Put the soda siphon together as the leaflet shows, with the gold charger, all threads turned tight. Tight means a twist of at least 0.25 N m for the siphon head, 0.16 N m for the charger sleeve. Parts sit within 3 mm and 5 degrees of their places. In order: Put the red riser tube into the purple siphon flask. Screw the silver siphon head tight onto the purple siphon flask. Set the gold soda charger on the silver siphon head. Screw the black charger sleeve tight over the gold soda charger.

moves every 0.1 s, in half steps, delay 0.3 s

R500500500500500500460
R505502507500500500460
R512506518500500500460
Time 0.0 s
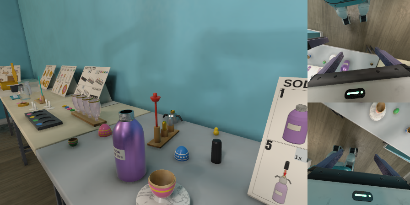C515 R449508286500600500589500455128e501453232 L405488325500600500411500545128e332432337

R522512535
R532518552500500500460
R540522567500500500460
R547524576500500500466e496508534
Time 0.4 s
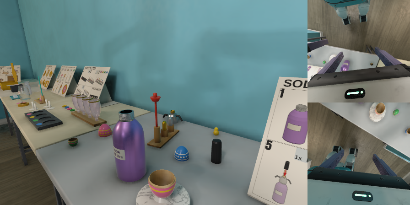C515 R451509288500600500589500455105e501454233 L405488325500600500411500545128e332432337

R551526579e494506536
R551526579502500498500e493508539
R551526581
R551526581
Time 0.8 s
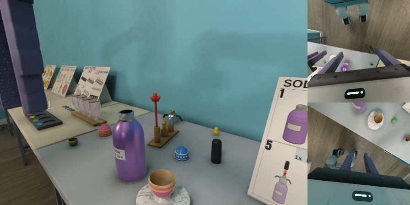C515 R460514303499600499589500455042e500456240 L405488325500600500411500545128e332432337

R547524576
R542522567
R532516552
R522510535
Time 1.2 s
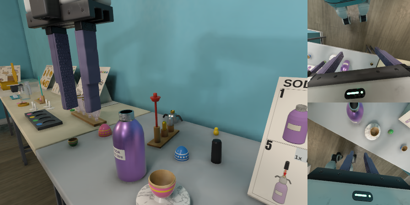C515 R471519320499600499589500455042e498459249 L405488325500600500411500545128e332432337

R512506520
hold
hold
R500498500
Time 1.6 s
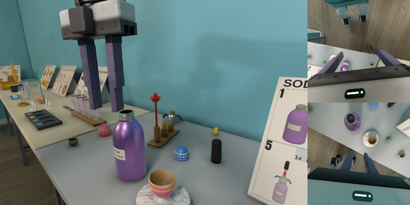C515 R477523330500600499589500455042e495461257 L405488325500600500411500545128e332432337

B503500501
B512500502
B524500503
B535500505
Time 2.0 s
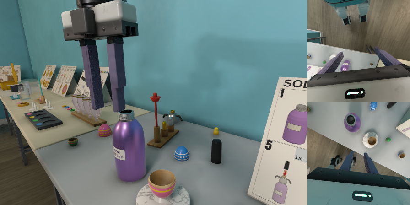C515 R478523331500600500589500455042e495461258 L405488325500600500411500545128e332432337

B545500507
B554501509
B560501510
B563501510
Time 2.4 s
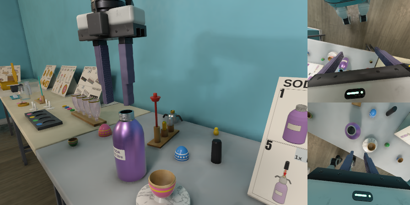C515 R482523342500600500590500456042e499461267 L409488335500600500410500544128e335432345

B565500510
B565500510
B562500510
B557501509
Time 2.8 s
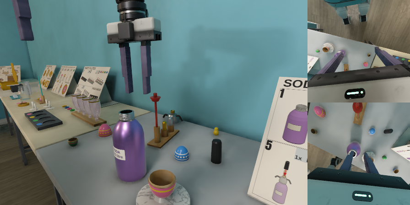C515 R490523370500600500591500459042e509461294 L418488361500600500409500541128e343432367

B550501508
B541500507
B531500505
B520500503
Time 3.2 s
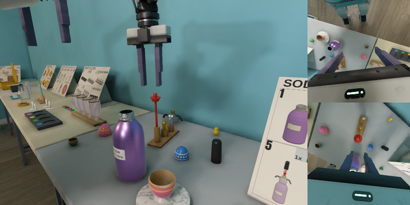C515 R498523397500600500592500462042e519461322 L426488386500600500408500538128e351432391

hold
hold
hold
hold
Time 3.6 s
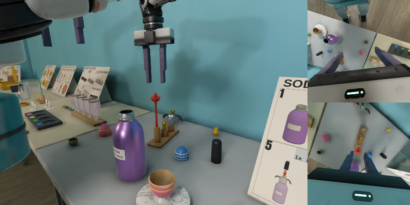C515 R501523410500600500593500463042e524461338 L430488398500600500407500537128e355432403

hold
hold
hold
R498514500
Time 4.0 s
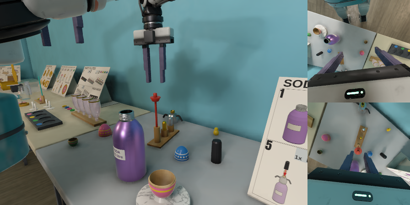C515 R501523409500600500593500463042e524461338 L429488397500600500407500537128e355432403

R496530500
R496542500
R496546500
R498542498
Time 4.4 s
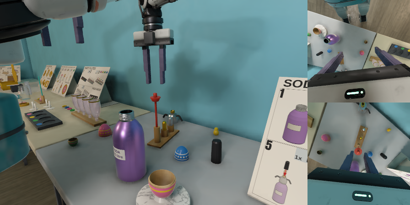C515 R500525409500600500593500463042e525462338 L429488397500600500407500537128e355432403

R500532500
R500518500
R500508500
hold
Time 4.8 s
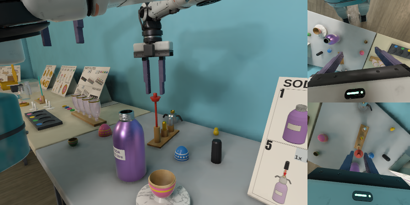C515 R500534409500600500593500463042e525466338 L429488397500600500407500537128e355432403

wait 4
R500500500500500500460
R500500500500500500460
R500500500500500500460
R500500500500500500464
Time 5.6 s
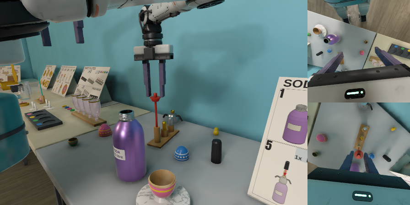C515 R500535409500600500593500463042e526467338 L429488397500600500407500537128e355432403

hold
hold
R500492500
R500476500
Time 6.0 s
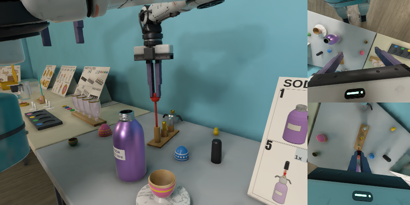C515 R500535409500600500593500463013e526467338 L429488397500600500407500537128e355432403

R500458502
R500446500
R500434500
R500422500
R497410494e488458499
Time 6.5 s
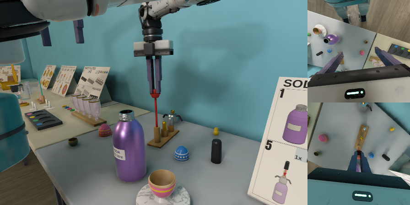C515 R500531409500600500593500463013e525465338 L429488397500600500407500537128e355432403

R490406483e489454491
R482410464e496460479
R473424442e506468466
R468436428e511472459
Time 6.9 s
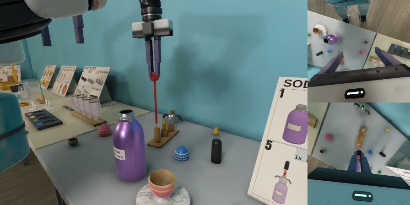C515 R500514408500600500593500463013e524458338 L429488397500600500407500537128e355432403

R465440421e508464453
R463444419e504460448
R461448417e500460446
R462460415e501466444
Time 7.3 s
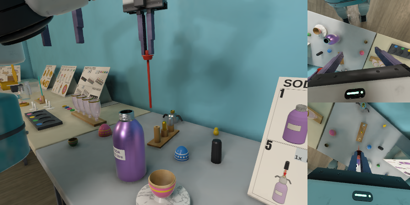C515 R494497397500600501593500463013e524450331 L429488397500600500407500537128e355432403

R460478413e506480446
R465496421e509494457
R473508438
R480512461
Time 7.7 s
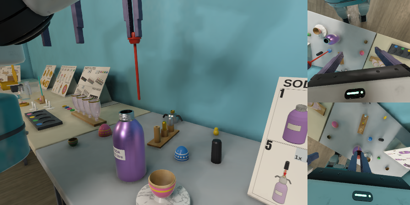C515 R487486379501600501593500463013e525442319 L429488397500600500407500537128e355432403

R490508481
R497504494
hold
hold
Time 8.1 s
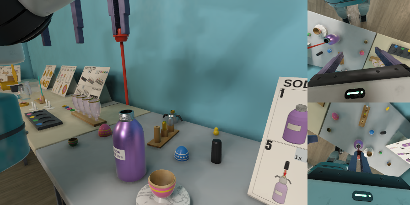C515 R481486366500600501593500463013e527442311 L429488397500600500407500537128e355432403

hold
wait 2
R498514498
R498528496
R500542498
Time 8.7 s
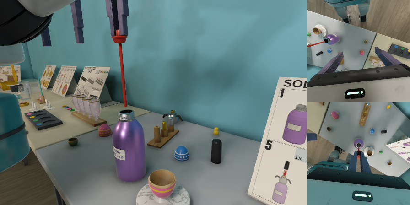C515 R480486365500600500593500463013e527442311 L429488397500600500407500537128e355432403

R500552500
R500570500e513524495
R500584500e513526495
R500594500e514532500
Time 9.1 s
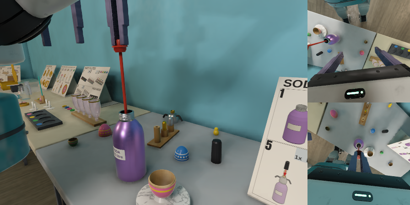C515 R480493364500600500593500463013e529444311 L429488397500600500407500537128e355432403

R500596500e514536502
R500590500e512534503
R500580500e509530505
R500562500e507522505
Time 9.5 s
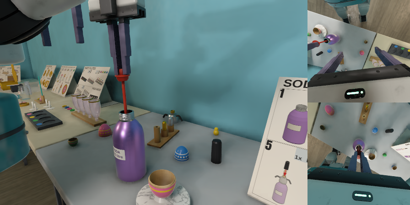C515 R480512364500600500593500463013e531450311 L429488397500600500407500537128e355432403

R500544500
R500530500
R500522500
R500518500
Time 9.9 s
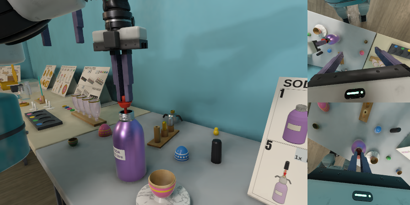C515 R480528364500600500593500463013e534457312 L429488397500600500407500537128e355432403

R500516500
R500510498
hold
hold
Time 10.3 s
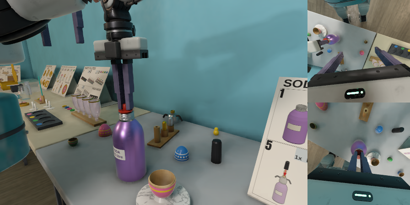C515 R480533364500600500593500463013e534459313 L429488397500600500407500537128e355432403

R500502500500498500529 L500500500500500500488
hold
hold
hold
hold
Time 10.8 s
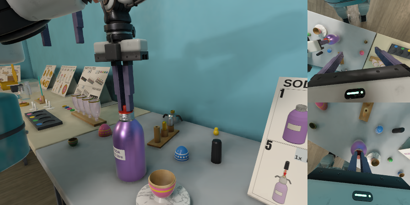C515 R480534364500600500593500464013e534460313 L429488397500600500407500537128e355432403

hold
R500492500
R500476500
R505464511
R511464527504502498500
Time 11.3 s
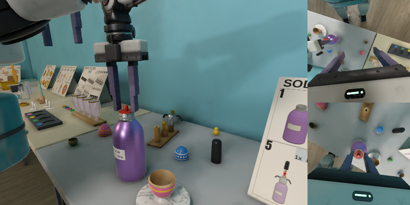C515 R480534364500600500593500464042e534460313 L429488397500600500407500537116e355432403

R518480550508502497500 L502506498498498502500
R530508574511502495500e493494525 L509518495494492503500
R536528589513502493500 L516534488485484504500
R539536597515502494500 L522550482477478505500
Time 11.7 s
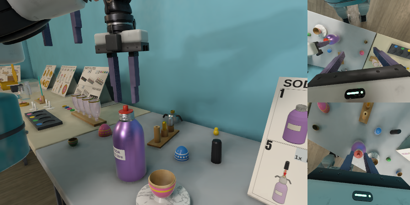C515 R481528367500600501593500463042e534458313 L429488397500600500407500537116e355432403

R541538599517502494500 L531562477473472507500
R543538600517502492500e489510539 L535570474469468506500
R541538599517502492500 L538572472467468504500
R540536601517502492500 L537572474468468502500e520552522
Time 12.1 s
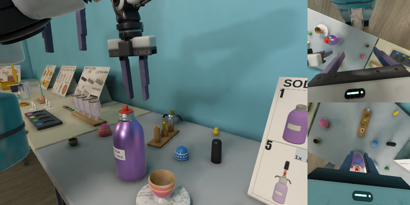C515 R488532385504599510592500462042e532458320 L432494394498599490404500527116e359436406

R540536601517502492500 L537570474468468500500
R540536601519502492500 L539568474468468498500
R540538601519502492500 L539566474468468496500
R541536599517502492500 L539564476470470495500
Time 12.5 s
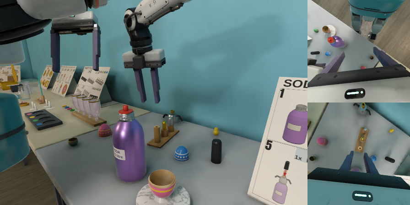C515 R497540407510597521592500460042e529461330 L440510389499594466400500503116e366447411

R541536599517502492500 L539562478471470493500
R540536601517504494500 L539560480471470491500e484566516
R541536599517502494500 L541560481473470491500e482564512
R539534597517502492500 L541560481473470489500e485576510
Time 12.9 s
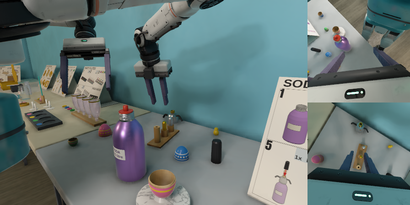C515 R505548429515593532591499459042e525467340 L449525383511583446402500479116e367461416

R534530585515502492500 L538558482475472487500
R526524570513502493500 L538556484476472485500e474594501
R519516547 L538554484478472485500
R509508523506500499500 L536554486478472485500
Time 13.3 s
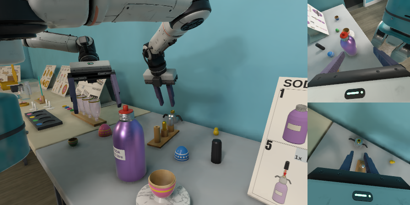C515 R514555450520589542590500457042e517476351 L458538379530569434409500458116e364477419

R505502511504500498500 L534546488482476486500
L527538491485480488500
L519526494489486491500
L510514497495492493500
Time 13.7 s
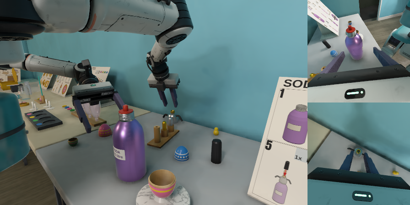C515 R518559461523585547590500456042e511481357 L466550376551552432420500440116e359496418

L504506498
hold
hold
hold
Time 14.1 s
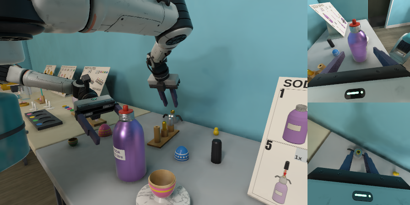C515 R518559461523585547590500456042e511481357 L470556374562542434427500432116e357507415

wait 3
R501510506500498500500 L509506489
R505524513500494500500 L521512476
R508536519500494500500 L532522464
R510538521500496500500 L541528457
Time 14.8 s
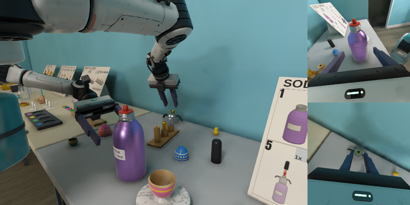C515 R518559461523585547590500456042e511481357 L471556374562542434427500432116e357507415

R506532519500496500500 L542528455
R506524515 L537524462500498500500
R505516509 L530520469
R502508504 L523516477
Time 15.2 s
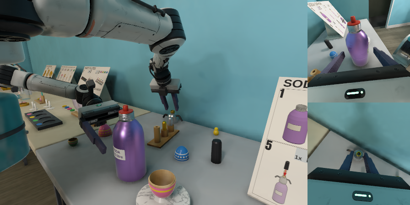C515 R520566465521585548591500459042e506487360 L477561367562542434427500432116e364510412

L512510485
L505504495
L502502500
hold
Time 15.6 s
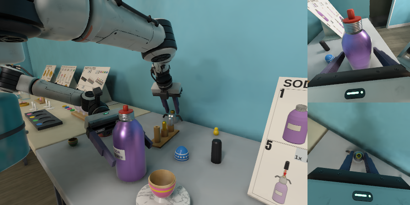C515 R520570467521585548592500460042e502491362 L484565360562542434427500431116e370514409

hold
hold
hold
R500500500500500500460 L500500500500500500460
R500500500500500500460 L500500500500500500460
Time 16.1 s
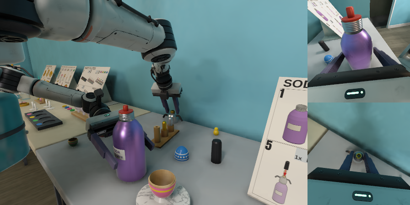C515 R520570467521585548592500460042e502491362 L485566359562542434427500431116e371514408

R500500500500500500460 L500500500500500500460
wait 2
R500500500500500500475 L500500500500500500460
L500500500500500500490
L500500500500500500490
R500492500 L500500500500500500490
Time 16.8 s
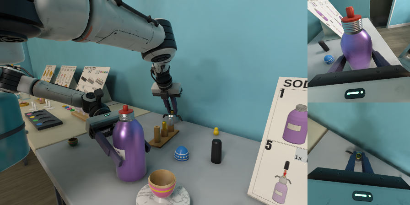C515 R521570467521585548592500460021e502491362 L485566359562542434427500431088e371514408

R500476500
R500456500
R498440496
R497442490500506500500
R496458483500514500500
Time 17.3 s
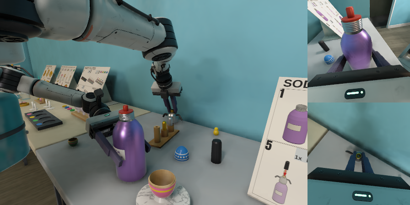C515 R520568467521585548592500460021e503489362 L485566359562542434427500431088e371514408

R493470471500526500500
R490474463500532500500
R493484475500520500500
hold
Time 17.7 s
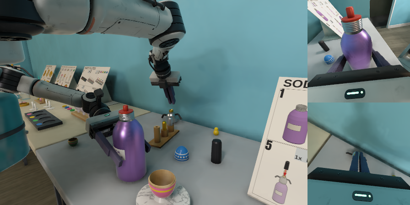C515 R520556465524585548590500456000e507482360 L485566359562542434427500431088e371514408

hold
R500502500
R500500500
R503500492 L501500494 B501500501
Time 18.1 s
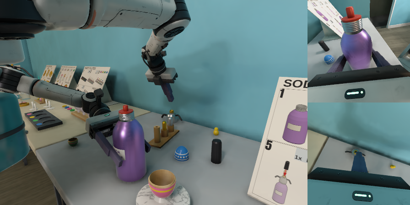C515 R519553460531584544582500443000e509477358 L485566359562542434427500431088e371514408

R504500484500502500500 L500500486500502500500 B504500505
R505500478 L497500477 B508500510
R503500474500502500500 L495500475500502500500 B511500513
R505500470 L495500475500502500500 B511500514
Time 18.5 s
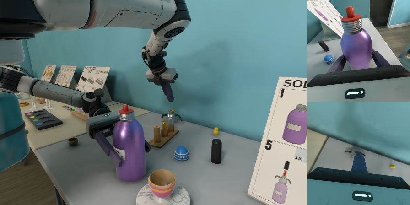C515 R519553459530585544582500443000e510477358 L485566359563542434428500431088e371514408

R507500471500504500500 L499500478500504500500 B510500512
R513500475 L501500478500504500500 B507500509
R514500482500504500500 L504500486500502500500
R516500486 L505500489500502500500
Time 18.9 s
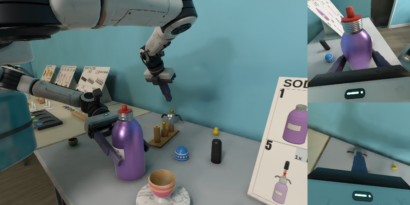C515 R516553462529584545583500445000e514475361 L484566360564542436429500430088e370514411

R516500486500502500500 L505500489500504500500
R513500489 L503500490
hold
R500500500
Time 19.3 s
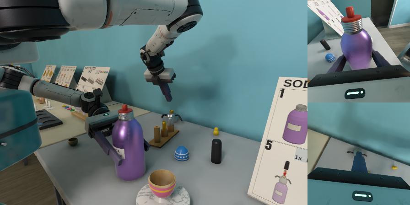C515 R517553461530584544583500444000e517474362 L484566360563542435428500430088e370514411

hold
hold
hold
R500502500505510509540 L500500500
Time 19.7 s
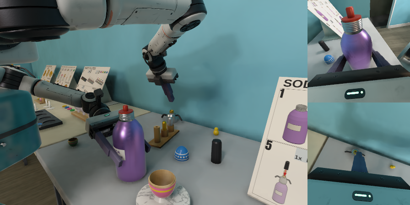C515 R519553459530584544582500443000e519474360 L485566359563542434428500431088e371515411

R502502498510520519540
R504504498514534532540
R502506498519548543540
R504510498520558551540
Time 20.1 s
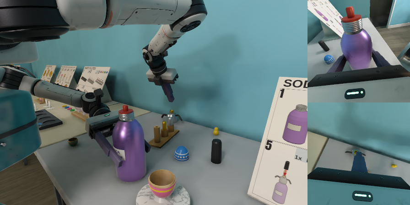C515 R519553459529585545579505439000e519474360 L485566359563542434428500431088e371515411

R504510498520560555538
R504512498518562556500
R504512496515562558500
R504512496513562558500
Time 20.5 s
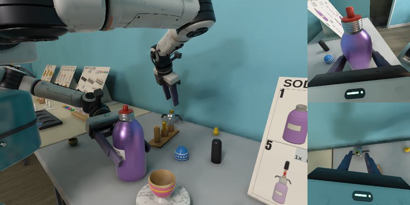C515 R520555459517586548545536418060e523478356 L485566359562542434428500431088e371515411

R504514496509562559500
R504516498505562561500
R504518498503560561500
R504520496501560561500
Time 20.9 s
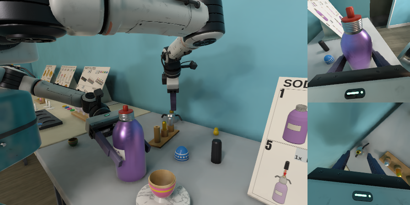C515 R521557458503585552484552416070e527483351 L485566359562542434427500431088e371515411

R504520496497560560500
R502518498495554556500
R502516498494546550500
R502514500494532534500
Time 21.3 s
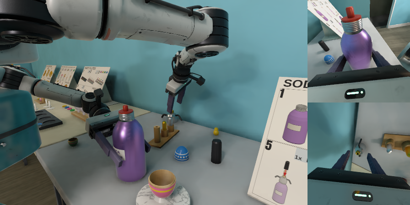C515 R522561458488583555429531437070e528489348 L485566359562542434427500431088e371515411

R497518506496518520500
R492530519
R489544529500502502500
R486550537
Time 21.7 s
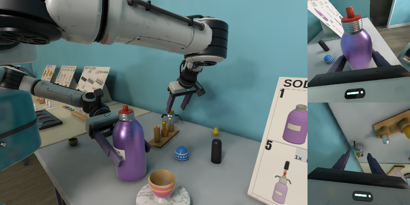C515 R522565458479580556408502462070e528494347 L485566359562542434427500431088e371515411

R488550537
R491540529
R493530521
R497516512
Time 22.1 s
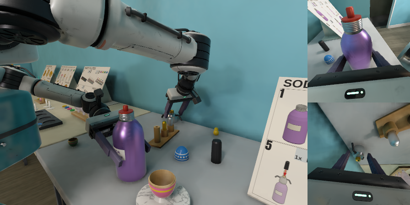C515 R519574464478580556407499464070e521499354 L485566359563542434428500431088e371515411

R497508506
hold
hold
hold
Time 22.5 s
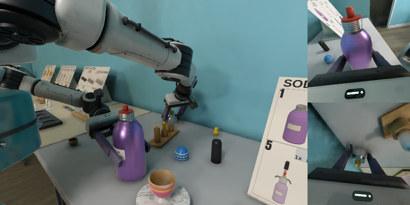C515 R518580468478580556407500464070e512504362 L485566359562542434428500431088e371515411

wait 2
R500500500500500500460
R500500500500500500460
R500500500500500500460
R500500500500500500460
R500500500500500500490
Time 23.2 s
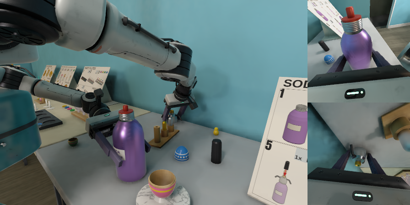C515 R518580468478580556407500464070e512504362 L485566359563542434428500431088e371515411

R500500500500500500490
R500490500500500500490
R500474500
R500454498
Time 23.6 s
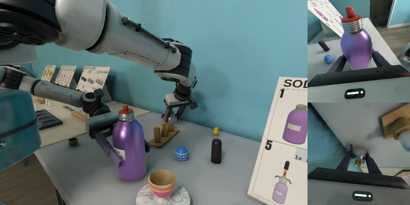C515 R518580468478580556407500464054e512504362 L485566359562542434428500431088e371515411

R499440494
R497442490502494500500
R494458485502486500500
R489468475500474502500
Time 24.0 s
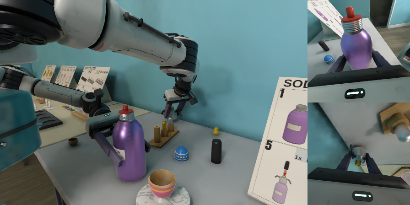C515 R518573468478580556407500464054e515501360 L485566359562542434427500431088e371515411

R485466460500462502500
R482464444500452500500
R477464435500446500500
R476462433500444500500
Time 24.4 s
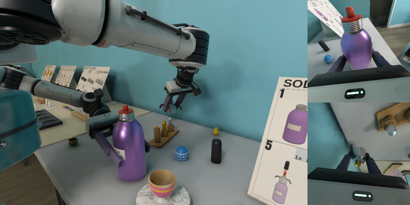C515 R516564463470580553413500451054e521497356 L485566359563542434427500431088e371515411

R476462431498442500500
R478462429498442502500
R478462429500442502500e499476508
R480464427500442500500
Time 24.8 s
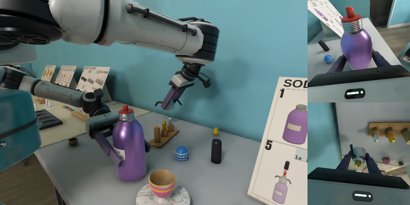C515 R512556449453580537439501421054e524494352 L485566359562542434427500431088e371515411

R482462427498442500500
R482464427498444500500
R482464427498444500500
R485464426498442500500
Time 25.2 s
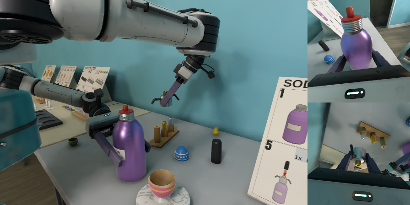C515 R508548434441580514478501403054e525490353 L485566359562542434427500431088e371515411

R485462426498442500500
R486462428498442500500
R488462428500442500500
R486464430500444502500e507468493 Le500500500
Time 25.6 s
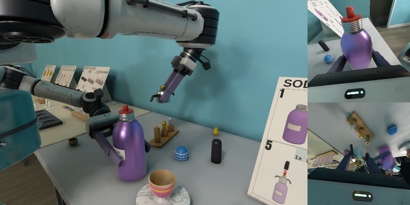C515 R504540418441580488520500402054e525486354 L485566359563542434427500431088e371515411

R486464432498444502500e507454493 Le502500500
R486466434498444500500e503446494
R481470437498444500500e501448490
R477474441500444500500e496442498
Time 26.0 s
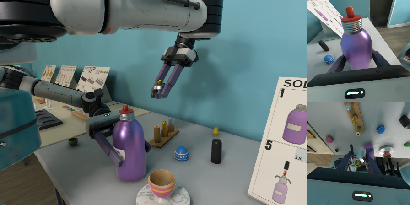C515 R502532403451580465559501419054e526481352 L485566359562542434427500431088e371515411

R472478444500444500500e492442499
R468480448498444500500e486444502
R465482452498444500500e483454506
R461486455500444502500e485470508
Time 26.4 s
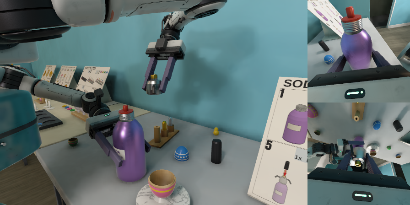C515 R498526389471580448587500451054e527469350 L485566359562542434427500431088e371515411

R457490459500444502500e478466514
R454494464500446500500e471466521
R449496468498448500500e471478525
R455498473498454502500e473486525
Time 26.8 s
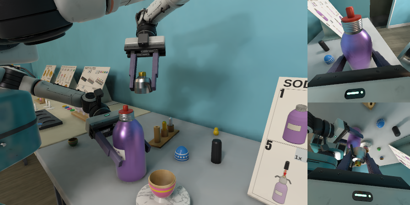C515 R490523379495580440600500492054e524459351 L485566359562542434427500431088e371515411

R464500480500464502500
R475500487500478500500
R489498495500490500500
R496498500
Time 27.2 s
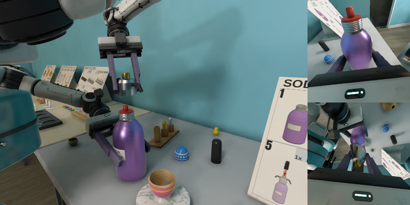C515 R480522372518580442596500530054e517453356 L485566359562542434427500431088e371515411

hold
hold
hold
hold
hold
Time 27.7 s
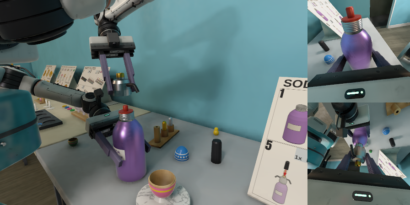C515 R477522371522580444593500537054e515453357 L485566359563542434428500431088e371515411

R504506486
R509514471500498500500
R513518461
R513522459
R511530471
R506534485
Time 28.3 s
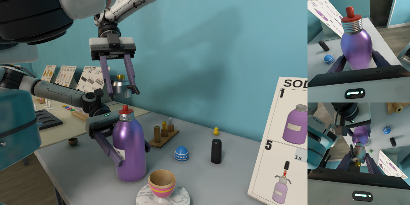C515 R478524368522580444593500537054e517453356 L485566359563542434428500431088e371515411

R500528496e500508504
R500520500
R500514500
R500512500
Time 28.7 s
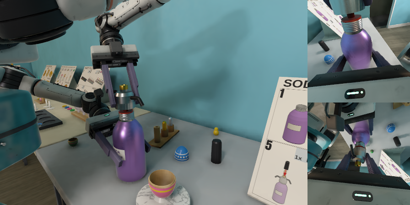C515 R481530362522580444593500537054e521456353 L485566359563542434428500431088e371515411

hold
hold
hold
R500504500500500500523
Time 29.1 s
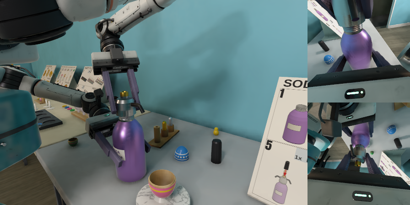C515 R481534361523580444593500537054e521458353 L485566359562543435427500431088e371514411

hold
hold
hold
hold
hold
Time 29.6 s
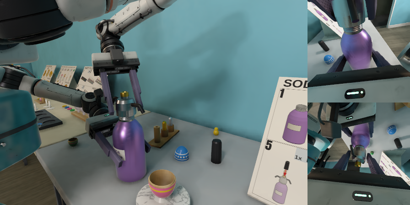C515 R481534361522580444593500537076e521458354 L485566359562543435428500431088e371514411

R500498502502498500500
R500494502506492503500
R500486502511486505500
R500480504517478508500
R499474506521472511500
R497470506522470515500
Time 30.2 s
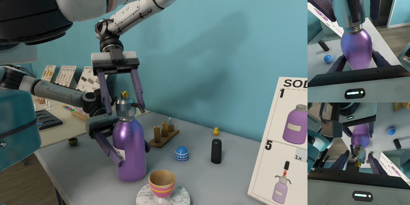C515 R481534362523581446592500540077e521457353 L485566359562543434428500431088e371514411

R497468506522468517500e524480448
R497468506522466519500
R498472504520472518500
R498482502518482516500
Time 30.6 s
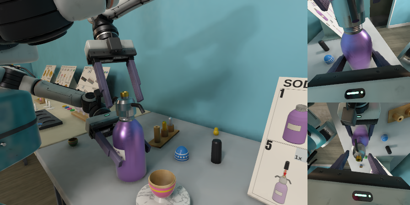C515 R480528363525590464582500557077e525454346 L485566359562543435428500431088e371514411

R498492502518490518500
R498500502520496520500
R500502500518500520500
R500502500516500518500
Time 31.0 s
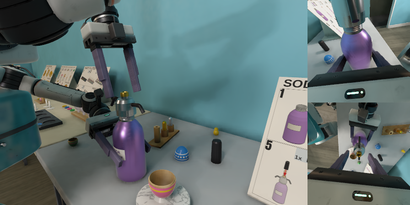C515 R480522364518597483569500572077e531453334 L485566359562543435428500431088e371514411

R500508500511500513500
R500518500505500507500
R500530500
R498544500
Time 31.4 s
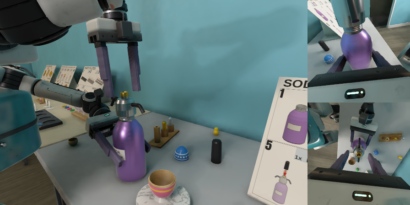C515 R480522364503600497568500574077e537459320 L485566359562542434428500431088e371515411

R500546498
R500538500
R500526500
R500514500
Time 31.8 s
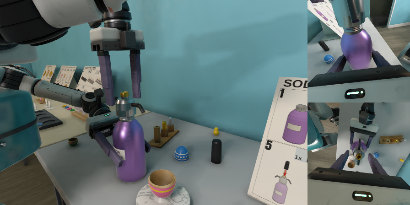C515 R480529364500600500568500574077e538463318 L485566359562543434428500431088e371514411

hold
hold
R500500500
hold
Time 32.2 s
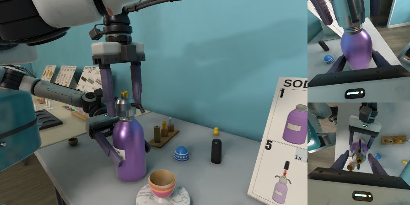C515 R480535364500600500568500574077e539466318 L485566359562543434427500431088e371514411

hold
hold
R500500500500500500460
R500500500500500500460
R500500500500500500460
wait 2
R500500500500500500460
R498500498500500500490
R498500500500500500490
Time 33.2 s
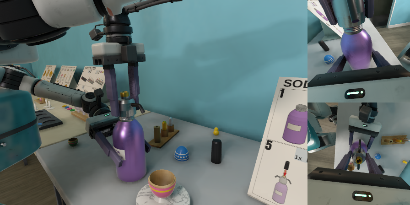C515 R480535364501600500568500574053e539466318 L485566359562543434427500431088e371514411

R498502500500500502490
R500504500
R500504498500508500500
R498504498500524500500
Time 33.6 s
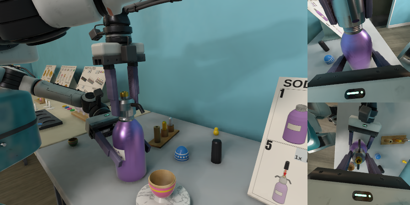C515 R480535364501600500568500574053e539466318 L485566359562542434427501431088e371515411

R498504498500550500500e500494498
R498504500500582500500
R498504500500602500500
R500504500500608500500e500496498
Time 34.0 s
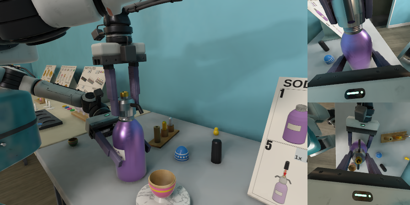C515 R480535364500600500577500564053e539466318 L485566359562543434427501431088e371514411

R500504498500608500500
R498504498500610500500
R498504498500610500500e498494500
R500504500500608500500
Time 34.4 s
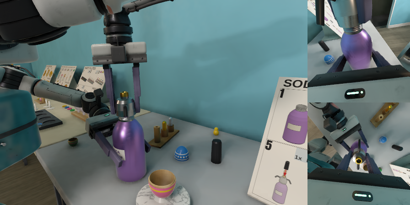C515 R480535364500600500600500496053e539465318 L485566359562543434427500431088e371515411

R500504500500608500500
R500502498500610500500e498494498
R498502498500610500500
R498502498500608500500
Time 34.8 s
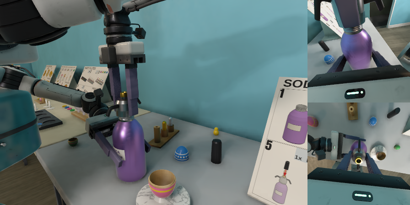C515 R480535364500600500566500425053e539464317 L485566359562542434427500431088e371515411

R498502500500608500500e500492500
R500502500500608502500
R500502500500608502500
R498502498500608500500e498492500
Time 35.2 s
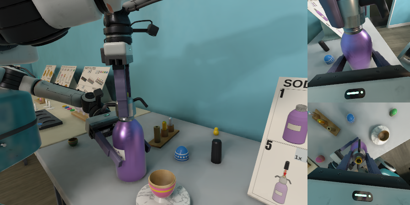C515 R480535364500600500490500401053e538463317 L485566359563543435427501431088e371515411

R498502498500608500500
R498502500500608500500
R500502500500608502500e496492500
R500502500500608502500
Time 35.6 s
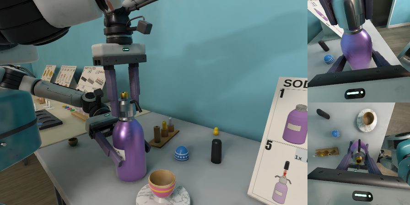C515 R480536364500600500421500439053e538461317 L485566359562542434427501431088e371514411

R498502498500608500500
R498502498500608500500
R498502500500608500500e498490502
R500502500500608502500
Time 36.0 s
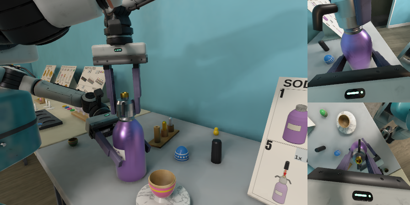C515 R480536364500600500401500516053e538460316 L485566359562543434427500431088e371514411

R500502500500608502500
R498502498500608500500e496490502
R498502500500608500500
R498502500500608500500
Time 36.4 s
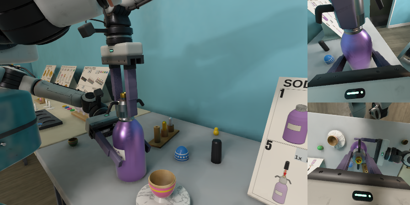C515 R480536364500600500443500583053e537459316 L485566359562543435428500431088e371514411

R500502500500592502500e498492498
R500502498500564502500
R498500498500536500500
R498500498500514500500
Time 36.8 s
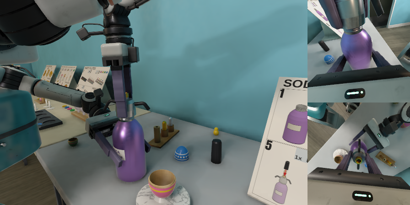C515 R480536364501600500520500598053e537457317 L485566359563542435427501431088e371515411

hold
hold
R500500500500500500521
hold
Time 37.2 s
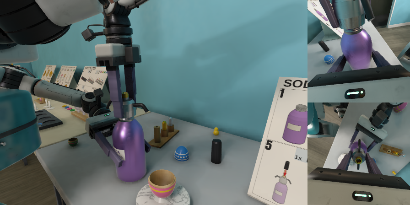C515 R480536364500600500542500591053e537456316 L485566359562543434427501431088e371514411

hold
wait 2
R500500500
R500492500500490500500
R500478500500470500500
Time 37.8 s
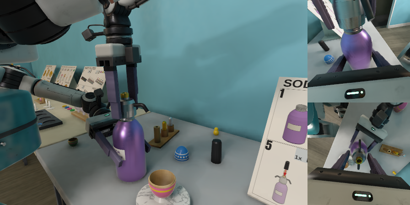C515 R480536364500600500542500591074e537456316 L485566359562543435428500431088e371514411

R500464502500444500500
R500454500500416500500
R500456500500400500500e497492492
R500468500500394500500e499494494
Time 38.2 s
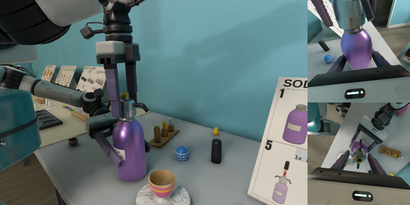C515 R480534364500600500532500595074e537456316 L485566359562543435428500431088e371514411

R500482500500392500500
R502494500500394500500
R500500500500394500500
R500500500500394500500e500506504
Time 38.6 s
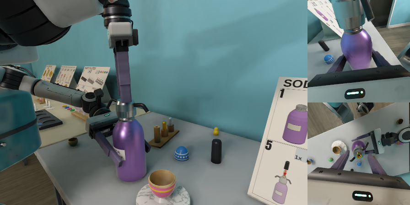C515 R480525364500600501464499593074e536454314 L485566359562543435428500431088e371514411

R500500500500394500500
R500500500500392500500
R500500500500392500500
R500500500500394500500e502504502
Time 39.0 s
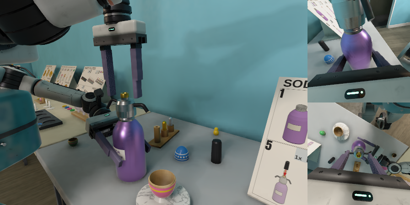C515 R480524364500600500408500539074e537457315 L485566359562543434428500431088e371514411

R500500500500394500500
R500500500500394500500
R500502500500394500500
R500500500500394500500e500506504
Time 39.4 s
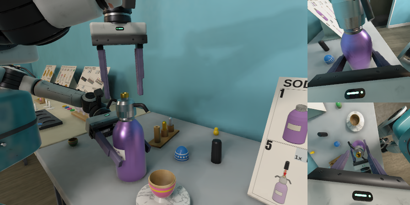C515 R480524364500600500408500461074e538459315 L485566359562543434427500431088e371514411

R500500500500392500500
R500500500500392500500
R500500500500394500500e502504500
R500500500500394500500
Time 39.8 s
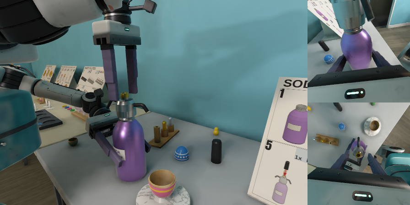C515 R480524364500600500464500407074e538461316 L485566359562543434427500431088e371514411

R500500500500394500500
R500500500500394500500
R500500500500394500500e500504504
R500500500500392500500
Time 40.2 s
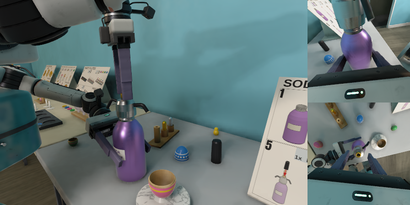C515 R480524364500600500543500410074e538462317 L485566359562543434427500431088e371514411

R500500500500392500500
R500500500500394500500e500504502
R500500500500394500500
R500500500500394498500
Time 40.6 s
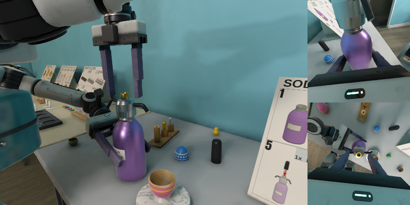C515 R480524364500600500595500468074e539464317 L485566359562543434428500431088e371514411

R500506500500406498500
R500514500500430500500
R500528500500458500500e502508498
R500544500
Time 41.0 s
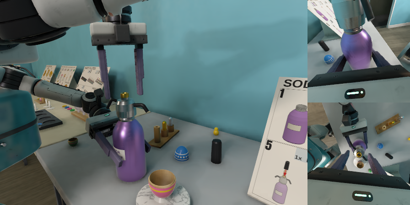C515 R480524364500600500589500545074e539466318 L485566359562543434427500431088e371514411

R500548500500496500500
R500538500
R500524500
hold
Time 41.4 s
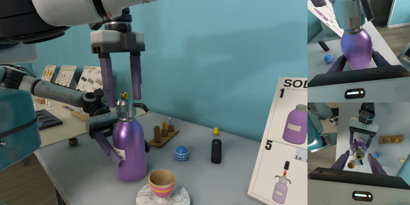C515 R480530364500600500568500574074e539468318 L485566359562543434428500431088e371514411

hold
hold
R500500498500500500460
R500500498500500500460
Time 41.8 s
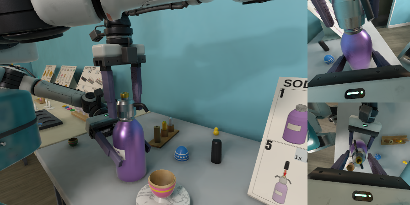C515 R480536364500600500567500574074e540471318 L485566359562543434427500431088e371514411

R500500500500500500460
hold
R498500500500500500460
R498500500500500500460
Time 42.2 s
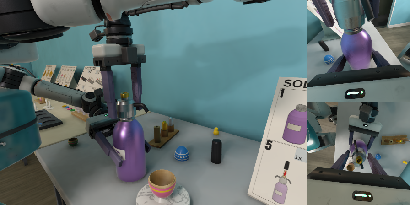C515 R480536363500600500567500574074e540471318 L485566359562543434427500431088e371514411

R498500500500500500490
R498500500500500500490
R500500500500510500490
R500502500500524500500
R500502500500550500500
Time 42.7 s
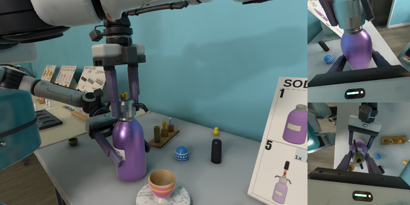C515 R480536364501600500567500574054e540471318 L485566359562542434427501431088e371514411

R500502500500582500500e500494498
R500502500500602500500
R498502500500606500500
R498502500500606500500
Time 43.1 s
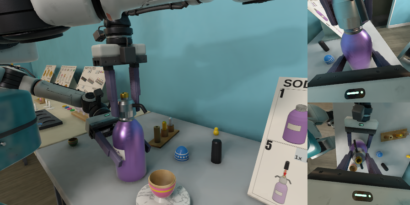C515 R480536364500600500581500559054e540471318 L485566359562542434427500431088e371514411

R498502500500608500500e500492498
R500502500500608500500
R500502500500608500500
R500502500500608500500
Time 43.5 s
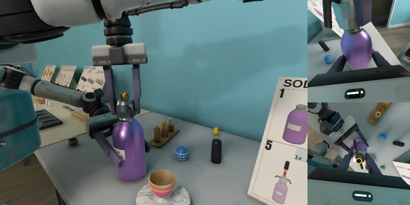C515 R480536364500600500599500485054e539470318 L485566359563542434428500431088e371514411

R500502500500608500500e500494498
R500502498500608500500
R500502498500608500500
R500502498500608500500
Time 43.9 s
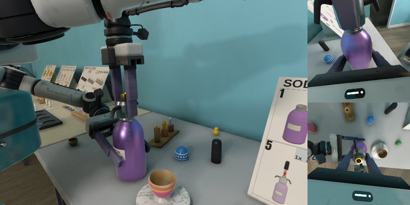C515 R480536364500600500557500418054e539469318 L485566359562543434428500431088e371514411

R500502500500608500500e498490500
R500502500500608500500
R500502498500608500500
R500502498500608500500
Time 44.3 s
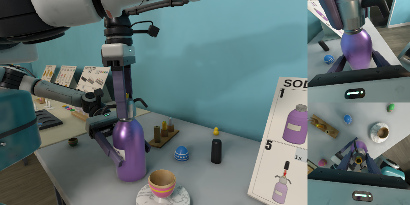C515 R480536364500600500480500402054e539469318 L485566359562543435427500431088e371514411

R500502498500608500500e498494500
R500502498500608500500
R500502498500608500500
R498502498500608500500
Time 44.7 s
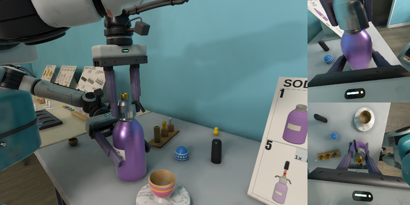C515 R480536364500600500415500448054e539467318 L485566359562543435427500431088e371514411

R498502498500608500500e498492502
R498502498500608500500
R500502498500608502500
R500502500500606502500e498494498
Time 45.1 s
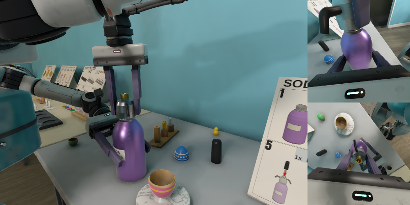C515 R480536364500600501403500526054e539467317 L485566359562543435427501431088e371514411

R498502500500608500500
R498502500500608500500
R498502498500608500500
R500502498500592502500
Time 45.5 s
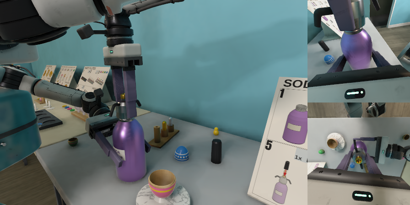C515 R480536364500600500452500588054e539465317 L485566359562543435427501431088e371514411

R498502500500564500500e500490498
R498502500500536500500
R498502500500514500500
hold
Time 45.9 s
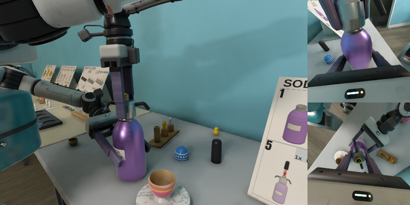C515 R480537364500600500526500596054e539465317 L485566359563543435428501431088e371514411

hold
R498502500500500500521
hold
hold
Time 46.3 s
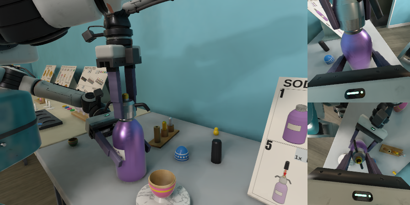C515 R480537364501600500542500591054e538463317 L485566359563542434427501431088e371515411

hold
R500502500
hold
R502490500500486500500
R500476500500464500500
R500462500500436500500
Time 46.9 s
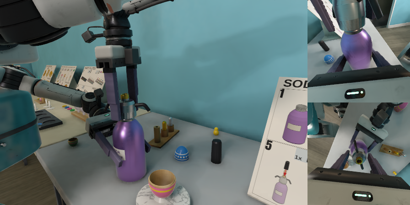C515 R480537364501600500542500591075e538463317 L485566359562542434428500431088e371515411

R500454502500412500500
R500456502500398500500
R500468500500394500500e498492498
R500482500500394500500e500496498
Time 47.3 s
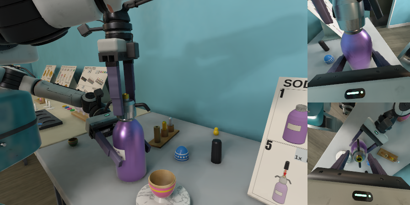C515 R480532364500600500517500599075e538463317 L485566359562543434428500431088e371515411

R500494500500394500500e500504502
R500500500500392500500
R500500500500392500500
R500500500500394500500
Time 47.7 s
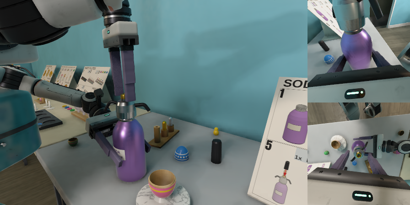C515 R480525364500600500443500582075e538461316 L485566359562543434427500431088e371514411

R500500500500394500500e500504502
R500500500500394500500
R500500500500394500500
R500500500500392500500
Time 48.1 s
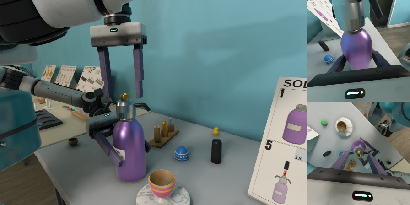C515 R480525364500600500401500515075e539464317 L485566359562543434427500431088e371515411

R500500500500392500500e500502502
R500506500500394500500
R500514500500394500500
R500530500500394500500
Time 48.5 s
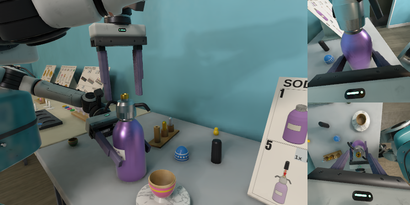C515 R480525364500600500420500439075e539465318 L485566359562542434428500431088e371515411

R500544500500394500500e504522500
R500548498500404500500e500518502
R500538500500424500500e502514500
R500524500500450500500
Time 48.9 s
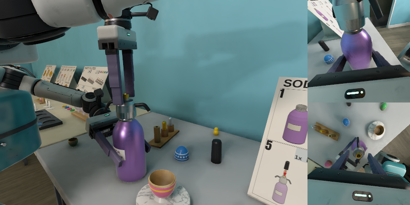C515 R480528364500600500488500401075e539468318 L485566359562543434427500431088e371514411

R500510500500478500500
hold
hold
R500498500500500500460
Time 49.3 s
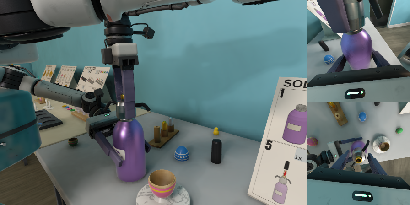C515 R480536364500600500544500410075e540471318 L485566359562542434427500431088e371514411

R500498500500500500460
R500500500500500500460
hold
R500500500500500500460
R500500498500500500490
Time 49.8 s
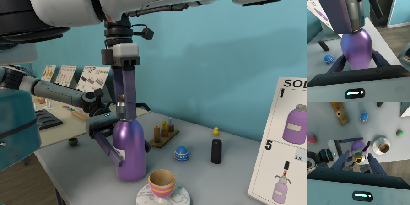C515 R480536364500600500546500411075e540471318 L485566359562542434427500431088e371514411

R500500498500502500490
R500502500500516500490
R500502500500534500500
R500502500500564500500
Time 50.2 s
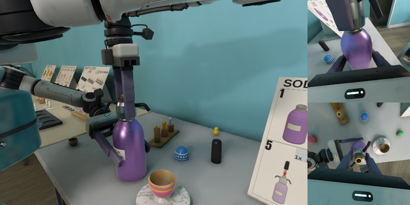C515 R480536364500600500546500411054e540471318 L485566359562543434427500431088e371514411

R500502498500590500500
R500502498500602500500
R500502498500604500500e498492498
R500502498500604500500
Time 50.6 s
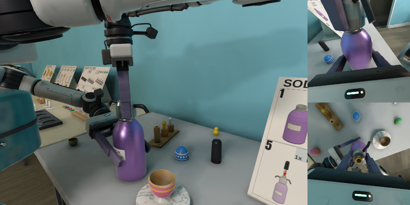C515 R480536364500600500512500401054e540472318 L485566359562542434427500431088e371514411

R500502498500602500500
R500502498500602500500
R500502498498604500500e500496502
R500502498498604500500
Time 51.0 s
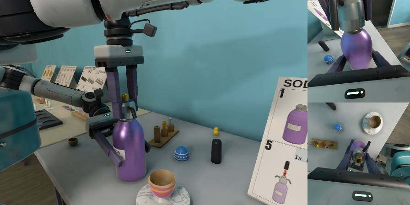C515 R480537364500600500439500421054e540471318 L485566359562543435427501431088e371514411

R500502498498604500500
R500502498500604500500e498492500
R498502498500604500500
R498502498500604500500
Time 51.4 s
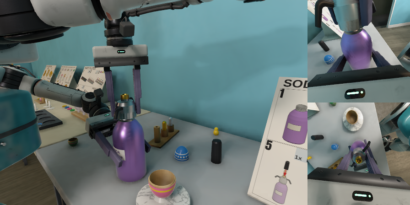C515 R480537364500600501401500487054e540470318 L485566359562543435427501431088e371514411

R498502498498602500500
R500502498498602502500
R498502498500604502500e498492498
R498502498500604500500
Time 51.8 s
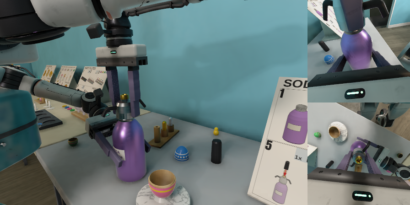C515 R480537364500600501420500561054e539469318 L485566359563542435427501431088e371514411

R498502498500600500500
R498502500500582502500
R498502500500562502500
R498502500500552500500
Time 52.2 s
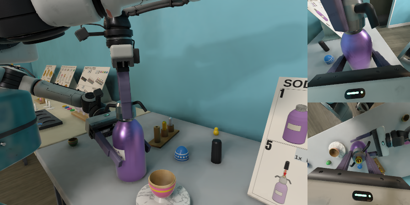C515 R480537364501600501485499599054e539468318 L485566359563542435427501431088e371514411

R498502500500548500500
R500502500500532502500e496494500
R500502500
hold
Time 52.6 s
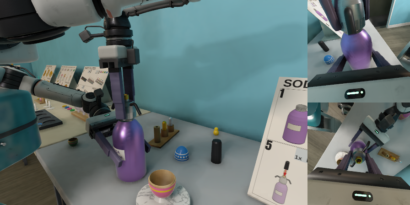C515 R480537364501600500531499595054e539468318 L485566359562543434427500432088e371515411

hold
R500502498500502500520
hold
hold
hold
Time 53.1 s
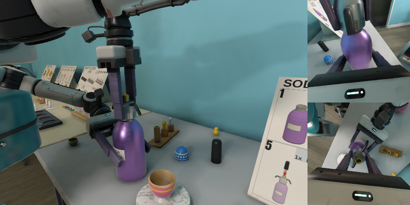C515 R480537364500600500539500592053e539468317 L485566359562543434427500432088e372515411

hold
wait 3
R500500500
hold
R500490502
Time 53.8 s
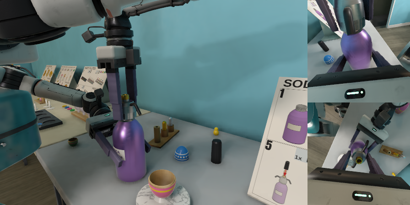C515 R480537363500600500539500592073e539468317 L485566359562542434427500431088e372515411

R500476502
R500456500
R500432500
R505422511498498500500
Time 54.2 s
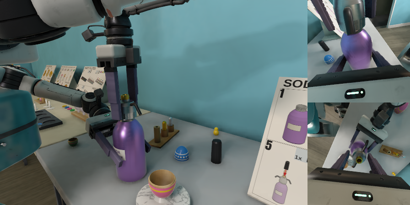C515 R480536364500600500540500592074e539467317 L485566359563542434428500431088e371515411

R513424528498494500500
R524442551500486500500
R536466573500478500500
R541500583500472498500e492496537
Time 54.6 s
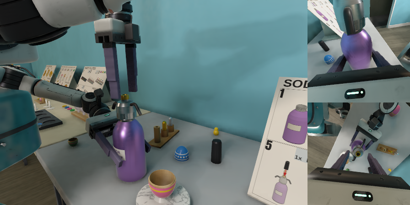C515 R481521365500600500539500592074e538463317 L485566359562542434428500431088e371515411

R539534581500472498500e494506538
R537558577500474498500e496518536
R536570573502474500500
R534572570502474500500
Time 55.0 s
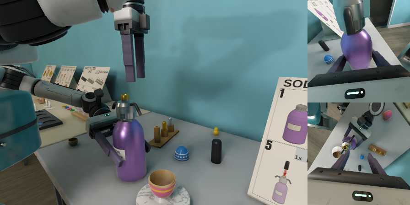C515 R488516381500600500522501597074e537460324 L485566359562542434428500431088e371515411

R534572570502474498500
R534572570502474498500
R534574570502474500500
R534572568502474500500
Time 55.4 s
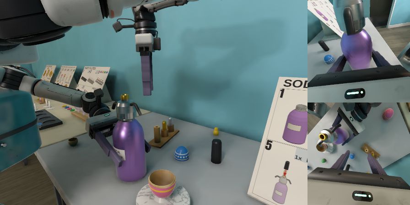C515 R495531396499600499503501600074e535465332 L485566359562542434428500431088e371515411

R534570566502474498500
R529562560504478498500
R523550547504482498500
R517534530502488498500
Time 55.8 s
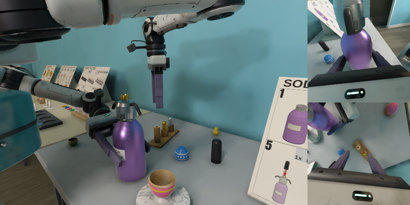C515 R502546412499600499484501599074e532472342 L485566359562542434428500431088e371515411

R508518517
R503506506
hold
hold
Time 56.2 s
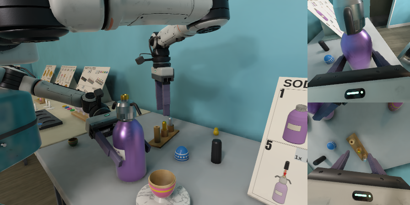C515 R507555420500600499472501596074e528477349 L485566359562542434428500431088e371515411

R500500500500498500500
hold
hold
R500512500500500500469e500498498
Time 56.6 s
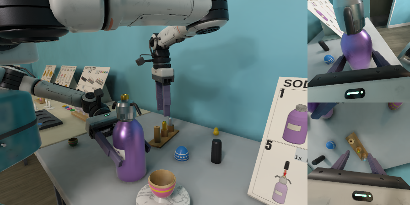C515 R507555421500600500472500596074e528477350 L485566359562542434427500431088e371515411

R502524500
R502538500
R502550498
R502550498
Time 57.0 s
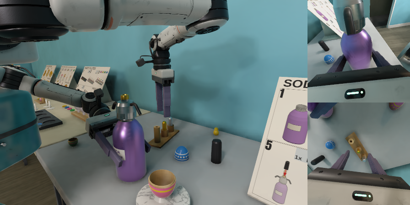C515 R507557421500600500471500596074e528477350 L485566359562542434427500431088e371515411

R500542500
R500532500
R500526500
R500516500
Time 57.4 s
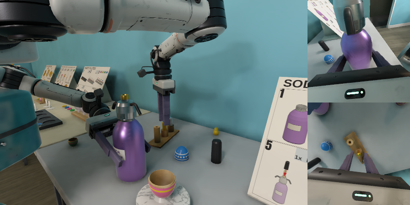C515 R507567421500600499472501596043e527481351 L485566359562542434427500431088e371514411

R500506502
hold
R500500500
hold
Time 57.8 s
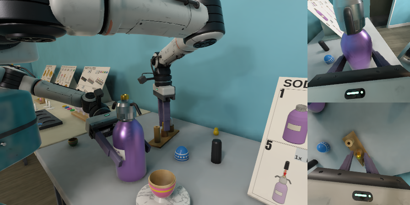C515 R507572421500600500472500596043e527484351 L485566359562542434427500431088e371514411

hold
hold
R500500500500502500460
R500500500500502500460
R500500500500500500460
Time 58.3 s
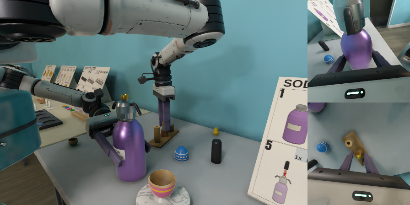C515 R507572421500600500472500596043e527484351 L485566359562542434427500431088e371514411

hold
hold
R498500500500500500481
hold
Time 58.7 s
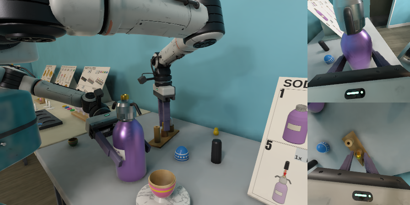C515 R507572421500600500472500596030e527484351 L485566359562542434427500431088e371514411

R500500500
R500492500
R500478500
R500456500
R500436500
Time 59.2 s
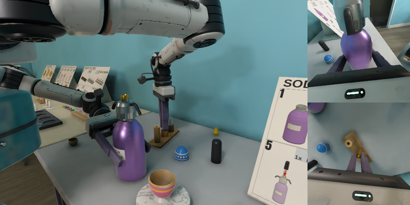C515 R507572421500600500472500596016e527484351 L485566359562542434427500431088e371514411

R497420494
R492408483
R486408468e516454468
R476416449
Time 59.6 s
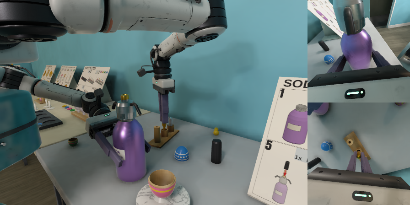C515 R507563421500600500472500596016e527480350 L485566359562543434427500431088e371514411

R467426436
R464432429
R462436425
R463440423
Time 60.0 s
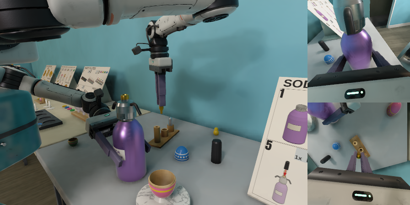C515 R504544414500600500472500596016e531471344 L485566359562542434427500431088e371515411

R461444423
R459446421
R459444421e507476461
R461444421
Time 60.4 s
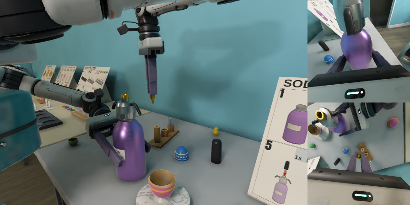C515 R496529398501600501472499596016e535466333 L485566359562542434427500431088e371515411

R461446421
R461448423
R466452434
R472462446
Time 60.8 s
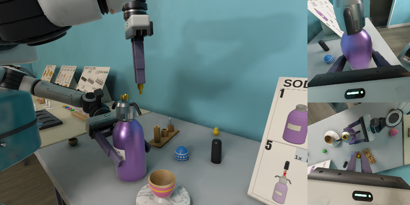C515 R488517381501600501472499596016e537461324 L485566359562542434427500431088e371515411

R480476463
R490488483
R496494496
R498498500
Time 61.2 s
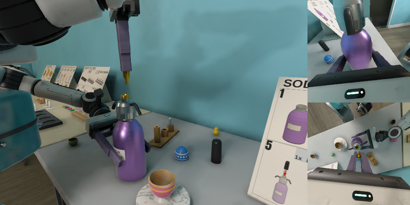C515 R481507366501600501472500596016e537458319 L485566359562542434427500431088e371515411

hold
hold
hold
hold
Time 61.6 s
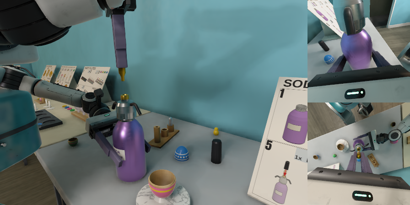C515 R480505364500600500472500596016e537457319 L485566359562542434427500431088e371515411

R500512500
R502526500
R502534500
R500536500
R500530500502500500500
R500520500
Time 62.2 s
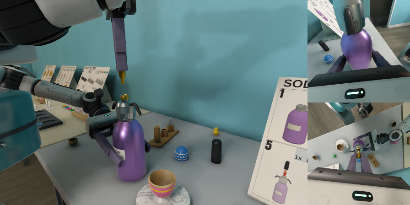C515 R480508364500600500472500596016e537458319 L485566359562542434428500431088e371515411

R500514500e501500494
R500512500
R500512500
R500512500
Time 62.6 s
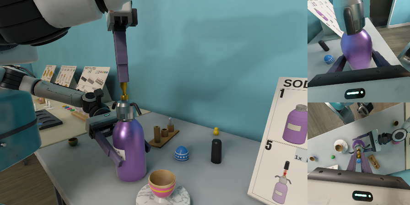C515 R480515364500600500472500596016e538461318 L485566359562542434427500431088e371515411

hold
hold
R500504500500500500536
hold
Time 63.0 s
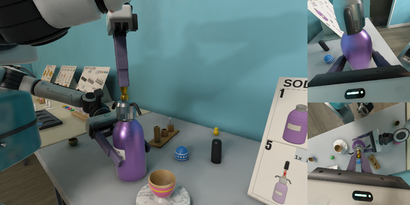C515 R480517364500600500472500596016e538461317 L485566359562542434427500431088e371515411

hold
hold
hold
hold
R500496500
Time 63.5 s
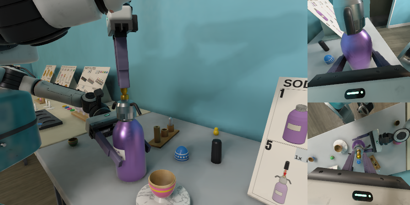C515 R480518364500600500472500596044e538462317 L485566359562542434427500431088e371515411

R500482500
R500462500
R500440500
R500428500
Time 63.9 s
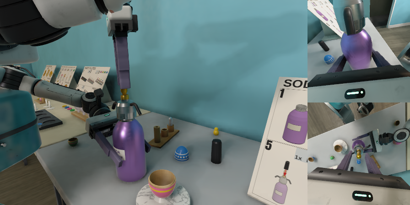C515 R480517364500600500472500596052e538462317 L485566359562542434427500431088e371515411

R502438500
R508460501
R524496503
R539526507
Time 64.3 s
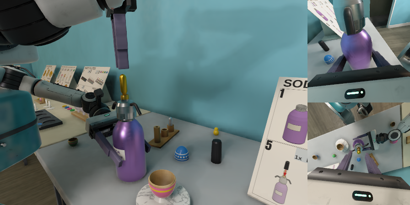C515 R480504364500600501472499596052e537457318 L485566359562542434427500431088e371515411

R559550509
R573562511
R581570512
R583572512
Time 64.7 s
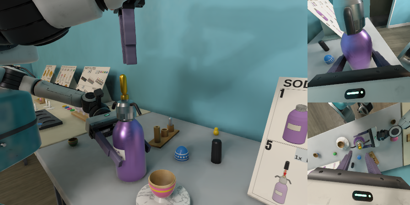C515 R486505365500600500472500596052e538459316 L485566359562542434428500431088e371515411

R585572512
R585572514
R585572514
R583572514
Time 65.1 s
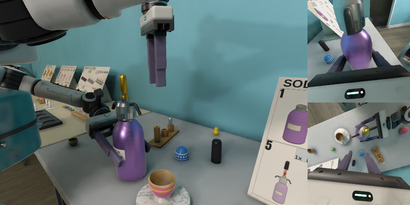C515 R504520368499600500472500596052e540470306 L485566359562542434428500431088e371515411

R583572514
R585572514e497508490
R583570514e500504498
R579566515
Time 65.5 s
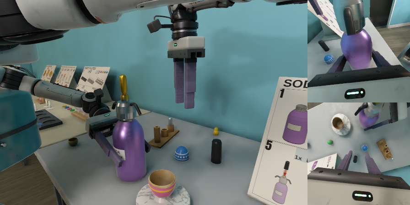C515 R522536371499600500472500596052e541476299 L485566359562542434428500431088e371515411

R565556512
R549542510
R527522507
R512508503
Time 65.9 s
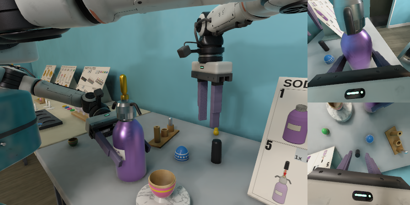C515 R540551373499600500472500596052e541477298 L485566359562542434428500431088e371514411

hold
hold
hold
R500500500
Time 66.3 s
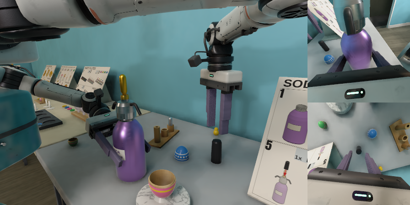C515 R545555374500600500472500596052e541478300 L485566359562542434427500431088e371514411

hold
hold
R500514502
R502530502
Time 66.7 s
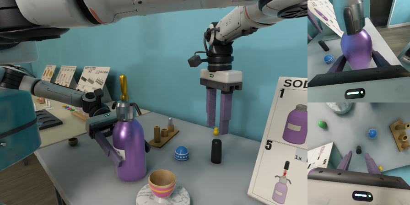C515 R545555374500600500472500596052e541478300 L485566359562542434427500431088e371514411

R502548502
R502558502
R502560500
R502554500
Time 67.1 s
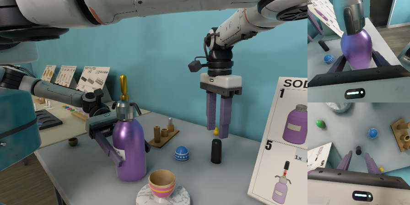C515 R545560375500600500472500596052e541479300 L485566359562542434428500431088e371515411

R500542500
R500530500
R500518500
R500508500
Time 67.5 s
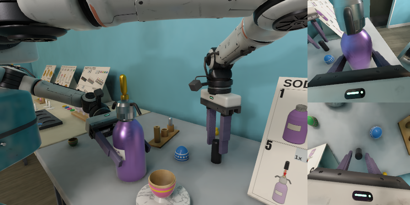C515 R545572375500600500472500596052e541481303 L485566359562542434428500431088e371514411

hold
hold
hold
hold
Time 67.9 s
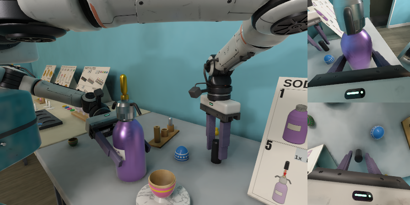C515 R545576375500600500472500596052e541482304 L485566359562542434427500431088e371514411

hold
R500500500500500500460
R500500500500500500460
R500500500500500500460
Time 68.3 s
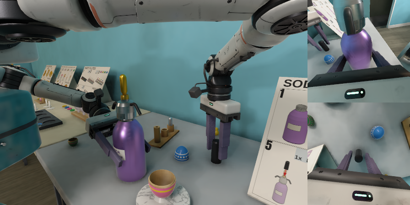C515 R545575375500600500472500596052e541482304 L485566359562542434427500431088e371515411

hold
R500500500500500500460
R500500500500500500471
hold
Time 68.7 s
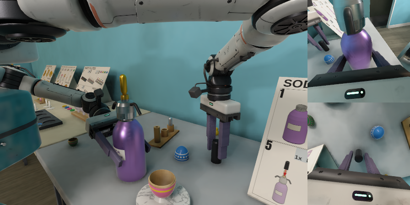C515 R545575375500600500472500596036e541482304 L485566359562542434427500431088e371515411

hold
R500492500
R500474500
R498456500
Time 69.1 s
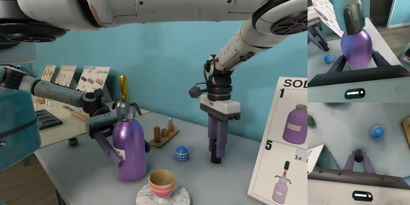C515 R545575375500600500472500596029e541482304 L485566359562542434427500431088e371514411

R496442500
R494442499500492500500
R490452499498476502500
R482458500498454502500
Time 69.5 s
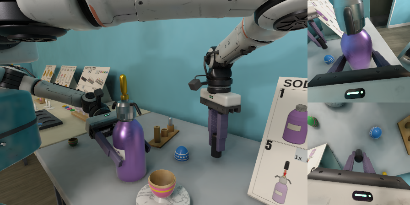C515 R545569375500600501472500596029e541481302 L485566359562542434427500431088e371514411

R470454498500428500500e499486494 Le502500500
R462448498500412500500
R456444497500404500500
R456442497500400500500
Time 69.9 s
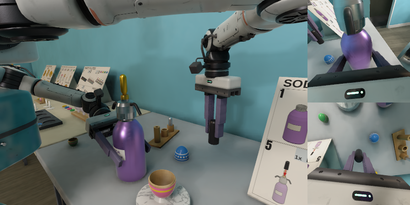C515 R542558375500600500448500586029e541480301 L485566359562542434427500431088e371514411

R456442495500398502500
R456442495498398502500
R454442497498398500500
R456442497500398500500
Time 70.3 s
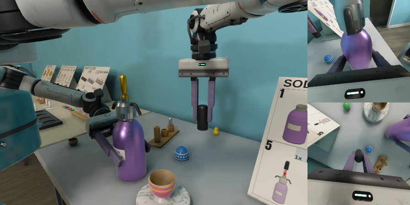C515 R533545374500600501404500529029e541477299 L485566359562542434427500431088e371515411

R456442497500398502500e499480512
R456442497498400502500
R454440497498400500500
R454442497500398500500
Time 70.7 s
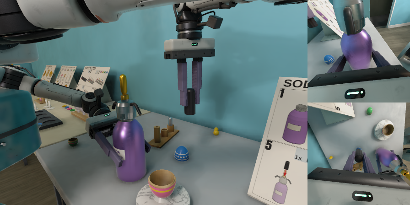C515 R523533373500600500411500454029e541475300 L485566359562542434427500431088e371515411

R456442497500398500500
R456442497498398502500
R456442497498398502500e497474528
R456442497500400500500e495470528
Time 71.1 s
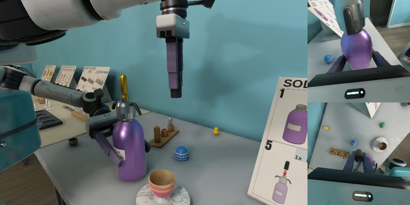C515 R513520372501600500468501405029e540471304 L485566359562542434427500431088e371515411

R454444497500400500500e495472530
R452452496498398500500e494476532
R450460496498398500500
R446468496500398502500
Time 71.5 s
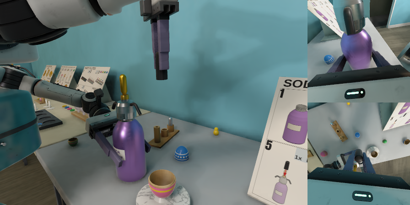C515 R504507371501600500542500409029e540466310 L485566359562542434427500431088e371514411

R444478495500400502500
R442490495500400500500e490484537
R438498497500402500500e489486539
R444504497500416500500e490492537
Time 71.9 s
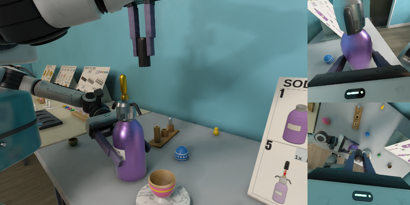C515 R492498370500600500593500464029e538461317 L485566359562542434427500431088e371514411

R456508497500434502500e490498531
R472508497500456502500e494500519
R486504498500478500500
R494502499
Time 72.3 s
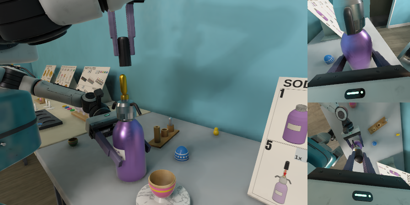C515 R480498369501600500595499530029e536458326 L485566359562542434427500431088e371515411

hold
hold
hold
hold
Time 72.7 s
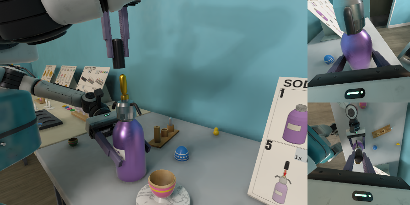C515 R477499369501600500590499545029e535458329 L485566359562542434427500431088e371514411

hold
R503502494500486500500
R508504487500472500500
R510508481500460500500
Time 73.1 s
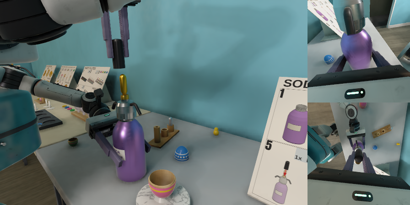C515 R477499369500600500590499544029e535458329 L485566359562542434427500431088e371514411

R511510479498456500500
R508514483498466500500
R505518491500482500500
R502522496500494500500
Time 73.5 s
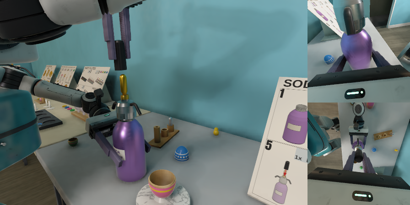C515 R479501366500600501577499564029e536461327 L485566359562542434427500431088e371514411

R500528498
R500540500e505512489
R500548500
R500542500
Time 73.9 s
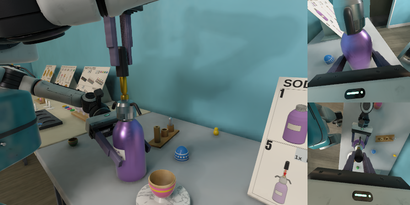C515 R480505364500600500569500573029e537464324 L485566359562542434428500431088e371514411

R500534500
R500524500
R500518500
R500514500
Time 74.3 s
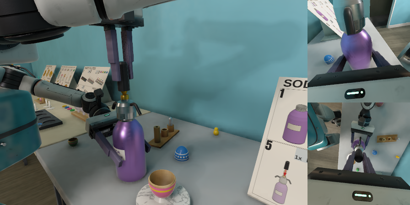C515 R480514364500600500569500572029e538467322 L485566359562542434428500431088e371514411

R500514500500504500500
R500508500500528500500
R500504502500556500500
R500504502500582500500e501492494
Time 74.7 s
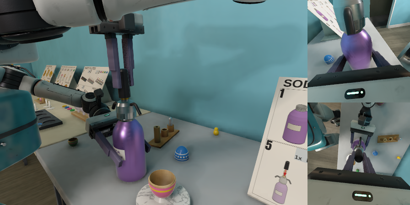C515 R480518364500600500569500572029e539469322 L485566359562542434427500431088e371515411

R498504502500602500500
R500504500502610500500
R500504502502612500500
R500504502500612500500e501488494
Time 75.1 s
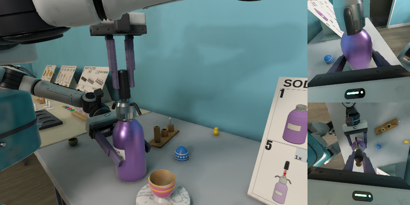C515 R480518364500600500594500533029e539469321 L485566359562542434427500431088e371515411

R498504502500612500500
R500504500500612500500
R500504500500612502500
R500504500500614502500e499492492
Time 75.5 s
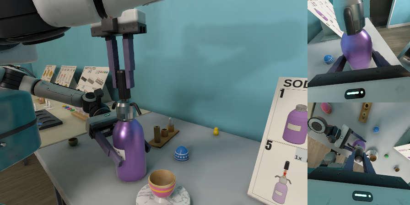C515 R480518364500600500588500453029e539467320 L485566359562542434427500431088e371515411

R500504502500614500500
R500504502500612500500
R500504502500612500500e498490496
R500504500500612500500
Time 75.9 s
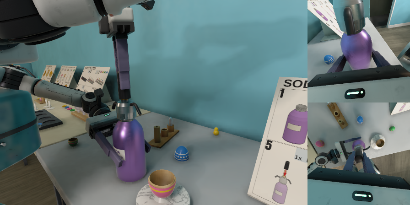C515 R480518364500600500524500403029e539465319 L485566359562543434427500431088e371514411

R500502500500612500500
R500502500500612500500e499490494
R500502502500612500500
R498502502500612500500
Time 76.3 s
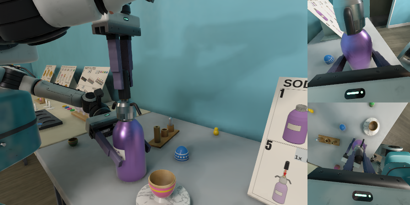C515 R480519364500600500445500417029e538463318 L485566359562543434427500431088e371514411

R500502502500612500500e498490496
R500502500500612500500
R500502500500612500500
R498502500500612500500e496486496
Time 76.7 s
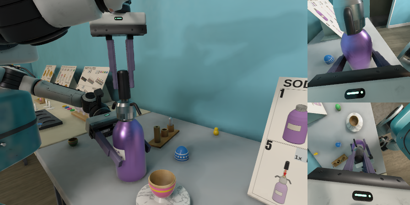C515 R480519364500600500401500485029e538461317 L485566359562542434427500431088e371514411

R498502500500612500500
R500502502500610500500
R500502502500610500500
R500502500500612500500e497486494
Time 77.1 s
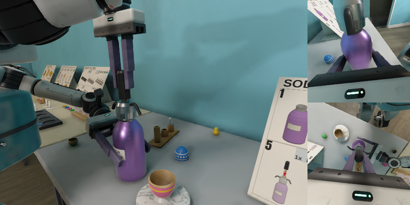C515 R480519364500600500423500564029e538459316 L485566359562542434427500431088e371514411

R498502500500608500500
R498502500500592500500
R500502502500572500500
R500502502500542500500
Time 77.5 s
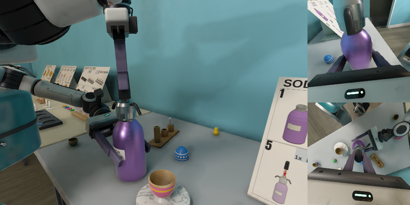C515 R480519364500600500495500600029e537457315 L485566359562543434427500431088e371514411

hold
hold
hold
R500502500500498500515
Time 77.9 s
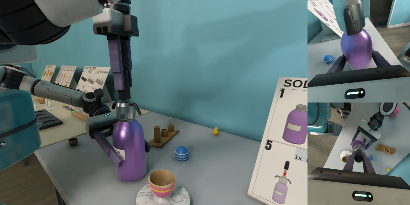C515 R480519364500600500538500592029e537455315 L485566359562542434427500431088e371515411

hold
hold
hold
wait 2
R500498500500490500500
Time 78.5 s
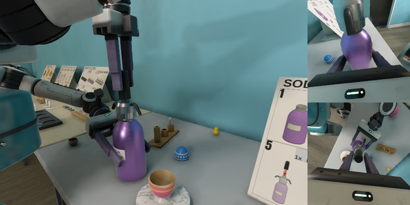C515 R480519364500600500538500592044e537455315 L485566359562543435427500431088e371514411

R500498500500474500500
R500500500500446500500
R500500500500416500500e502504498
R500500500500396502500
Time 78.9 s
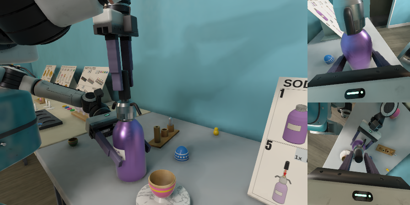C515 R480519364500600500533500595044e537455315 L485566359562543435427500431088e371514411

R500500500500390500500
R500500500500390500500
R500500500500390500500e502506502
R500500500500388500500
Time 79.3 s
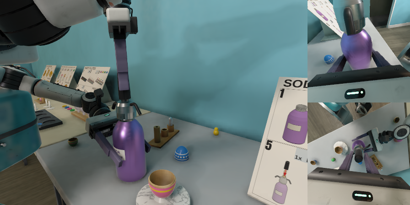C515 R480519364500600500469500595044e537457315 L485566359562543435428500431088e371514411

R500500500500388500500
R500500500500390500500
R500498500500390500500e502506502
R500500500500388500500
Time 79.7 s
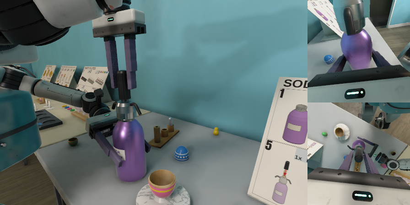C515 R480519364500600500409500541044e537459316 L485566359562543434427500431088e371514411

R500500500500388500500
R500500500500390500500e502508502
R500500500500390500500
R500500500500390500500
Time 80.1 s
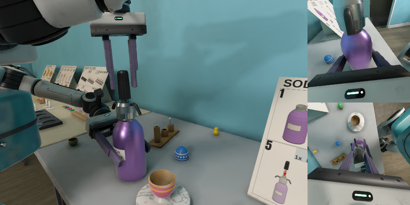C515 R480519364500600500408500460044e538461318 L485566359562543434427500431088e371514411

R500500500500390500500
R500500500500390500500e502506500
R500500500498388500500
R500500500498388500500
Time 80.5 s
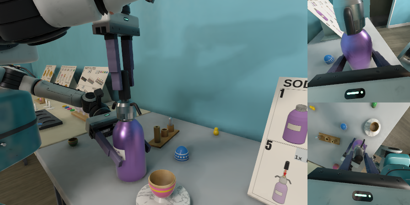C515 R480519364500600500468500405044e538463318 L485566359562543434427500431088e371514411

R500500500500390500500e502508502
R500500500500406500500
R500500500500432500500
R500500500500460500500
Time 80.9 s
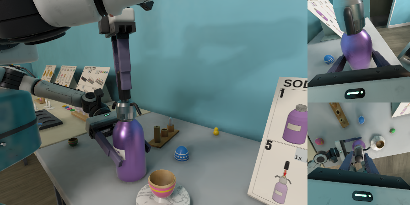C515 R480519364500600500548500413044e539465319 L485566359562543434427500431088e371514411

R500500500500484500500
R500500500500496500500
R500500500
hold
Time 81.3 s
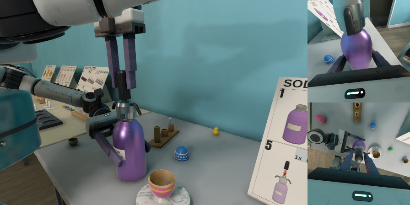C515 R480519364500600500581500442044e539466320 L485566359562543434427500431088e371514411

R500500500500500500460
R500500500500500500460
R500500500500500500460
R500500500500500500462
hold
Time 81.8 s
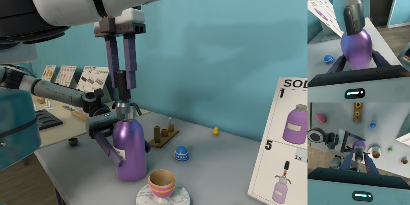C515 R480519364500600500582500443044e539467320 L485566359562543434427500431088e371514411

hold
R500500500500510500500
R500500500500528500500
R498502500500554500500
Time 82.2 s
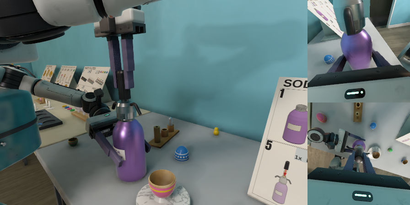C515 R480519364500600500582500443028e539467320 L485566359562543434428500431088e371514411

R498502500500584500500e498488496
R500502500500604500500
R500502500500610500500
R500502500500612500500
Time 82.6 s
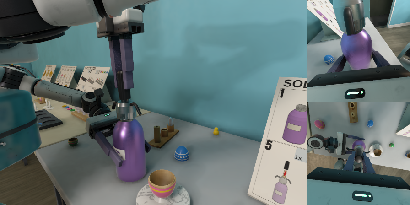C515 R480519364500600500567500426028e539466320 L485566359562543434427500431088e371514411

R498502500500612500500e499488494
R498502500500610500500
R500502500500610500500
R500502500500612502500
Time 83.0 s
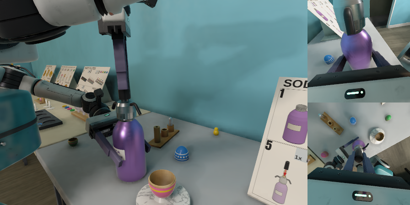C515 R480519364500600500494500400028e538464319 L485566359562542434427500431088e371514411

R500502500500612500500e499488494
R498502502500610500500
R500502502500610500500
R500502502500612500500
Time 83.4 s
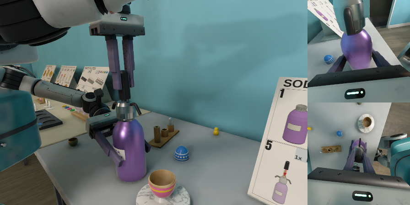C515 R480519364500600500422500438028e538462318 L485566359562543434427500431088e371514411

R500502500502612500500e497488492
R500502500502610500500
R500502502500610500500
R500502502500612500500
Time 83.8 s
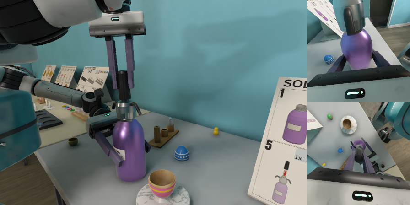C515 R480519364500600499401500516028e538460317 L485566359562542434427500431088e371514411

R500502502500612500500e499488494
R500502500500610500500
R500502500500610500500
R502502500500596500500
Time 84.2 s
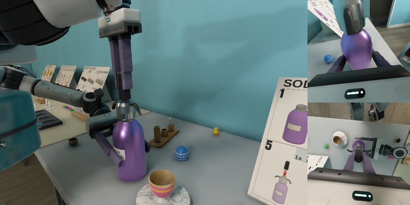C515 R480519364500600500445500584028e537458316 L485566359562542434427500431088e371515411

R502502500500570500500e496490496
R500502500500540500500
R500502500500516500500
hold
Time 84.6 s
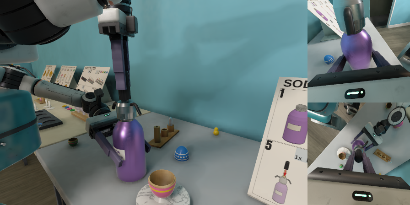C515 R480519364500600500521500598028e537456315 L485566359562543434427500431088e371514411

hold
R500502500500500500516
hold
hold
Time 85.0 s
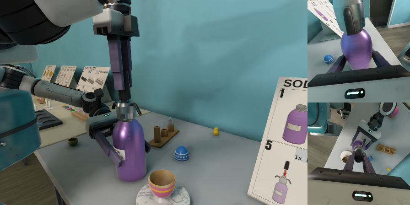C515 R480519364500600500538500592028e537455315 L485566359562543434427500431088e371514411

R500500500
R500498500500496500500
R500498500500482500500
R500500500500460500500
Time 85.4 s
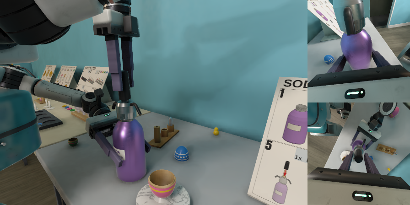C515 R480519364500600500538500592044e537455315 L485566359562542434427500431088e371514411

R500500500500430500500
R500500500500404500500
R500500500502392500500e500508502
R500500500502390500500
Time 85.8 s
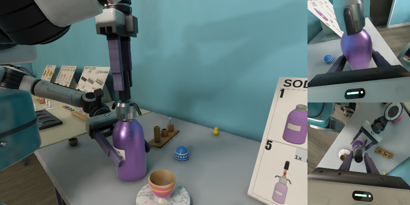C515 R480519364500600500518500598044e537456315 L485566359562542434427500431088e371514411

R500500500500390500500
R500500500500388500500
R500500500500388500500e502506502
R500500498500390500500
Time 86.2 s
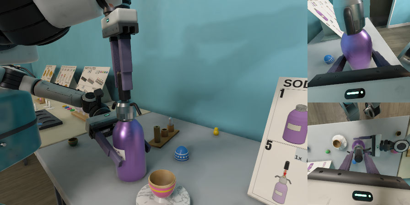C515 R480519364500600500442500581044e537458316 L485566359562542434428500431088e371514411

R500500500500390500500
R500500500500390500500
R500500500500388500500e502506502
R500500500500388500500
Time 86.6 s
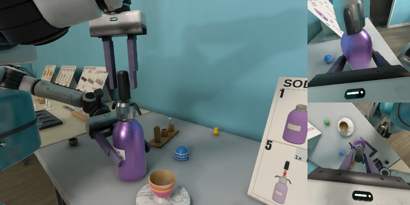C515 R480519364500600500401500511044e538460317 L485566359562542434428500431088e371514411

R500500500500390500500
R500500500500390500500
R500500500500390500500e502506502
R500500500500390500500
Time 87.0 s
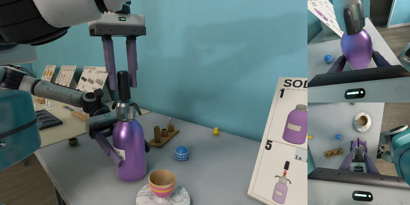C515 R480519364500600500425500434044e538462318 L485566359562543434428500431088e371514411

R500500500500388500500
R500500500500388500500e502510502
R500500500500390500500
R500500500500394500500
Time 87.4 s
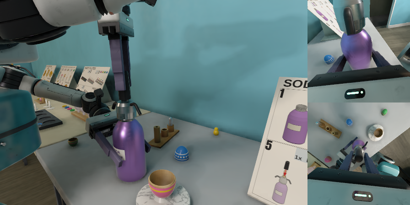C515 R480519364500600500498500400044e538464319 L485566359562543434427500431088e371514411

R500500500500418500500e498500504
R500500500500446500500
R500500498500472500500
hold
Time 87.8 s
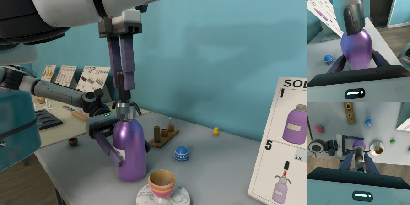C515 R480519364500600500570500429044e539466319 L485566359562542434427500431088e371514411

R500500500
hold
R500500500500502500460
R500500500500500500460
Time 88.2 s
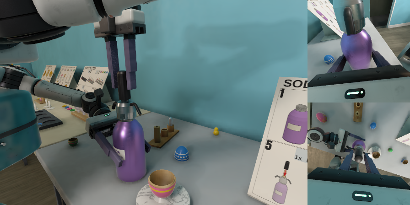C515 R480519364500600500582500443044e539466319 L485566359562543434427500431088e371514411

R500500500500500500460
hold
hold
R500500500500500500490
R500500500500502500490
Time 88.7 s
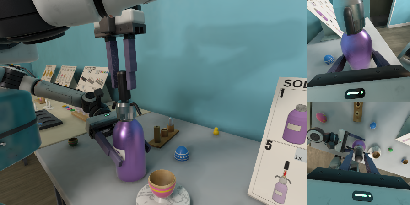C515 R480519364500600500582500442043e539466319 L485566359562542434427500431088e371514411

R500500500500518500490
R500500500500540500500
R500500500500570500500
R500500500500596500500
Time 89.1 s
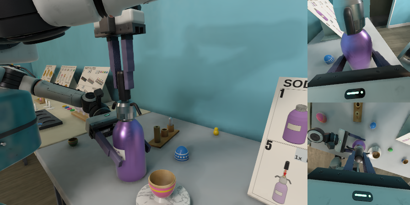C515 R480519364500600500581500442029e539466319 L485566359562542434427500431088e371514411

R500500500500608500500e498490496
R500500500500610500500
R500500500500610500500
R500500500500612500500e498488496
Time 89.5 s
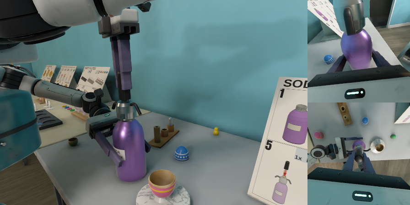C515 R480519364500600500544500410029e539466319 L485566359562543434427500431088e371514411

R500500500500612500500
R500502500500610500500
R500502500500610500500e498492496
R500500500500612500500
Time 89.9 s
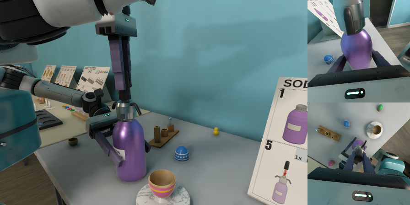C515 R480519364500600500463500407029e538463318 L485566359562543434427500431088e371514411

R500500500500612500500
R500502500500610500500e499488494
R500500500500610500500
R498500500500610500500
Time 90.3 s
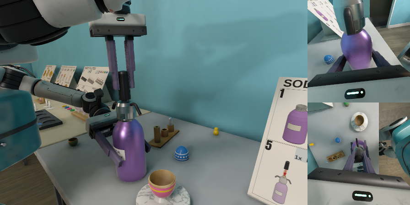C515 R480519364500600500406500465029e538462317 L485566359562542434427500431088e371515411

R498502500500612500500
R500502500500612500500e499488492
R500502500500610500500
R500500500500610500500
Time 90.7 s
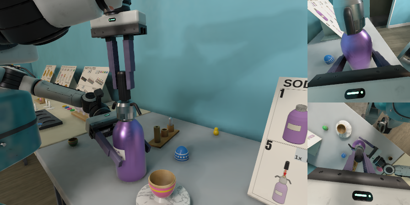C515 R480519364500600500411500545029e538459317 L485566359562542434427500431088e371515411

R500500500500612500500
R500502500500606500500e497488494
R498500500500582500500
R498500500500554500500
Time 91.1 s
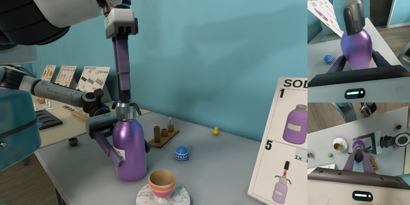C515 R480519364500600500473500596029e537457316 L485566359562542434427500431088e371515411

R500500500500528500500
hold
hold
R500500500500500500515
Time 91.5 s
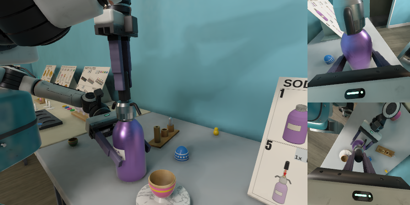C515 R480519364500600500534500594029e537455315 L485566359562542434427500431088e371515411

hold
hold
hold
hold
hold
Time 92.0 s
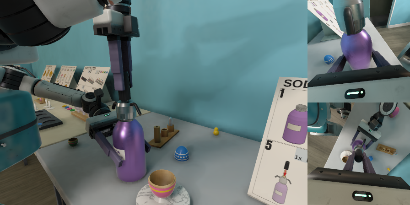C515 R480519364500600500538500592029e537455315 L485566359562542434427500431088e371515411

R500500500500496500500
R500500500500480500500
R500500500500458500500
R500500500500428500500
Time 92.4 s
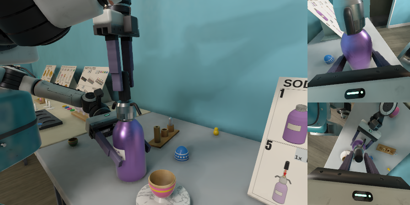C515 R480519364500600500538500593044e537456315 L485566359562543434428500431088e371515411

R500500500500402500500e502504502
R500500500500392500500
R498500500500390500500
R498500500500390500500
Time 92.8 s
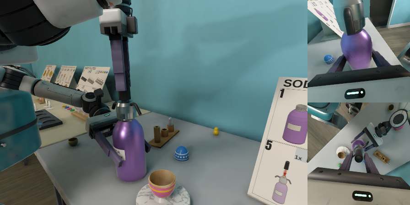C515 R480519364500600500497500600044e537457315 L485566359562543434427500431088e371515411

R500500500500388500500e504508500
R500500500500388500500
R500500500500390500500
R500500500500390502500
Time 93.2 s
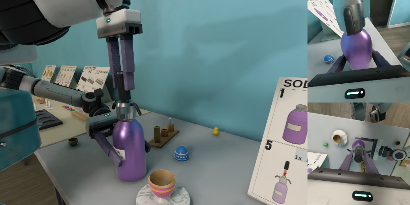C515 R480519364500600500425500566044e537459317 L485566359562542434427500431088e371514411

R500500500500390502500e502508500
R500500500500390500500
R500500500500388500500
R500500500500388500500
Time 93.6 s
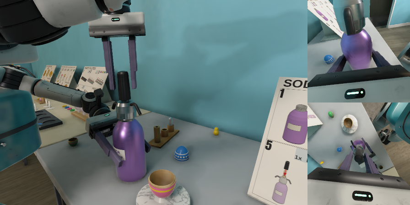C515 R480519364500600500401500488044e538461317 L485566359562542434427500431088e371514411

R500500500500390500500e502506502
R500500500500390500500
R500500500500390500500
R500500500500390500500e502508502
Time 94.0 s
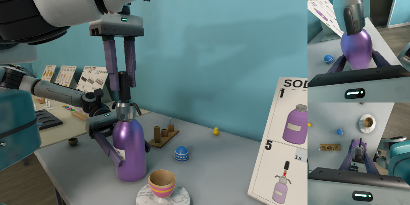C515 R480519364500600500442500419044e538463318 L485566359562542434428500431088e371514411

R500500500500388500500
R500500500500388500500
R500500500500390500500e500506504
R500500500500390500500
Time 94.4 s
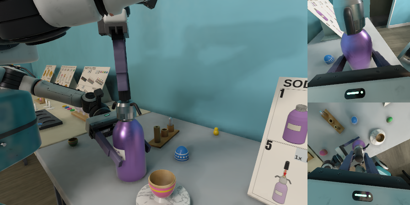C515 R480519364500600500521500402044e538465319 L485566359562542434427500431088e371514411

R500500500500394500500
R500500500500416500500
R500500500500442500500
R500500500500470500500
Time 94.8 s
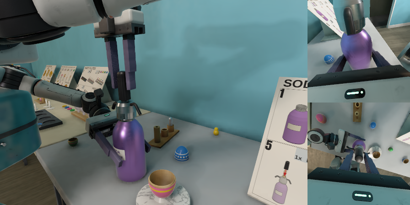C515 R480519364500600500586500449044e539466320 L485566359562543434428500431088e371514411

hold
hold
R500500500500500500460
R500500500500500500460
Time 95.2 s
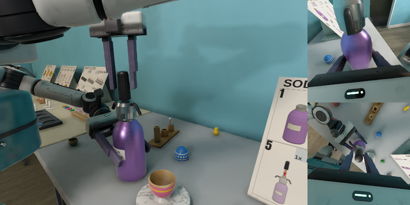C515 R480519364500600500599500484044e539468320 L485566359562543434427500431088e371514411

R500500500500500500460
hold
R500500500500500500469
hold
R498500500500502500500e498492500
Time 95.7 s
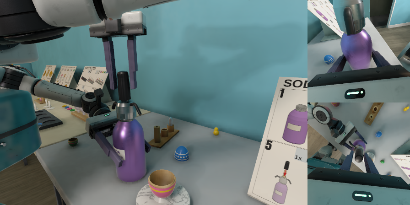C515 R480519364500600500599500484032e539468320 L485566359562542434427500431088e371514411

R498500500500516500500
R500502500500534500500
R500502500500564500500
R500502500500592500500
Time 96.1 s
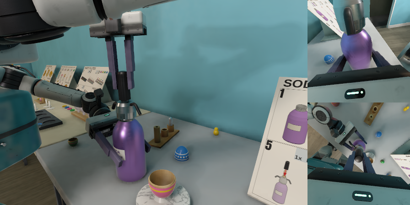C515 R480519364500600500599500483028e539468320 L485566359562542434427500431088e371514411

R500502500500604500500e499488494
R500502500500606500500
R498502500500606500500
R498502500500604500500
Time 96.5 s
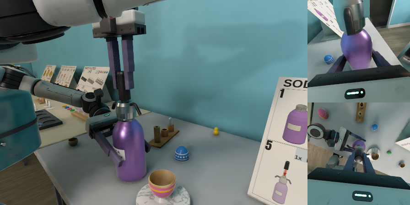C515 R480519364500600500581500442028e539467320 L485566359562542434427500431088e371515411

R500502500500604500500e498490496
R500502500500606502500
R500502500500606502500
R498502500500606500500e498490498
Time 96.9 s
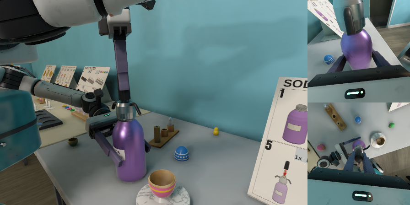C515 R480519364501600500516500401028e538465319 L485566359562542434427500431088e371515411

R498502500500606500500
R498502500500606502500
R500502500500606502500e497488494
R500502500500606502500
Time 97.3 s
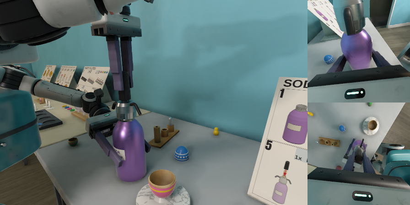C515 R480519364501600500441500420028e538463318 L485566359562542434427500431088e371515411

R498502500500604500500
R498502500500604500500
R498502500500606500500
R500502500500606502500e497490492
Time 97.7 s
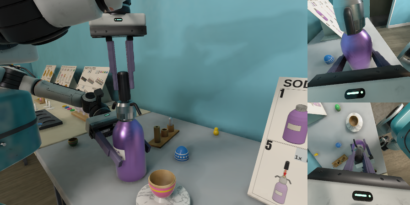C515 R480519364500600500401500486028e538460317 L485566359562543434427500431088e371514411

R500502500502606502500
R498502500502602500500
R498502500500584500500
R500502500500564500500
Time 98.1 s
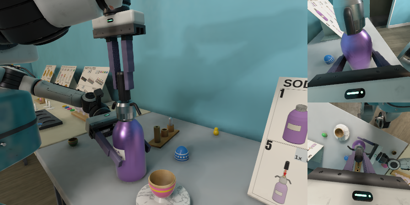C515 R480519364500600500420500560028e537459317 L485566359562543434427500431088e371514411

R502502502500556500500
R500500502500552500500
R500500502500534500500
hold
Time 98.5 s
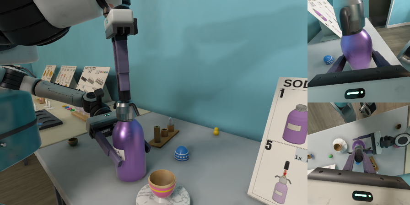C515 R480519364500600500469500595030e537458316 L485566359561543433426500432088e372515411

R500500500
hold
R500500500500504500500
R500500500500522500500e498492496
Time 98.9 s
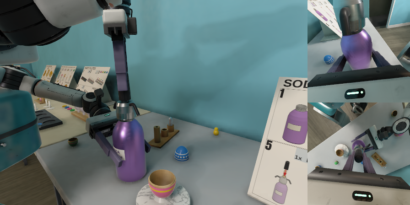C515 R480519364500600500493500600030e537457316 L485566359562542434427500432088e372515411

R500502500500542500500
R500502500500550500500
R500502500500548500500
R500502500500534500500
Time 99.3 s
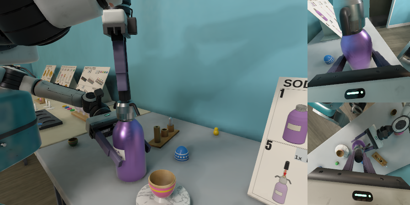C515 R480519364500600500500500600029e537457315 L485566359562543434427500432088e372514411

hold
hold
R500500500500502500540 L502500502500496500528
R500500500500502500540
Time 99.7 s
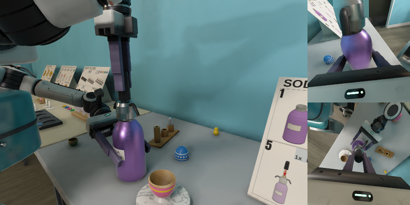C515 R480519364500600500530500595030e537456315 L485566359561543433426500432088e372515411

R500500500500502500540
R500500500500502500533 L500500500
hold
hold
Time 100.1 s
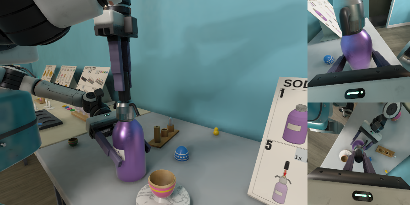C515 R480519364500600500531500595037e537456315 L485566359562542434427500432093e372515411

R500498500 L498500502
R500488500 L491494511
R500472500 L479484524
R500450500 L461472544
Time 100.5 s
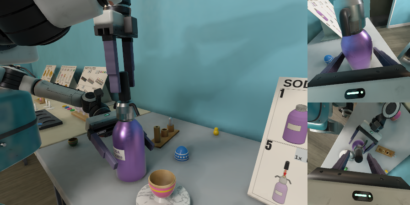C515 R480519364500600500531500595070e537456315 L485566359563543435428500431116e371514411

R500432500 L449462558
R505422491e491472487 L442452564
R511422477e493476475 L440444563
R521436456 L447438556
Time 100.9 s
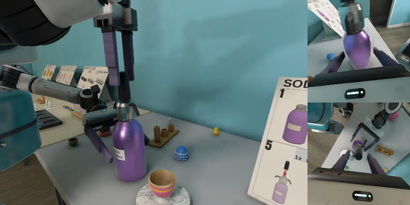C515 R480513364500600500532500595070e536454315 L480562364563543435428500431116e366512414

R532452437 L456438547
R536466434 L472450533
R531476439 L482470520e483478506
R523486456 L491486509
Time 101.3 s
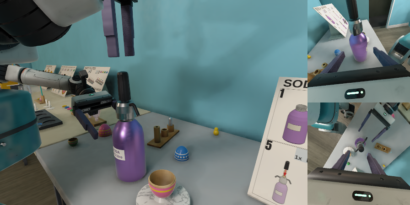C515 R482497359500600500531500595070e535451309 L467551378563543435428500431116e352505419

R515492472
R508496487
hold
hold
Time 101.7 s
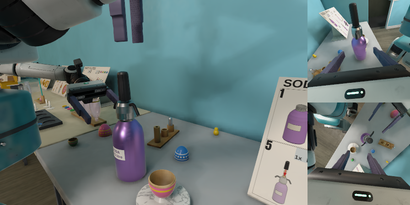C515 R489491346500600501531499595070e537457298 L463543383563543435428500431116e347500420

hold
hold
hold
hold
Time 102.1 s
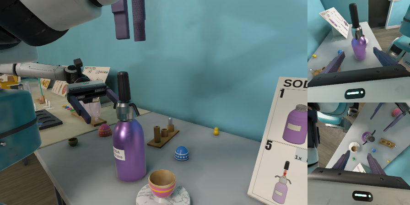C515 R490491345500600500531500595070e537458297 L463543383563543435428500431116e347500420

hold
hold
hold
hold
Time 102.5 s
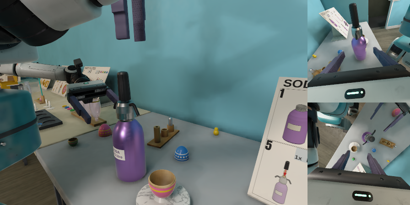C515 R490491345500600500531500595070e537458298 L463543383563543435428500431116e347500420

hold
hold
hold
hold
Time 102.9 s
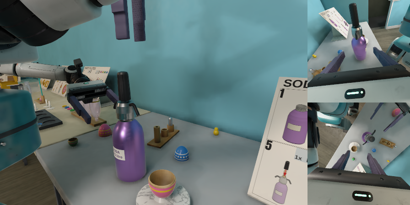C515 R490491345500600500531500595070e537458298 L463543383562543435428500431116e347500420

done
